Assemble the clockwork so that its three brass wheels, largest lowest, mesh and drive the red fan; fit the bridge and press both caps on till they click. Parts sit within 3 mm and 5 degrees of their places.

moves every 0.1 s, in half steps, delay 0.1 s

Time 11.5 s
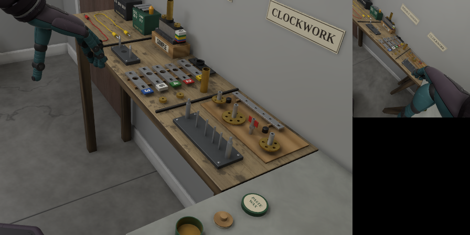C535 R452581402500600500575500566096t515488623i521606624m504606625r487607622l472604602e373473410

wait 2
Ri501500500r500489501l500498501
Ri502500500m501500500r500458494l502476507
Ri502500500m502500500r502437467l506446496
Rm502500500r503450448l507439468
Rl505462455
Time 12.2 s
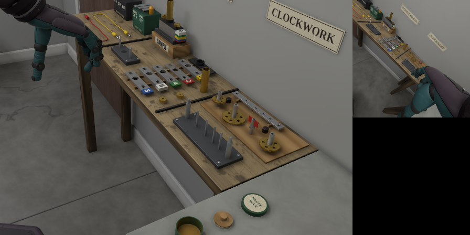C535 R452581402500600500575500566096t515488623i523605624m505606625r488562613l474576609e373473410

Rl501489465
Rl500500486
Rr500500495l501500495
Rl501501496 B504496500
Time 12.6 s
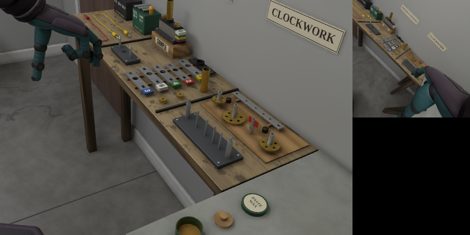C535 R452581402500600500575500566096t515488623i523606624m506606625r490540571l478538564e373473410

Rr500501497l500501497 B513487500
B524476500
B533468500
B536465501
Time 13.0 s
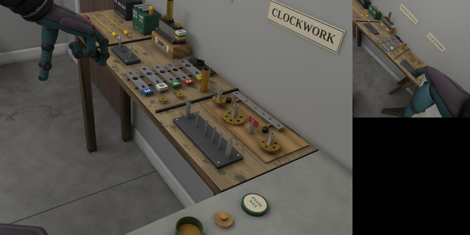C535 R458581402501600500575500566096t515488623i523606624m506606625r490540566l479539560e380473409

B533468501
B524476500
B511488500
R489496500
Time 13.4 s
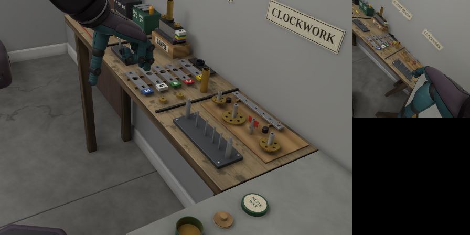C535 R480581401500600500575500567096t515488623i523606624m506606625r490541566l479539560e399473408

hold
hold
hold
hold
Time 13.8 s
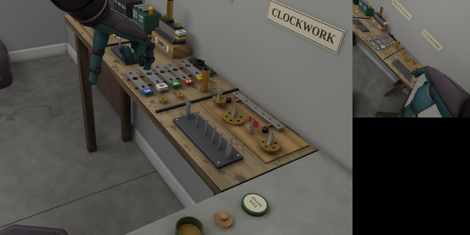C535 R478581401500600500575500566096t515488623i523606624m506606625r490541566l479539560e399473408

hold
hold
hold
R498502501
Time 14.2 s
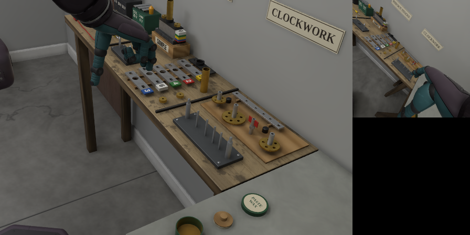C535 R479581401500600500575500567096t515488623i523606624m506606625r490541566l479539560e400473408

R500508500e500510500
R500520500e500522500
R500536500e500538500
R498548501e502548499
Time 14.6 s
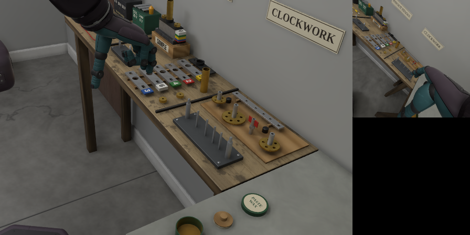C535 R479583401500600500575500567096t515488623i523606624m506606625r490541566l479539560e400475408

R498560501e505554496
R498562501e505554496
R500558500e503554497
R500556500e501554497
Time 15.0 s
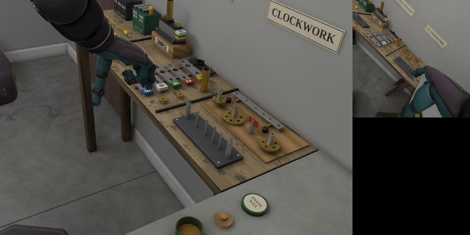C535 R479592401500600500575500567096t515488623i523606624m506606625r490541566l479539560e400483407

R500554500e499554498
R498554501e500554500
R498552501e500552500
R498548501e499550503
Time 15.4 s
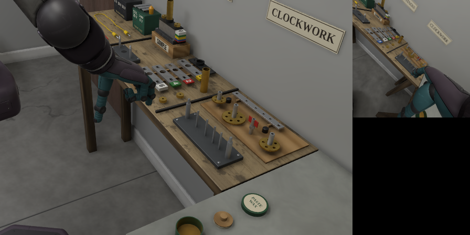C535 R479603401500600500575500567096t515488623i523606624m506606625r490541566l479539560e401493407

R499546498e499550503
R499550498e500552500
R500552500e500552500
R498552501e500552500
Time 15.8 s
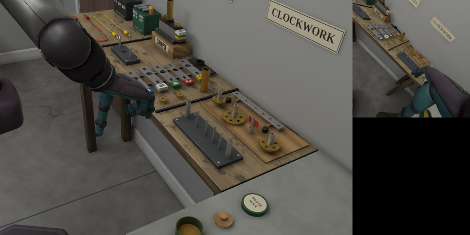C535 R479611401500600500575500567096t515488623i523606624m506606625r490541566l479539560e400502407

R498550501e498552501
R498548501e497552503
R500540500e494552507
R500530500e494540507
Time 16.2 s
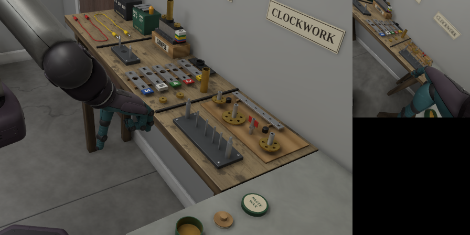C535 R479621401500600500575500567096t515488623i523606624m506606625r490541566l479539560e400511407

hold
hold
hold
hold
R506502508t500511501i500485501m500488500
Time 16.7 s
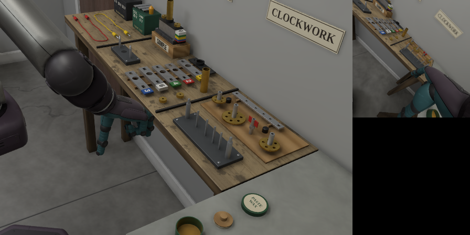C535 R479623401500600500575500567096t515488623i523606624m506606625r490541566l479539560e400516408

R516502517
R535504533500502500500t500514501i501488500m500488500
R553504549500504500500t500512500i501489500m500488500
R570506567500506500500t500512500i500488500m500488500
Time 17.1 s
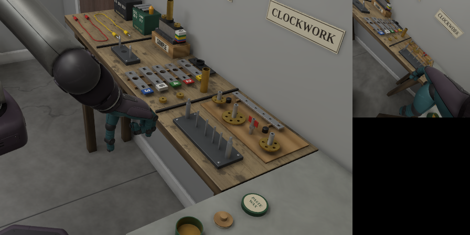C535 R483624404500600500575500566075t515501624i524590625m506593625r490541566l479539560e401516408

R586508582500506500500t500512500i500488500m500488500
R593508589499508498500t500511500i500488500m500488500
R597508592499508498500t500510500i500488500m500488500
R597508592499508498500t500509500i500495500m500488500
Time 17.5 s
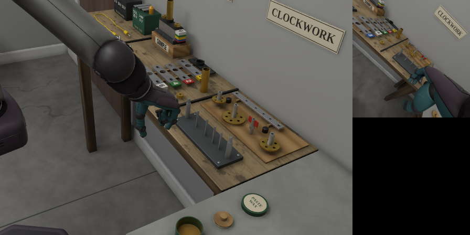C535 R498625418499600500578501563045t515516625i524574626m506577625r490541566l479539560e409518406

R597508592502506499500t500510500i500495500m500495500
R595510593502506499500t500503500m500496500
R595510593499508498500t500504500
R595512593499508498500t500504499i499497499m500496499r500500499
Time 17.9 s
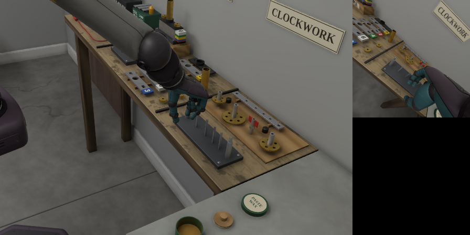C535 R515627434499600500580501560028t515524625i524567626m506568626r490541566l479539560e422522409

R595512593499508498500t500502500i500499500m500499500
R596516590
R594518591501506497500i500501500
R593522589501508497500
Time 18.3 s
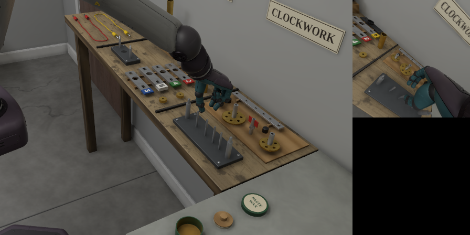C535 R532630450499600500582501557025t515527624i524566626m506567625r490541566l479539560e436529418

R591526588499508498500
R579526578499506498500
R567526566499504498500
R548520547501504497500
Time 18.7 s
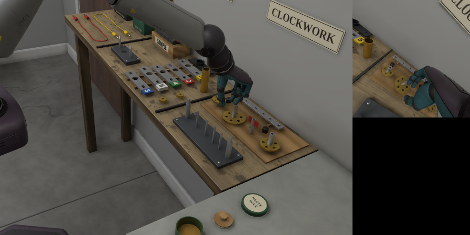C535 R547634465499600500585501553025t515526625i523566625m506567625r490541566l479539560e449539430

R531514530
R516508515
hold
hold
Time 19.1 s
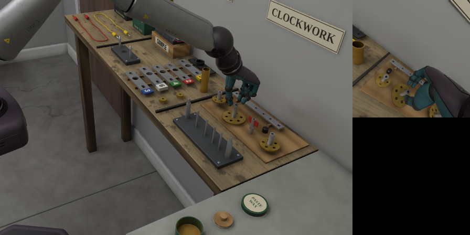C535 R553637470500600500585500552025t515526625i523566625m506567625r490541566l479539560e454545435

R497498499500500500500
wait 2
R498500496t500506500i500496500m500495500
R498504495500502500500
R498514495t500506500i500496500m500494500
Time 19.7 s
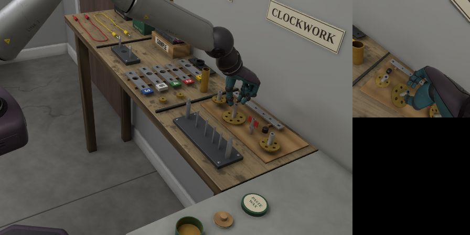C535 R553637470500600500585500552020t515529625i523565625m506564626r490541566l479539560e454546435

R497524497t500505500i500496500m500494500
R497530497t500505500i500496500m500495500
R497528499t500505500i500496500m500494500
R497518499t500500499i500495500m500499499
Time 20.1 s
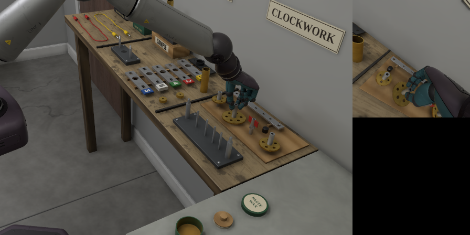C535 R553641469500600500586500551010t515534625i523560625m506558626r490541566l479539560e455547435

Rt500503499i500499500m500499499
Rt501508497i500499499m500498498l500500499
Rt501512497i499498499m500495499r500500497l501500497
Rt501510498m500496499
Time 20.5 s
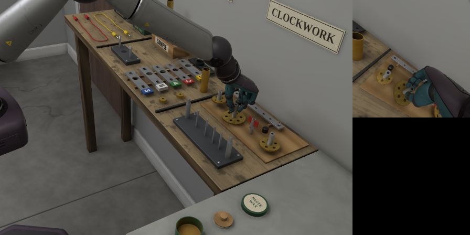C535 R553643469500600500586500551007t515535624i524558625m506557625r490541566l478539559e456548435

R498498501i499497499r500500497l501501497
R498490501t501509497i499496498m500496498r500500497l501501497
R498480501t501511496m500495497
R498462501i499495498r500500497l500500498
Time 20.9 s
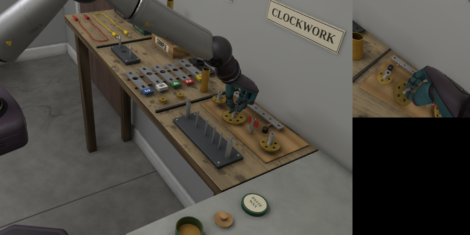C535 R553643469500600500586500551006t515537624i523559625m506556625r490540561l479540555e456548435

R494444496r500500497l500500498
R480432489l500500498
R460432481m500496499r499501498l500501498
R437436467t501509497m500498499
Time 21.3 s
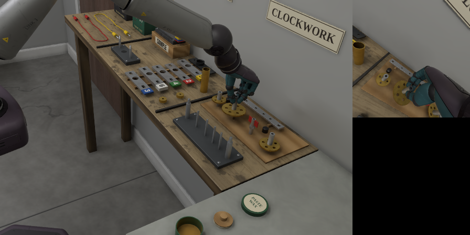C535 R551634469500600500586500551004t515538624i523560625m506554624r491540558l479540552e453544435

R417444458t501510497i499492498m500499500r500501498
R403456452i499491497r500501499l500501499
R401470451t502509497
R409484455i498490497r500501499
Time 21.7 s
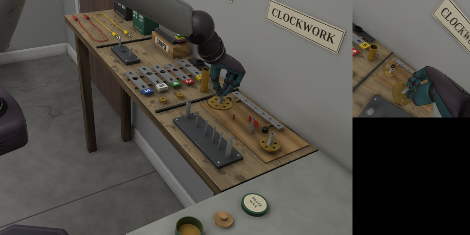C535 R537625462500600500586500551003t514539624i524560626m506553624r490542557l478541551e441532430

R424494462
R444502473
R463504482
R481502491
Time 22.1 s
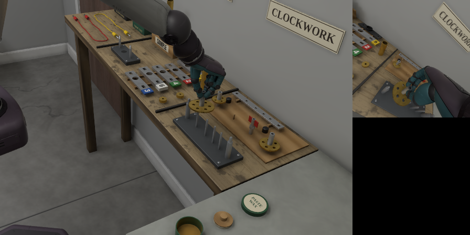C535 R525624455500600500586500551003t515539624i524560626m506553624r490542556l478542551e431525424

hold
hold
hold
hold
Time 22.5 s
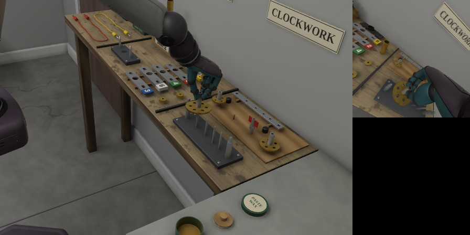C535 R524625455500600500586500551003t515539624i524560626m506553624r490542556l478542551e429524424

hold
R497496497
hold
Rt504509497i497490496m500500501r499501500
hold
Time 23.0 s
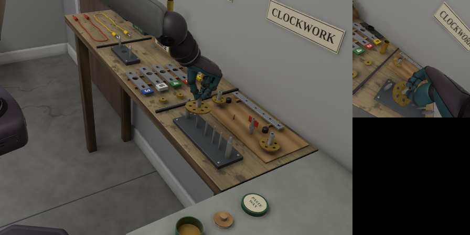C535 R523624455500600500586500551003t515539624i524560626m506553624r490542556l478542551e429524423

hold
R499502498i499491497m500501500
R501506497
R501512497
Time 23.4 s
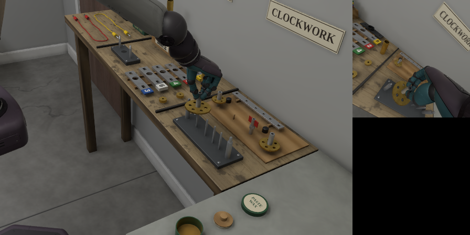C535 R523624455500600500586500551003t516538624i524561626m506553625r490543556l478542551e429524423

R501518497t502509497i498489496
R499528498
R497538497
R497544497
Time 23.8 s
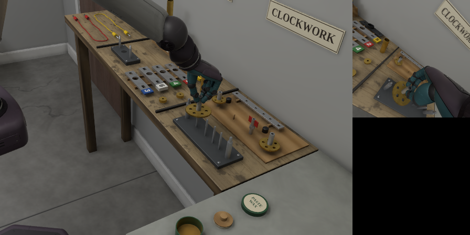C535 R524628454500600500586500551003t515539624i525560625m506554624r490543556l478542551e431525423

R497548497
R498546496
R497540499
R497528499
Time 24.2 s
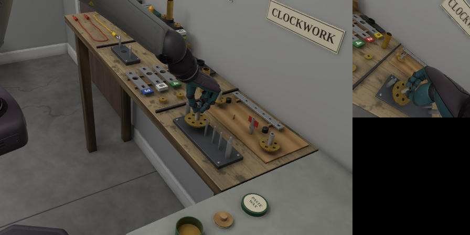C535 R524636454500600500586500551003t515539624i525560625m506554624r490543556l478542551e436528421

R497518499
hold
hold
hold
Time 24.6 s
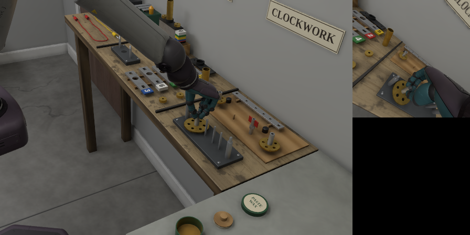C535 R524640454500600500586500551003t515539624i525560625m506554624r490543556l478542551e438530419

Rt502504499i498495499
R498498501t501500500i500500501
Rt500498500i500502500m500502500
R497494499t500496500i500504499m500505500
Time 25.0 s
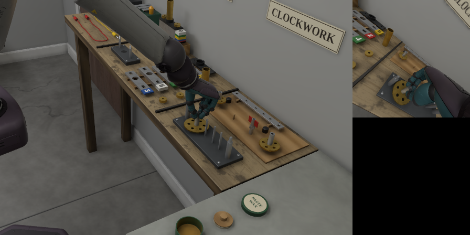C535 R524640454500600500586500551005t515537624i525561626m506554624r490543556l478542551e438530419

R497486499t500490500i500509499m500513501r500499502l500499501
R499476498i499508500m500514501r500500504l501497503
R504464498i499502500m500508500r500499504l501498505
R515456493m500502500r501497504
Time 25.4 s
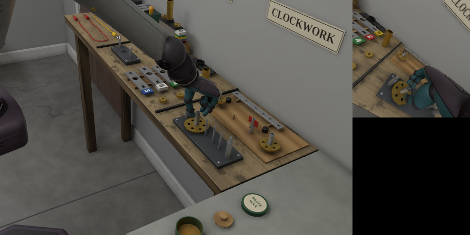C535 R524638454500600500586500551025t515528624i524569625m506567625r490542559l479540553e437529420

R537454485r500498504l500500502
R564462476r500499505l500500502
R591476468
R609488459l500500502e563550504
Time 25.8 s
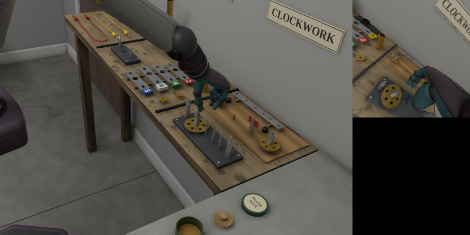C535 R531631451500600500586500551025t515527624i524567625m506567625r490540564l478539557e436529421

R616498456e575564501
R618508455l501500502
R616516456
R614522457
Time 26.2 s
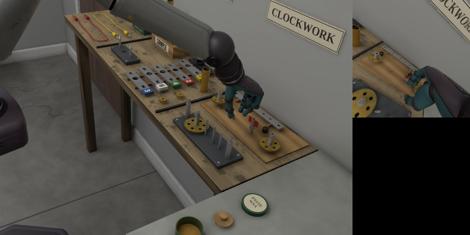C535 R552631444499600500586501551025t515527624i524567625m506567625r490540566l479539559e449539421

R601524461
R583522469
R558518478
R537512485
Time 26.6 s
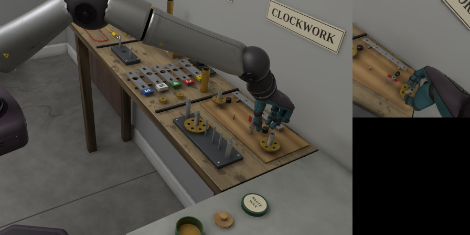C535 R569635437499600500586501551025t515527624i524567625m506567625r490540566l479539559e462556420

R518506492
hold
hold
hold
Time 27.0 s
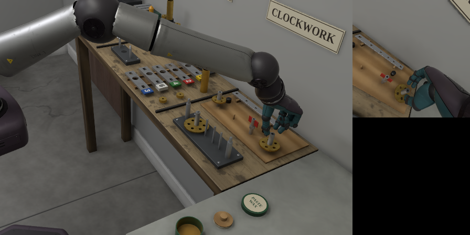C535 R573637436500600500586500551025t515527624i524567625m506567625r490540566l479539559e465562419

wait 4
R496498502
hold
hold
R498496501
hold
R498504501t500504500i500496500m500496500
R498516501
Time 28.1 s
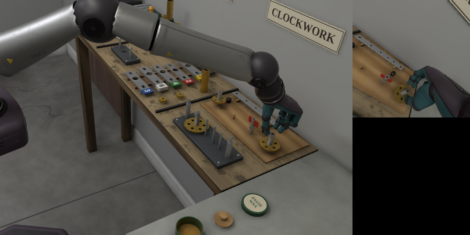C535 R573637436500600500586500551025t515527624i524567625m506567625r490540566l479539559e465562420

R497528499t500504500i500496500m500495500
R497534499t500503500i500496500m500495500
R496528500t500503500i500496500m500495500
Rt500503500i500496500m500495500
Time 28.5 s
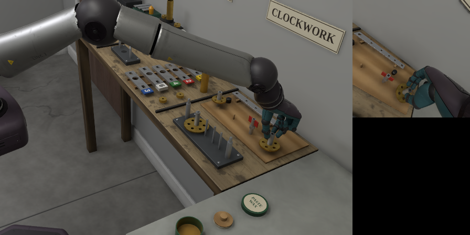C535 R573640436500600500586500551017t515531624i524563625m506562625r490540566l479539559e466564419

Rt500504500i500495500m500495500
Ri500495500m500495500
Rt500499500i500495500m500501500
Rt500502499i500499499m500498499
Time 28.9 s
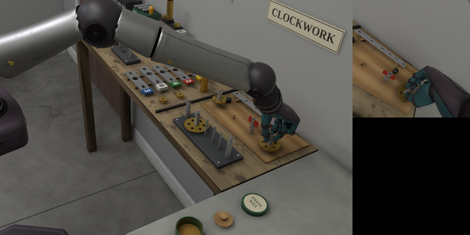C535 R573643436500600500586500551008t515534624i524557626m506557626r490540566l479539559e466565419

Rt500507498i499498499m500496498r500500499l500500499
Rt501510498m500495498r500500497l500500497
R497494499t501508498i499497499
R497486499r500500497l501500497
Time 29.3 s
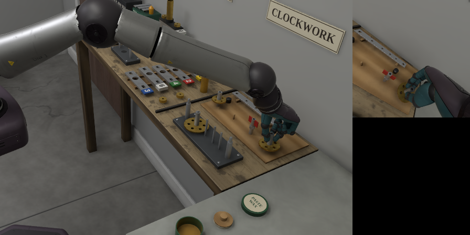C535 R573643436500600500586500551006t515535624i524557625m506557625r490540565l479539558e466565419

R497470499r500500497l501501498
R496452502l501501498
R486440502r500500497l500500498
R466436507
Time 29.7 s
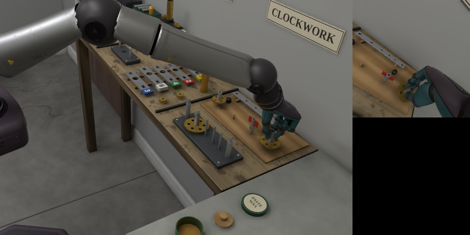C535 R573639436500600500586500551006t516535624i524556625m506556625r490540561l479540555e466563419

R440440512t500508497i499496498m500495497r500501497l500500498
R415444517t500510497i499495498m500494497l500501498
R397452520r500501498
R385462523r500501498l500501499
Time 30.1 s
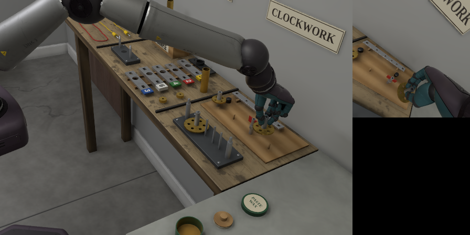C535 R566630437500600500586500551006t516535624i524556625m506556625r490541558l479540553e458550419

R382472525l500501499
R382480525r499501499
R389488522
R404496520
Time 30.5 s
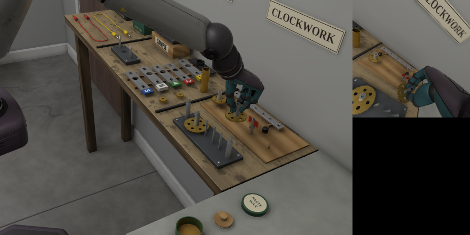C535 R545624442501600500586499551006t516536624i524556625m506556625r490542556l478541551e443534420

R425502514
R448504511
R469504505
hold
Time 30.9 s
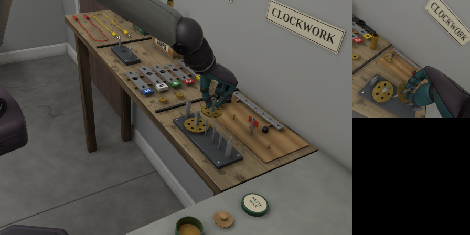C535 R531624445500600500586500551006t516536624i524556625m506556625r490542556l478542551e434527420

hold
hold
R499500498
R501506497
R501514497
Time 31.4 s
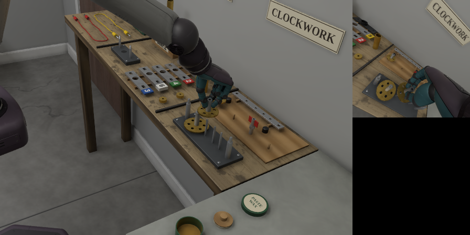C535 R529625445500600500586500551006t516536624i524556625m506556625r490542556l478542551e433526419

R499520498
R497530499
R496538502
R498548501
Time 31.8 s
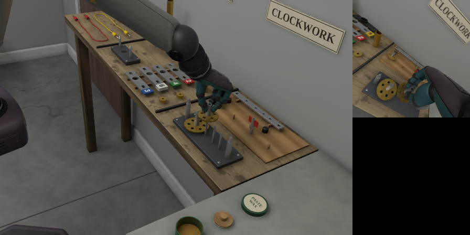C535 R530629445500600500586500551006t516536624i524556625m506556625r490542556l478542551e435528419

R497552499
R497550499
R497542499
R497530499
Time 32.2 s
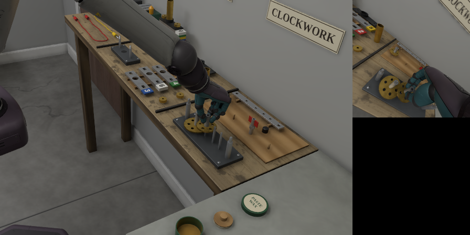C535 R530638445500600500586500551006t516536624i524556625m506556625r490542556l478542551e439531417

R497518499
hold
hold
hold
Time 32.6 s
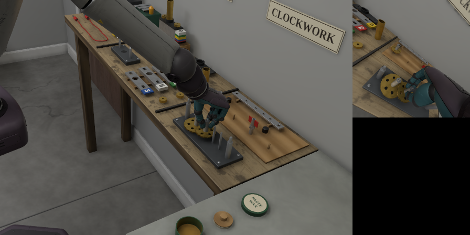C535 R530641445500600500586500551006t516536624i524556625m506556625r490542556l478542551e441533415

Rt500508497i499497499m499496498r500501500
R498496501t500503499i500499499m500498499
R498494501t500499500i500501500m500501500r500499500
R498492501t500497500i500503500m501503500r500499500
R497486499t500495500i500505500m500505500
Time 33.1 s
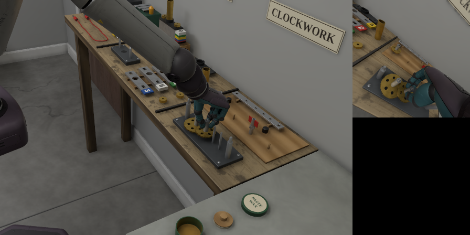C535 R530641445500600500586500551008t515535624i524557625m506557625r490542556l478542551e441533415

R497478499t500491500i500509500m500510500r500500503l500499504
R499460503t500494500m500508500r500499504l500499503
R501444508t500497500m500504500r500499507l501498506
R505438522l501500503
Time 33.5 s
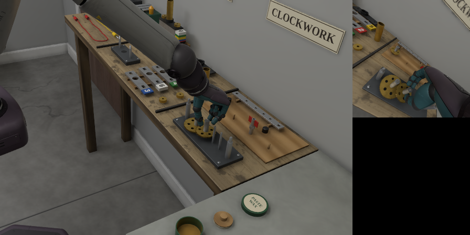C535 R530638445500600500586500551024t515527624i524565625m506566625r490541559l478541554e439531416

R509444540r500500504l500500503
R517462567r500500502l500500502
R524480588r500500502
R529500603
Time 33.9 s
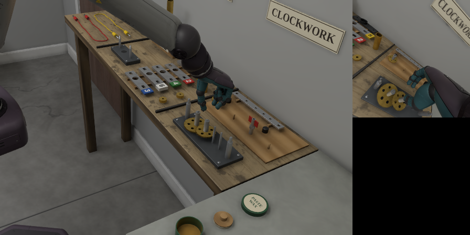C535 R532629451500600500586500551025t515527624i524567625m506567625r490540564l478540558e437529422

R533516610l501500501
R533526610
R531532607
R527532593l500499501
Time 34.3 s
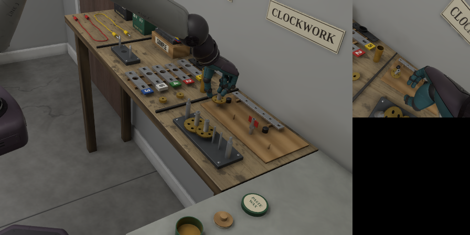C535 R537630470499600500586500551025t515527624i524567625m506567625r490540566l479540559e442533434

R521528576
R514520555
R508514536
R504506518
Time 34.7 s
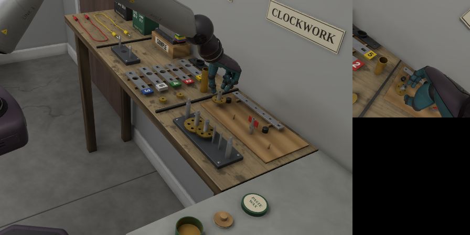C535 R542636484500600500586500551025t515527624i524567625m506567625r490540566l479539560e447540444

hold
hold
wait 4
R498500496
hold
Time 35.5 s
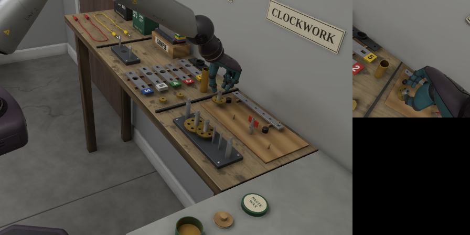C535 R543637487500600500586500551025t515527624i524567625m506567625r490540566l479539560e447541445

hold
hold
R498510501t500504500i500496500m500495500
R498524501
R498534501t500504500i500496500m500495500
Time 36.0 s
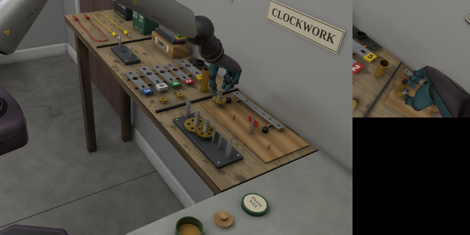C535 R543637486500600500586500551024t515527624i524566625m506566625r490540566l479539560e448541445

R499534498t500504500i500496500m500495500
R497522499i500496500m500495500
R497510499t500503500i500496500m500495500
Rt499504500i500496500m500494500
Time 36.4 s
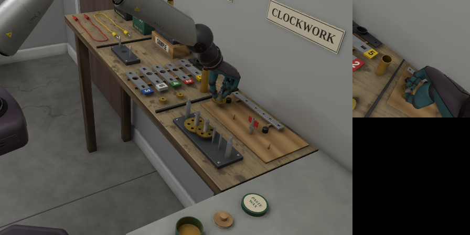C535 R543643486500600500586500551012t516533624i524560625m506559626r490540566l479539560e450544445

Ri500496500m500499499
Rt500499500i500496500m500500499
Rt500501500i500498500m500498499
Rt501506499m500495499l500500499
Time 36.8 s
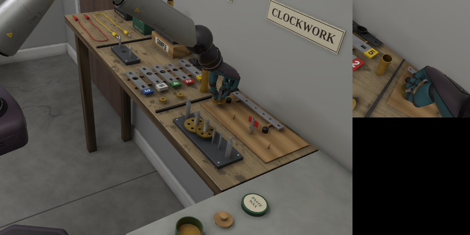C535 R543643486500600500586500551008t515534625i524556626m507557626r490540566l479539560e450544445

R497498499t501510497i499498499m499493498r500500497l501500497
R497490499m499494498
R497478499r500500497l501501497
R498456496i499496499r500500497l501501497
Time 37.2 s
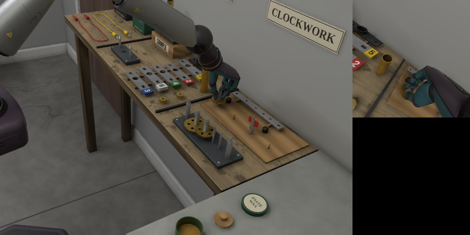C535 R542643487500600500586500551006t515535624i524556626m506556626r490540564l479539558e450544445

R498436490t500507498i499496498
R493426470r500500497l500500498e469466490
R490428445t500509497i499496498r500501497l500500498
R485438414t500510497m500494497l500500498
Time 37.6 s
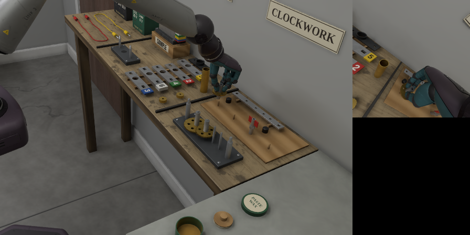C535 R542636486500600500586500551006t516535624i524556625m506556626r490540561l479540555e446539444

R480450393t500511497i499495499r500501497l500501498
R478462380i499495498
R478474374r500501498l500501499
R477484372l500501499
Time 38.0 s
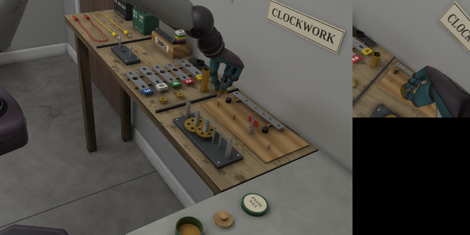C535 R539625468500600500586500551005t516536624i524556625m506555626r490541557l479540552e441532435

R476492375
R478500389r499501499
R481504405
R486508431
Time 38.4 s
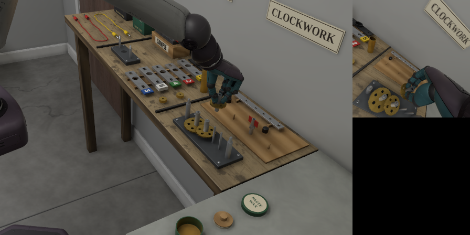C535 R536623449500600500586500551005t516536624i524556625m506555626r490542556l478541551e437529422

R491506456
R494502476498500501500
R496500491
hold
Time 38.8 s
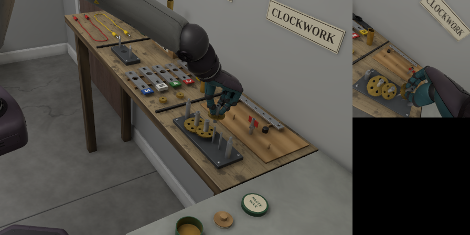C535 R534625438500600500586500551005t516536624i524556625m506555626r489543556l478541551e436529417

hold
Rt499511496r500501500
hold
R499502498
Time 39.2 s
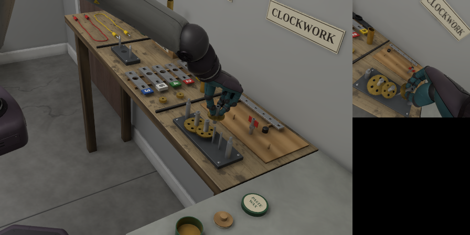C535 R534625437500600499586501551005t515536624i524556625m506555626r490543556l478541551e436529418

R501508497
R501514497
R499520498
R497530499
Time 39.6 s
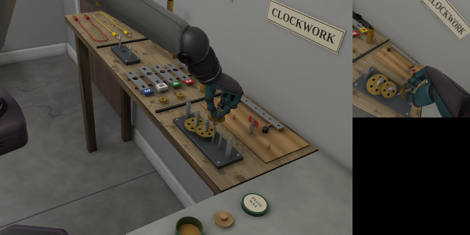C535 R534626437500600499586501551005t515536624i524556625m506555626r490543556l478541551e437529417

R497540499
R498548501
R496552500
R496550500
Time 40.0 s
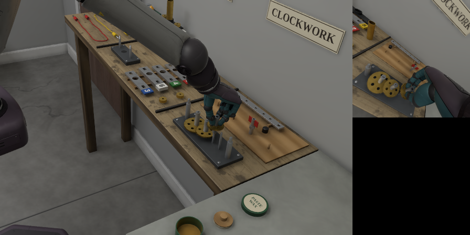C535 R534634437499600499586501551005t515536624i524556625m506555626r490543556l478541551e439531416

R496542500
R498530501
R497518499
R497508499
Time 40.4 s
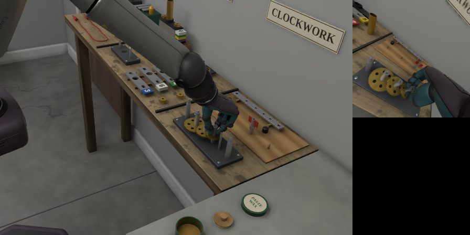C535 R534641437500600499586501551005t514536624i524556625m506555626r490543556l478541551e443535414

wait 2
Rt500508498i499496499m500496498
R498496501t500503499i500499499m500498499
Rt500499500i500501500m500501500
R498492501t500497500i500503500m500503500
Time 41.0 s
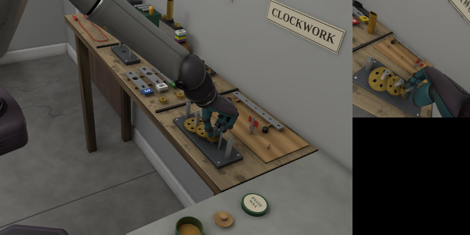C535 R534642437500600499586501551006t514535624i524557625m506556626r490543556l478541551e444535413

R497486499t500495500i500505500m500505500
R497476499t500491500i500509500m500512499r500498503l500500503
R500456500t500494500i500507500m500509499r500499503l500499503
R504440505m500505500r500498506l501498506
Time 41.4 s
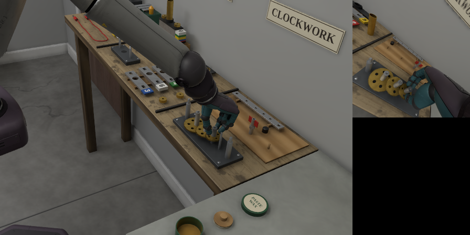C535 R534639437500600500586501551021t514528624i524564625m506565625r490542558l478541553e443534414

R518436510t501500500l501499503
R533444520l500500503
R555466530r500500502l500500502
R575488540502500499500r500500502
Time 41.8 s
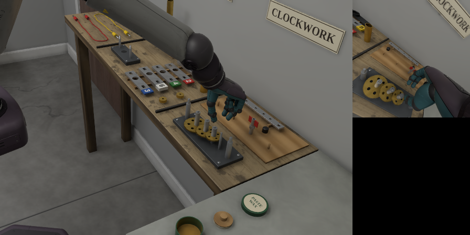C535 R538629439500600499586501551025t515527624i524567625m506567626r490541563l478540557e440532417

R590514547r500500502
R593530550r500500502l501500501
R584538545
R570536538
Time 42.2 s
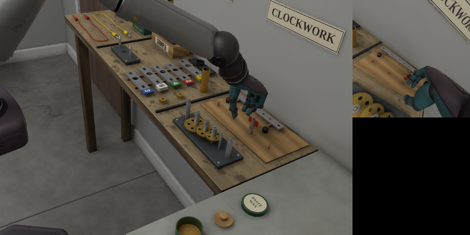C535 R554632447499600500586500551025t515527624i524567625m506567626r490541565l479540559e450541423

R549528526l500499501
R531518519
R515508509
hold
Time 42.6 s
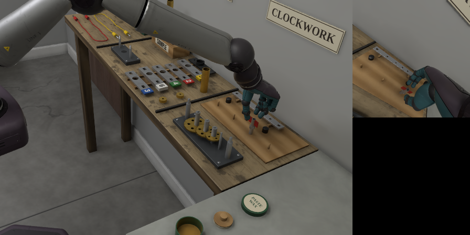C535 R563637452499600500586500551025t515527624i524567625m506567626r490541566l478539560e459551427

hold
hold
R497508499t500504500i499497500m500494499
R498520501m500494499
R497530499t500504500i500497500m500495500
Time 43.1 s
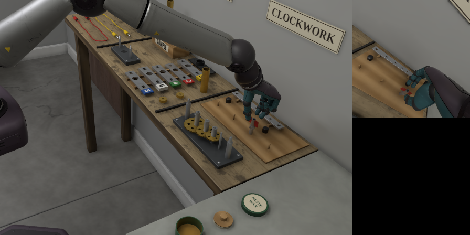C535 R563637452500600500586500551023t515528624i524566625m506566625r490541566l478539560e459552427

R496530502t500504500i500497500m500496500
R496520500i500497500m500496500
Rt500504500i500496500m500495500
Rt500504500i500496500m500496500
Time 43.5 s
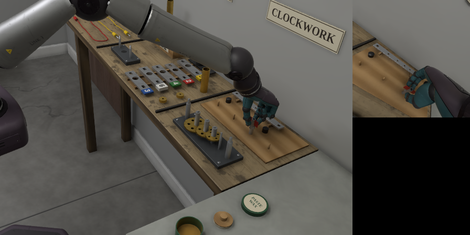C535 R563642452500600500586500551013t515533624i524562625m506559625r490541566l478539560e461554427

Rt500504500i500496500m500495500
Rt500504500i500496500m499500500
Rt499499500i500496500
Ri500496501m500501500
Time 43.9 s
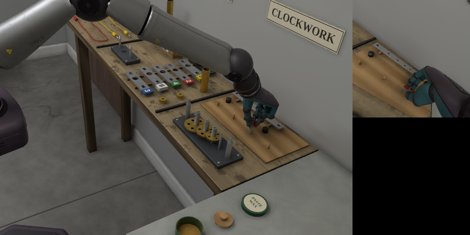C535 R563642452500600500586500551005t516536625i524557625m506556626r490541566l478539560e461554427

R498496501t500505499i499499500m500497499
R498490501t501510497i499498498m500495498r500500498l501501498
R497480499t501506498i499500498r500500497
R497460499t500506498i500498498l501500497
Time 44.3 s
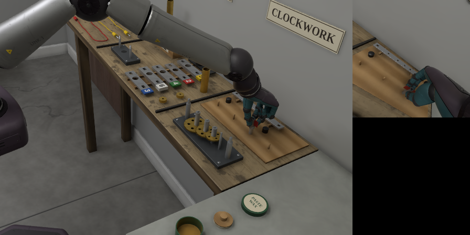C535 R563642452500600500586500551004t515537624i523556626m506556625r490541565l479539559e461554427

R494444496i499497499r500500497l500500497
R483434486t500507498r500500497
R466434474l501501498
R444438455r500501497l501501498
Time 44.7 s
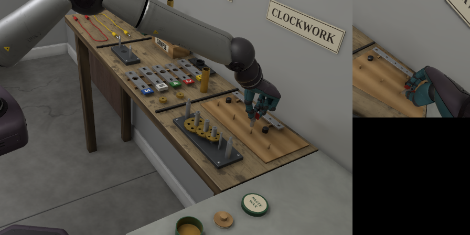C535 R562634452500600500586500551004t515537624i523556625m506555625r490541561l479539556e458550427

R427444441
R414456431m500496498r500501497l500500498e431430465
R413470430t499507498m500495498l500500498
R421484437t499508498i500496499r500501498
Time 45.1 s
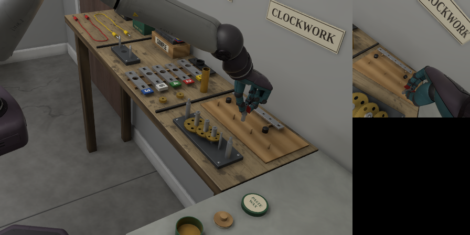C535 R552625442500600500586499551003t515538624i523556625m506555625r490541559l479540553e448538421

R434496447500498500500t499507498i500497499l500501499
R451502461m500496498r500501499
R469504475
R483502488
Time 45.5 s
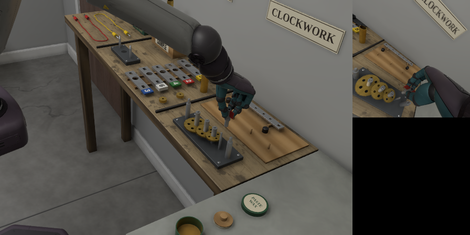C535 R540623433501600500586499551003t515537624i524556625m506555625r490542557l478541552e439531416

hold
hold
hold
R497502499
R499506498
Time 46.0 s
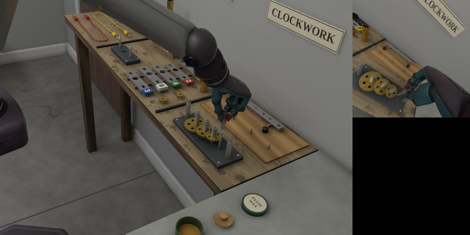C535 R538624431500600500586499552003t515537624i524556625m506555625r490543556l478541552e438531415

R499514498
R499522498
R497532499
R497540499
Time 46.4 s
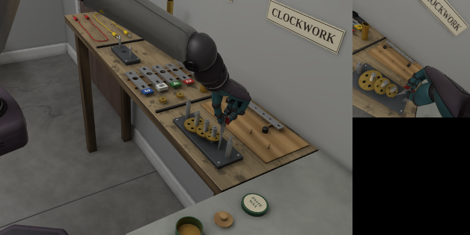C535 R538627431500600500586500552003t515537624i524556625m506555625r490543556l478541552e439531414

R496548500
R496554500
R496550500
R498542501i500499500m500495498
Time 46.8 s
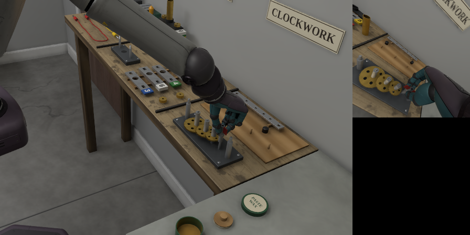C535 R538636431500600500586500552003t515537624i524556625m506555625r490543556l478541552e442534412

R498528501
R497518499
R497508499
Rt500508498i499497499m499494498
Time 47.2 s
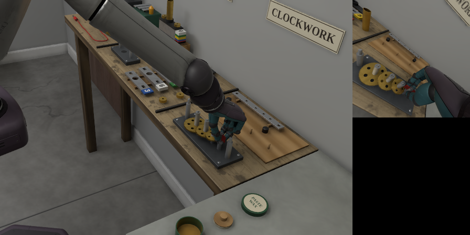C535 R538641431500600500586500552003t515538624i524557625m507555625r490543556l478541552e445537411

hold
hold
hold
Rt501509497i499496499l500501499
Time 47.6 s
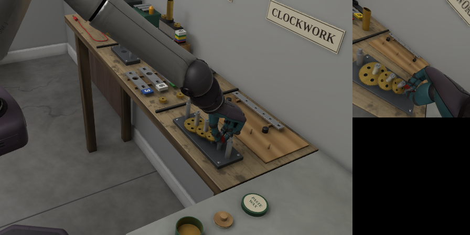C535 R538641431500600500586499552003t514538624i524557625m506554625r490543556l478541552e445537410

R496500502
Rm500495497
Rt501509497
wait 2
R496498502t500505498i500498499m500497499
R496496502t500499500i500499500m500500501
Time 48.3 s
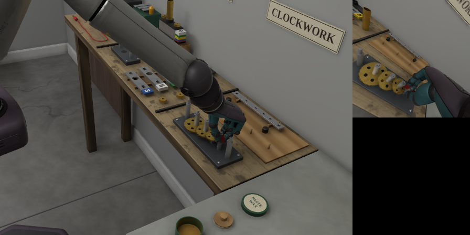C535 R538641431500600500586499552002t515538624i523557626m506554625r490543556l478542551e445537410

Rt500498500i500502500m500502500
R498494501t500496500i500505500m500504499
R498486501t500490500i500511500m500512499r500499502l500499501
R498476501t501488500i500512500m500517500r500499504l501497503
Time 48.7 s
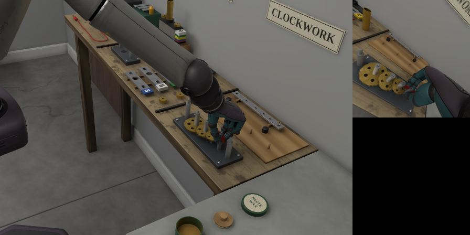C535 R538641431500600500586500552006t514536624i524558626m506556625r490543556l478542551e445537411

R499462503m500512500l501498506
R504452509m500504500r500499506l500499503
R517454527501500497500i500501500l500500502
R533464549r500499505l500500502
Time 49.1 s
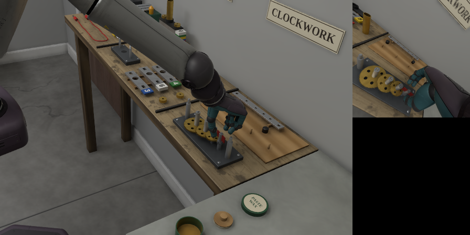C535 R538637432500600500586500552031t515524624i524570626m506571625r490542560l479540555e443535412

R548484573503500497500r500500502
R559500587r500500502
R564512598502500495500l500500502
R566522602502500495500
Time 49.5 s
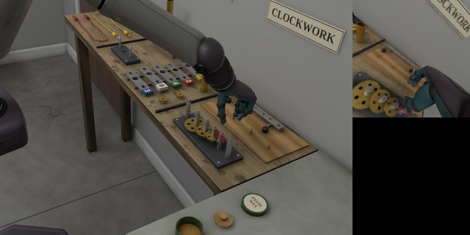C535 R546632442502600501586498552032t515523624i524570626m506570625r490541565l478540557e446537419

R568528601502500495500
R567532599504502494500
R567534599l501499501
R563534595502500495500
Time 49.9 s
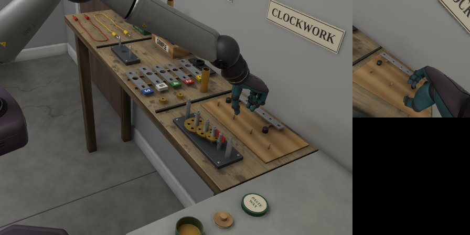C535 R558636460504600503586495552032t515523624i524570626m506570625r490541566l478540559e456547429

R557530586502500495500
R546526572502500495500
R532518551
R521510532
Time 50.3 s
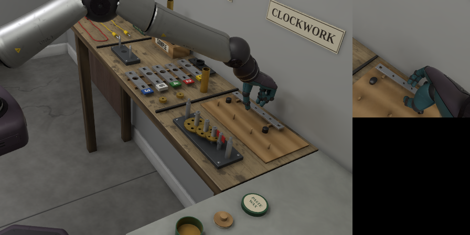C535 R569642476506600504585493551032t515523624i524570626m506570625r490541566l479539560e463560439

R510504517
hold
hold
hold
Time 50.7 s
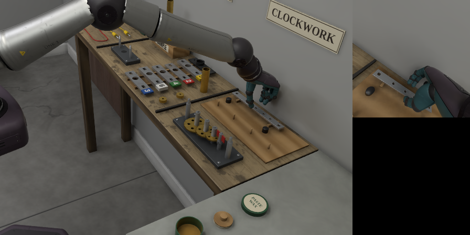C535 R572644480507600504585492551032t515523624i524570626m506570625r490541566l479539560e465565442

R497508499
R497518499
R497526499
R499526498502500499500
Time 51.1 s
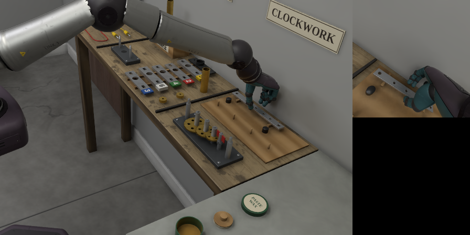C535 R572646480507600504585492551032t515523624i524570626m506570625r490541566l479539560e465566442

R499518498
hold
hold
hold
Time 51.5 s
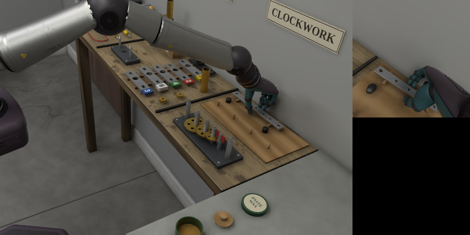C535 R572649480508600505585491551032t515523624i524570626m506570625r490541566l479539560e466567442

Rt500505500i500495500m500496500
hold
Rt500505500i500494500m500496500
Rt500504500i500494500m500496500
Rt500504500i500494500m500496501
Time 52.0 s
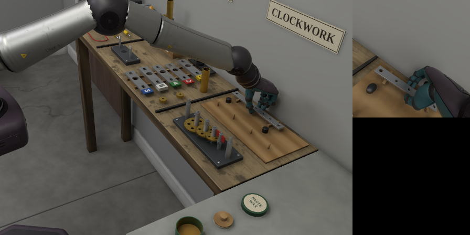C535 R572649480508600505585491551023t515528624i524565626m506566625r490541566l479539560e466567441

Rt500501500i500500499m500496500
Ri500498499m500499500
Rt500506499i499495499m500499499r500500499l500500499
Rt501511497i499493499m500497498r500500497l500500498
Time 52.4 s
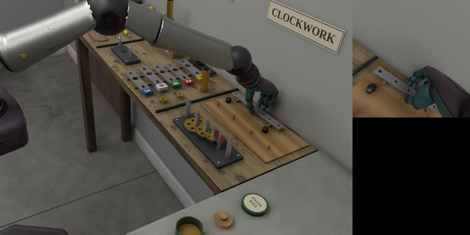C535 R572649480508600505585491551020t515528625i524563625m506563626r490541566l479539560e466567441

Rt501514496i499492498m500495498l501500497
R497496499r500500497
R497488499t501513496i499491497m500494498r500500497l501501497
R496476500
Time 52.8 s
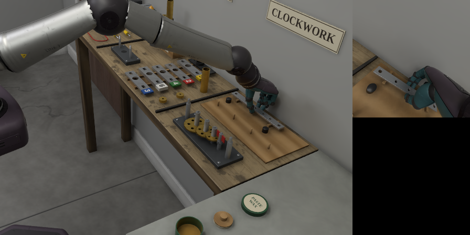C535 R572649480508600505585491551018t515530624i524562626m507563625r491540563l480539557e466567441

R489460494r499500497l500500498
R477446484t502514496i498492498r499500497l500500498
R457438463
R436438446r500501497l500501498e453408469
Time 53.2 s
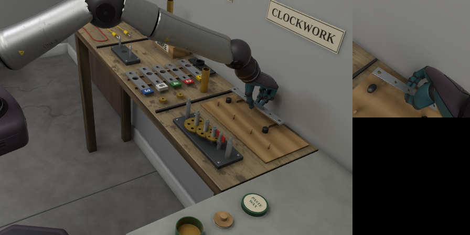C535 R570643478508600505585491551018t515530624i524562626m507563625r490540559l479539554e464563441

R416446431e441400457
R406454424e436404446
R402464419498500501500r500501499l500501499e435412435
R401470418e434422431
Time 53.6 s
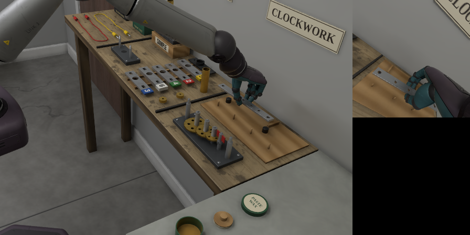C535 R556634466508600505585490551018t515530624i524562626m507563625r490541557l479540552e455546433

R400478416e433434429
R402486419r500501499l500501499e434444431
R412492428e441456439
R424498440e450468448
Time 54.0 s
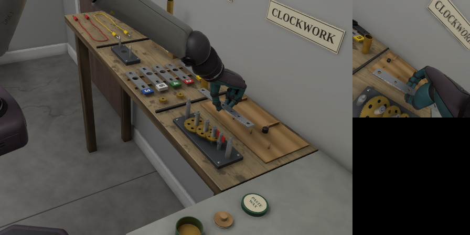C535 R541631454508600504586491551018t515530624i523562626m507563625r490542557l478541551e443534421

R444502455e466480463
R463502471
R480500485
hold
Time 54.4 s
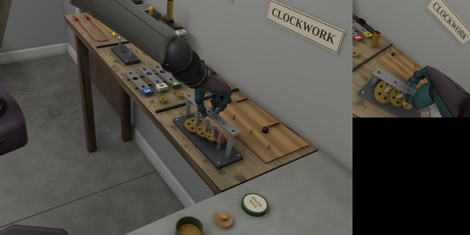C535 R531631445508600504586491551018t515530624i523562626m507563625r490542556l478542551e436529413

hold
hold
R499498498503504503500
R502502499506506504500
R502506499505506502500
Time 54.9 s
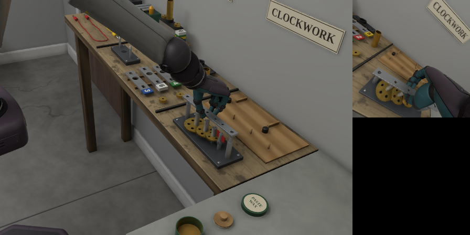C535 R530632444507600504586491551018t515530624i523562626m507563625r490542556l478542551e435529412

R502508499
R500510500
R498512501
R498514501
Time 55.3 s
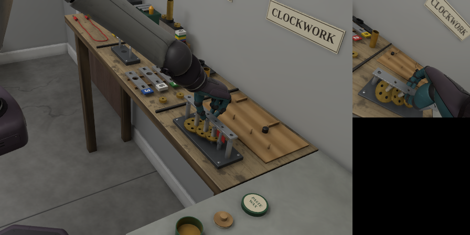C535 R530633444506600507587491548018t515530624i523562626m507563625r490542556l478542551e436530412

R497514499
R497512499
R497510499
hold
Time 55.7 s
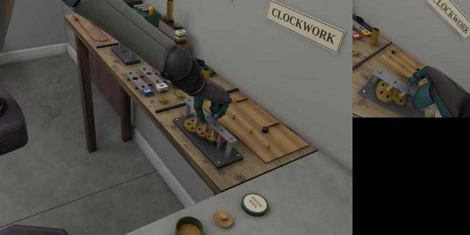C535 R530636444506600507587491548018t515530624i523562626m507563625r490542556l478542551e438531410

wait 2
Rt502507499i500496499m499497499
Rt500499500i500499500m500499500
R497496499t500498500i500502500m500502500
R497494499t500496500i499504500m501504500
R498486501t500495500i500509500m500507500r500499502l500499501
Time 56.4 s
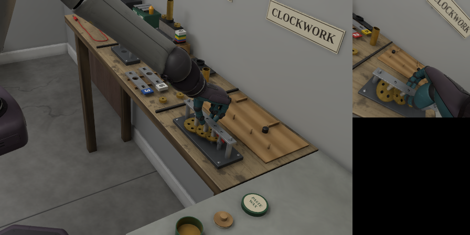C535 R530637444506600507587491548020t515528625i524562626m507563625r490542556l478542551e438532410

R497478503i500507500m500505500r500497503l501497503
R502468514500496500500t500499500i500504499r500498506l500499504
R509466529500490500500i500500499l500499503
R522472554498482501500r500500503l501499505
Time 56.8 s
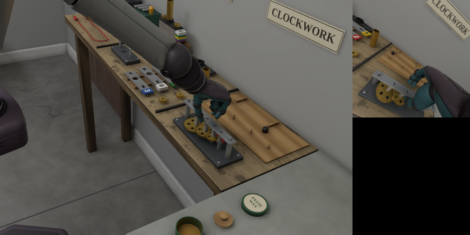C535 R530634445506600507587491549032t515523625i523570626m507569625r490540559l478540553e437530412

R533486577496474502500r500500502
R543500599495468502500r500500502l501500504
R548514610495464502500r500500502l500500502
R548524615495464502500r500500502
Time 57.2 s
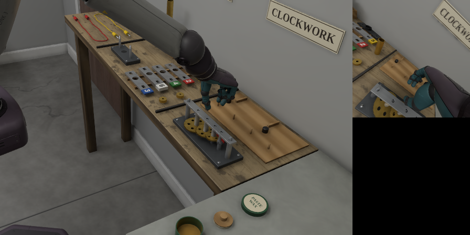C535 R536631457504600506579493560031t515524625i524570625m507570625r490540563l479539558e442533418

R547532613495464502500r500500502
R546538611495464502500
R544542607496464502500
R539544595496470502500
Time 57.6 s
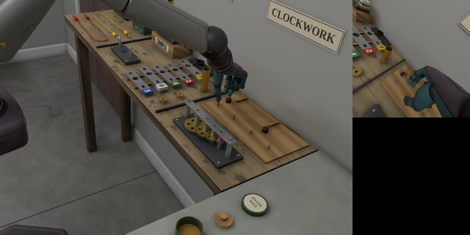C535 R543635474502600503566497575031t515524625i524570625m507570625r490540566l479539559e454545427

R530540576498476501500
R521532552498482501500
R512522532
R506510517499494498500
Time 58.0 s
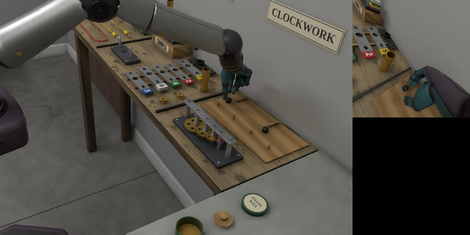C535 R551643491500600501551500586031t515524625i524570625m507570625r490540566l479539559e463559436

hold
hold
R497500499
hold
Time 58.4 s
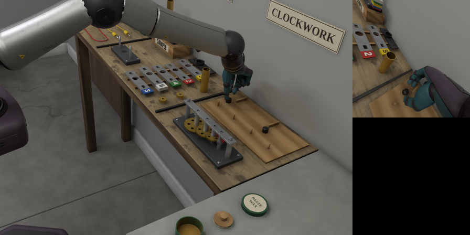C535 R552645493500600500549500587031t515524625i524570625m507570625r490540566l479539559e464562437

hold
hold
R498506501
R500516500
R500524500
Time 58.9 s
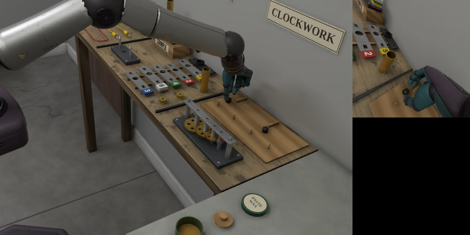C535 R552646493500600500549500587031t515524625i524570625m507570625r490540566l479539559e464562437

R499524498
R497516499
hold
hold
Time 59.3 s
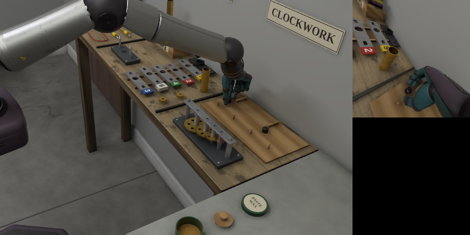C535 R552650493500600500549500587031t515524625i524570625m507570625r490540566l479539559e465564437

hold
Rt500506500i500496500m499495500
hold
Rt500506500i500496500m500495500
Rt500505500i500496500m500495500
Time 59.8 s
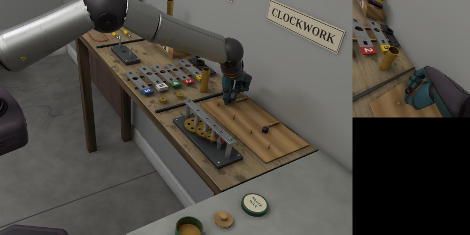C535 R552650493500600500549500587022t515529625i524566625m506565625r490540566l479539559e465564437

Rt500505500i500496500m500495500
Rt500505500i500496500m500495500
Rt500503500i500495500m500495500
Rt500500499i500495500m500500499
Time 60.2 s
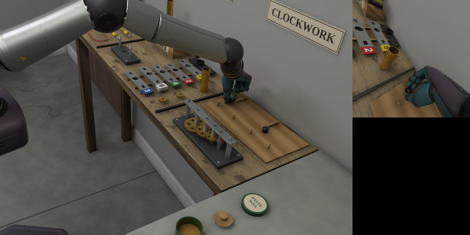C535 R552650493500600500549500587013t515533625i524562625m506561626r490540566l479539559e465564437

Ri500495500m500501499
Rt500507498i500500499m500497499
Rt501512497i499499499m500494499r500501498l500501498
Rt501511498m500495499r500500497l501500497
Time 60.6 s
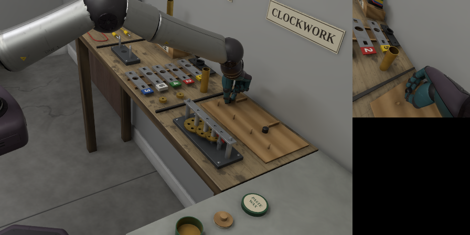C535 R552650493500600500549500587012t515533624i524560625m506560625r490540566l479539559e465564437

Ri499496499m500495498l501500497
R497490499m500494498r500500497l501500498
R497478497t500509497r500500497l500500498
R486458489500504500500t500510497m499494497l500500498
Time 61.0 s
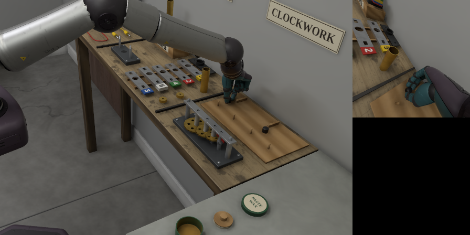C535 R552649493500600500549500587011t515534625i524560625m507560626r491540562l479539556e465564437

R472440477500512500500r500500497l500500498
R451428461500522500500l500501498
R431426446500530500500i499495498r500501497l500501498
R415434433500536500500t500511497m500494498l500501498
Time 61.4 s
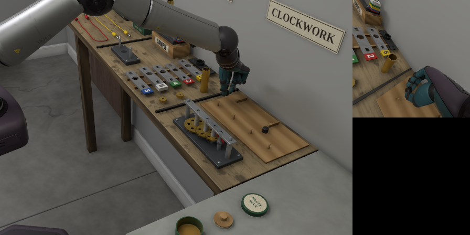C535 R548641490500600500554500584011t515535625i524560625m506560625r491540559l479540554e460554435

R407442426500538500500t501512496m500493497e399390485
R404456423500540500500t501513496r499501499l500501499e394402489
R402466424499540503500l500501499e396416494
R409482431499538503500r499501499
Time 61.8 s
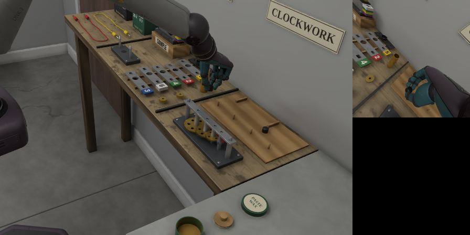C535 R531630476501600501573499568010t515535625i524560625m506560625r490541557l479541552e443534431

R424494438498532501500r500501499
R445506457500524500500
R464508470500516500500
R482506484
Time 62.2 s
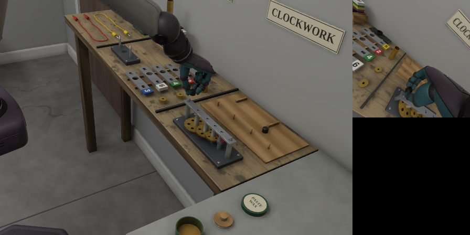C535 R519629467501600500585499553010t515535625i524560625m506560625r490542556l478542551e430525430

R490502493
hold
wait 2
R499502498
R501508497
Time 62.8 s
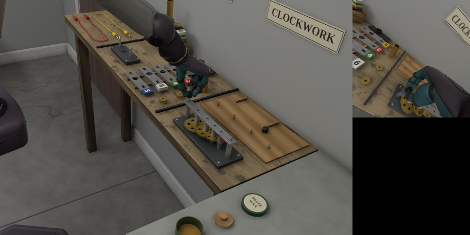C535 R517630466500600500586500551010t515535625i524560625m506560625r490542556l478542551e428524430

R501514497t500512497m500492497r500501499
R501516497
R499516498
R497514499
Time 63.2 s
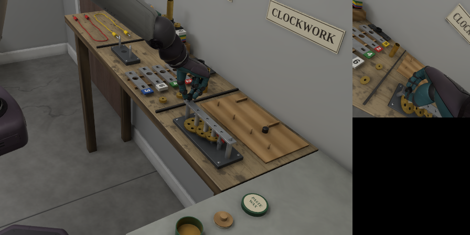C535 R518632465500600500586500551010t515535625i524560625m506559625r490543556l478542551e429525429

hold
hold
hold
Rt500509497i500497499m500495497
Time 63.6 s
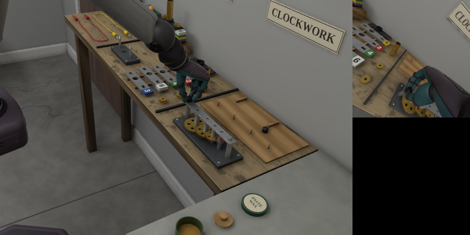C535 R517633465500600500586500551010t515534625i523559625m506559625r490543556l478542551e430525429

R499498498t500503499i500499500m500498499
Rt500499500i500501500m500501500
R499494498t500497500i500503500m500503500
R499488498t500495500i500505500m500505500
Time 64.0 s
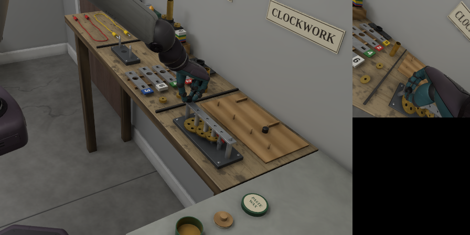C535 R517633465500600500586500551013t516533625i524560625m506560625r490543556l478542551e430525429

R500478500t500493499i500508500m500507500r500498504l500500503
R511472504t500496499i500504500m500504500r500499503l500499503
R522472510i500500501m500501500r500498507l501498506
R528484514t500501500i500498500r500499504l500499503
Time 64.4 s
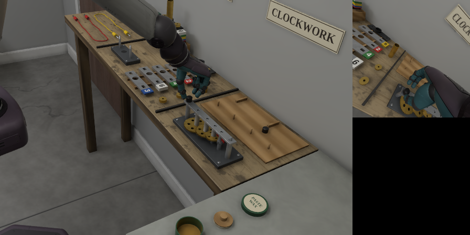C535 R519630466500600500586499551025t515527624i524567625m506566625r490542559l478541554e429524429

R525498511i500499500l500500503
R514512507r500500502l500500502
R505518502
R500520500r500500502
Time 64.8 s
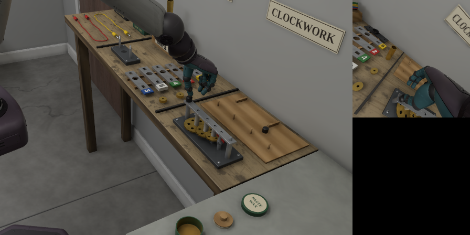C535 R523630468500600500586500551023t516527624i524565625m506566625r490540563l478540558e431526431

R497524499t499501500r500500502l500500501
hold
hold
Rt498501500l501499501
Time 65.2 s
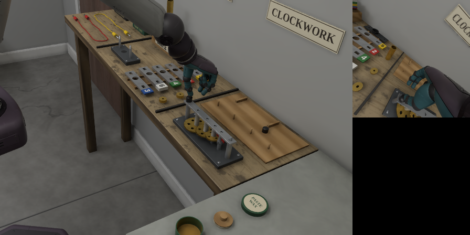C535 R523630468500600500586500551023t516528624i524565625m506566625r490540565l478540559e432526432

R499522498
hold
R499520498t498500500i500502500m500502500
R499510498501502497500t498500501
R501500497501506497500t498499501i500501500
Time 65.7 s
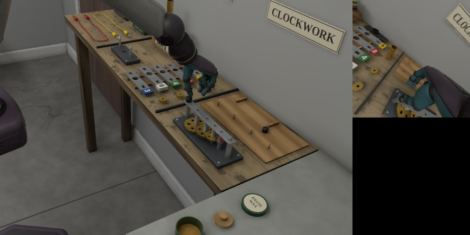C535 R523630468500600500586500551024t516527624i524566625m506567625r490540566l479539560e432526432

R507490497501510497500
R519484494502512499500
R543486489500520500500
R567496483500528500500t501500499
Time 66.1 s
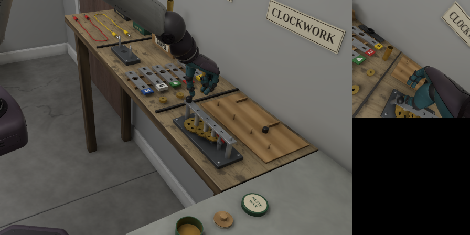C535 R525629467500600501589500546026t514526625i524567625m506567625r490540566l479539560e431526434

R593514477499536498500
R611526474499540498500t501500500
R621538471499542498500
R623542471499542498500
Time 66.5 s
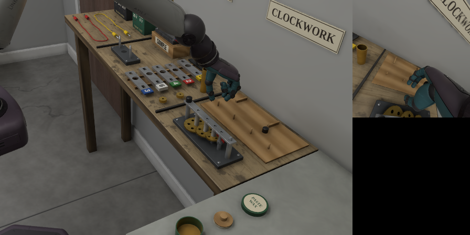C535 R541631463500600500597500526026t515526624i524567625m506568625r490540566l479539560e439532442

R622546469499544498500
R618548470499542498500
R607546474499540498500
R591542478499534498500
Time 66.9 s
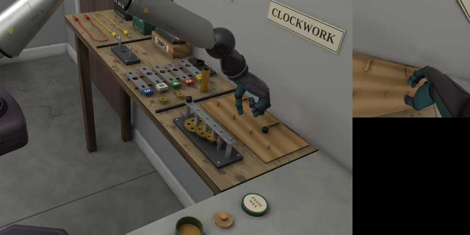C535 R563639458500600500600500501026t515526625i524567625m506568625r490540566l479539560e452550453

R563530484499526498500
R542520490499520498500
R519510494
R507504497
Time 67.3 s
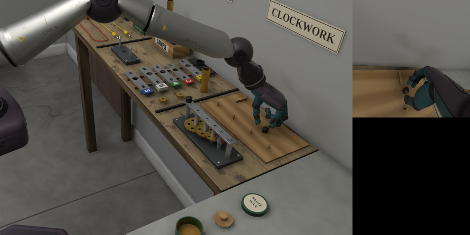C535 R574645456500600500599500485026t515526625i524567625m506568625r490540566l479539560e461566456

R500500500502502499500
hold
R497498499
hold
hold
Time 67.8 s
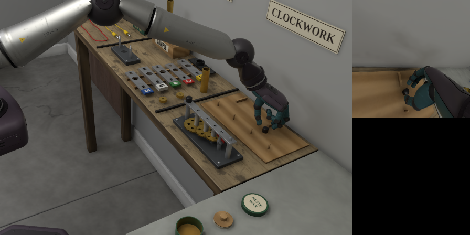C535 R574645456500600500599500484026t515526625i524567625m506568625r490540566l479539560e462568456

hold
R497498497
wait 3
R498508501
R498516501
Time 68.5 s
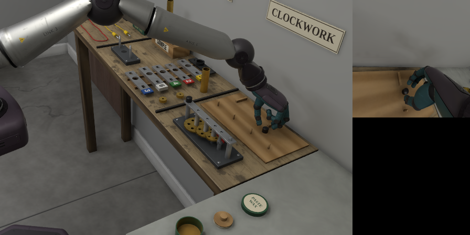C535 R574645455500600500599500484026t515526625i524567625m506568625r490540566l479539560e461568456

R498524501
R498524501
R497516499
hold
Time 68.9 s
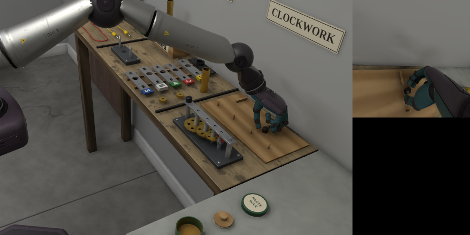C535 R574649455500600500599500484026t515526625i524567625m506568625r490540566l479539560e462569457

hold
hold
Rt500506500i500496500m500495500
hold
Rt500506500i500495500m500495500
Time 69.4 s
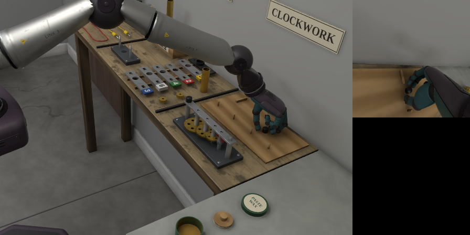C535 R574650455500600500599500484024t515527625i524566625m506567625r490540566l479539560e462570457

Rt500505500i500495500m500495500
Rt500505500i500495500m500495500
Rt500501500i500495500m500495500
Rt500504498i499499499m500499499
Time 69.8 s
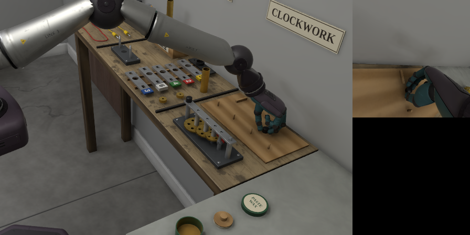C535 R574650455500600500599500484012t515533625i524561626m506560626r490540566l479539560e462570457

Rt501509497i499498499m500498498r500500499l500500499
Rt502514495i499497498m500497497r500500497l500500497
Ri499494498m500495498l501500497
R497498499500498500500t501511497r500500497
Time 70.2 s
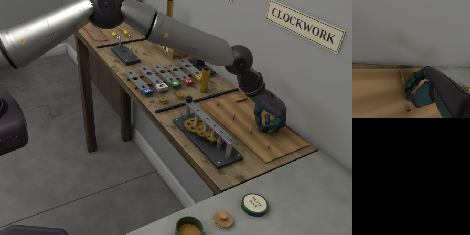C535 R574650455500600500599500484011t515534624i524561625m506560625r490540565l479539559e462570457

R497488499498494501500r500500497l501501497
R497476497500488500500
R488456488500482500500r500500497l500500498
R475440474500476500500r499500497l500500498
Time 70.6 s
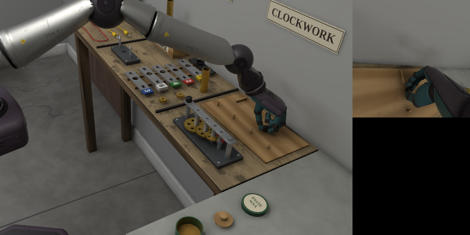C535 R574648455500600500599500487010t515535624i524560625m506560625r491540561l479540555e462569456

R455430454500470500500
R437428434500464500500
R422434421500460500500r500501498l500501498
R415442415500456500500e449404392
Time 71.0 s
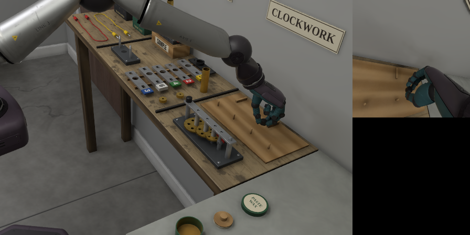C535 R568638449500600500600500504010t515535624i524560625m506560625r490540558l479540553e458554446

R410454413500456500500
R410464413500454500500r500502499l500501499
R418480421500458500500
R429492431501460502500
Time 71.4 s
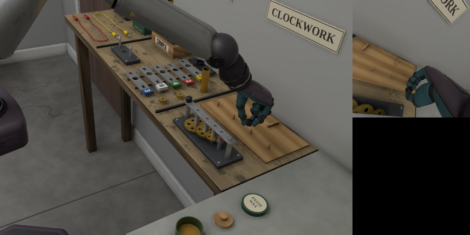C535 R553629434501600499596500529010t515535624i524560625m506560625r490541556l478541551e448539427

R449504451501466502500
R465508467501474502500
R481506482500484500500
hold
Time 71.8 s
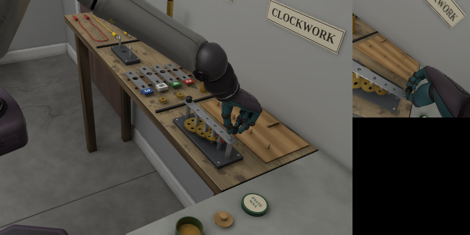C535 R544629424500600500587500548010t515535624i524560625m506560625r490543556l478542551e444535413

hold
hold
R499502498
R499506498
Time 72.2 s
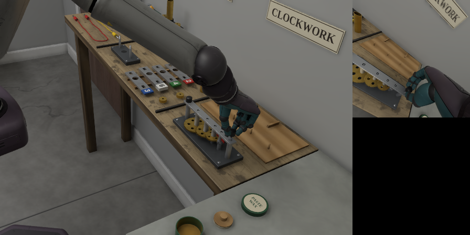C535 R543630423500600500586500551010t515535624i524560625m506560625r490543556l478542551e443536412

R497512499
R497516499
R497518499
R497516499
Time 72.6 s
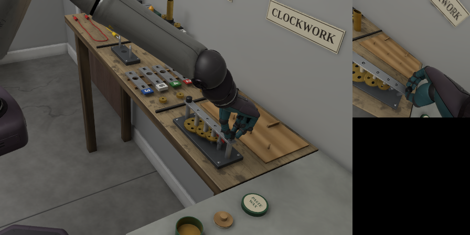C535 R543632423500600500586500551010t515535624i524560625m506560625r490543556l478542551e444536411

hold
hold
hold
Rt500505498i500497499m500498499
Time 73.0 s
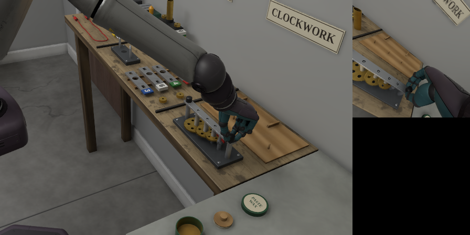C535 R543634423500600500586500551010t515535624i524560625m506559625r490543556l478542551e445537411

R498498501t500499500i500500501m500499500
R498496501t500498500i500502500m500502500
R498494501t500496500i500505500m500505500
R497486499t500496500m500505500
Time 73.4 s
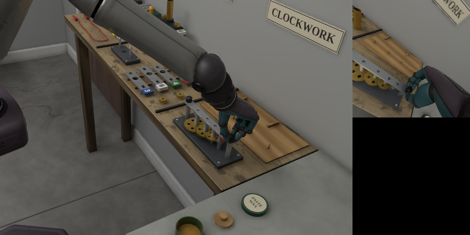C535 R543634423500600500586500551013t515533624i524561625m506561625r490543556l478542551e445537411

R500476500t500496500i500503500
R511468506r500497503l500499501
R523468512m500501500r500498506l500498505
R526482514r500499505l500499504
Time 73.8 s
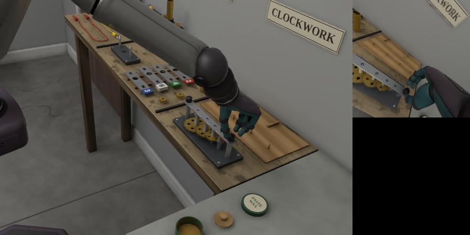C535 R543631423500600500586500551021t515529624i524565625m506565625r490542556l478541551e444536412

R521498512r500500503l501499506
R512512508r500500502
R505520502r500500502l501499504
R500520500r500500502l500500502
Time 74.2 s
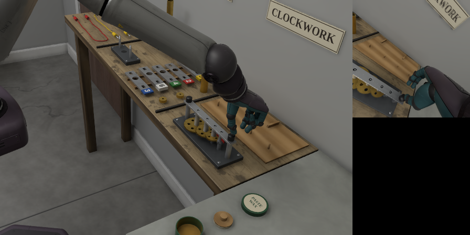C535 R548630425500600500586500551022t515528624i524565625m506565625r490540562l479539558e447538414

R498522501r500500502
R498524501r500500502
Rr500500502
hold
hold
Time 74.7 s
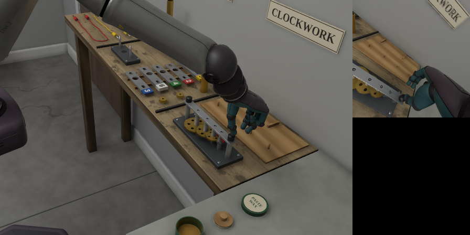C535 R548630425500600499586500551023t515528624i524565625m506565625r490540566l479539559e448539414

R496528502
R496532502
hold
Rt500500501
hold
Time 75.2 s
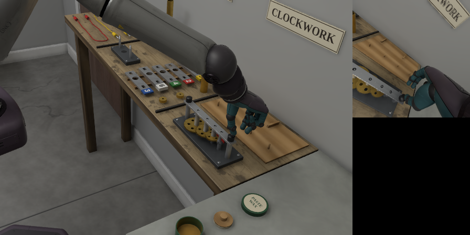C535 R548630425500600499586501551022t515528624i524565625m506565625r490540566l479539559e448539414

hold
R498522501t500486501i500513500m500513500
R498510501t500479500i500517500m500516500
R497488499t500476500
R491458495t501476500m500506500
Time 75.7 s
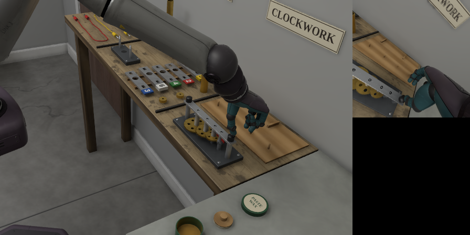C535 R548630426500600499586501551035t514525624i524576626m506576625r490540566l479539559e448539414

R482420489t501491500
R468396484t500504500
R453396473t500507500
R440404466t500506500
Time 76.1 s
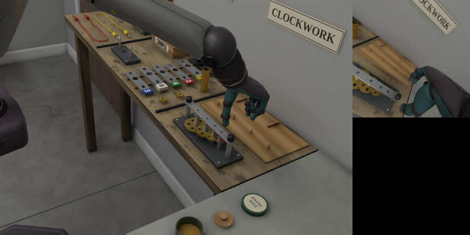C535 R545618424500600499586500551059t515507624i524582625m506582625r490540566l479539559e443534414

R437422463
R439442466
R453462473
R468478482
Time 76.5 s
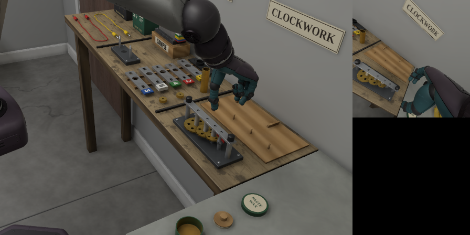C535 R535605418501600500586500551056t515511624i524582625m506582625r490540566l479539559e431526414

R482490489
R491496495
hold
hold
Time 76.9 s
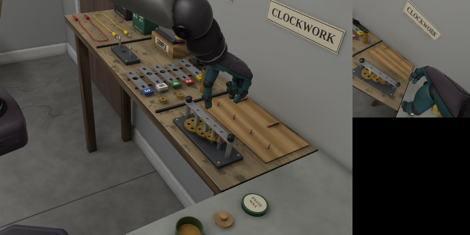C535 R532603416500600500586500551056t515511624i524582625m506582625r490540566l479539559e427524413

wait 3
R496500502
hold
hold
R498498501
hold
hold
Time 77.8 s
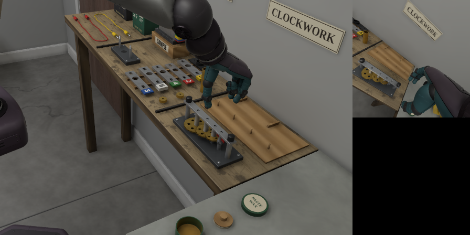C535 R532603416500600500586500551056t515511624i524582625m506582625r490540566l479539559e427524413

hold
hold
hold
hold
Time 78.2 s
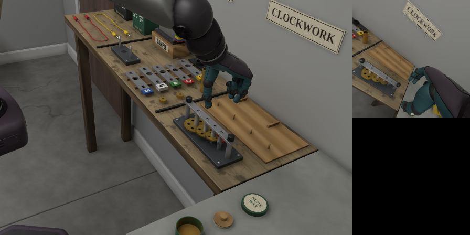C535 R532603416500600500586500551056t515511624i524582625m506582625r490540566l479539559e427524413

hold
hold
hold
hold
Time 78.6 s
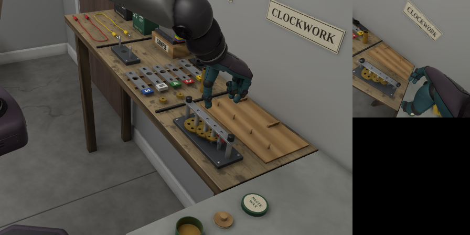C535 R532603416500600500586500551056t515511624i524582625m506582625r490540566l479539559e427524413

done
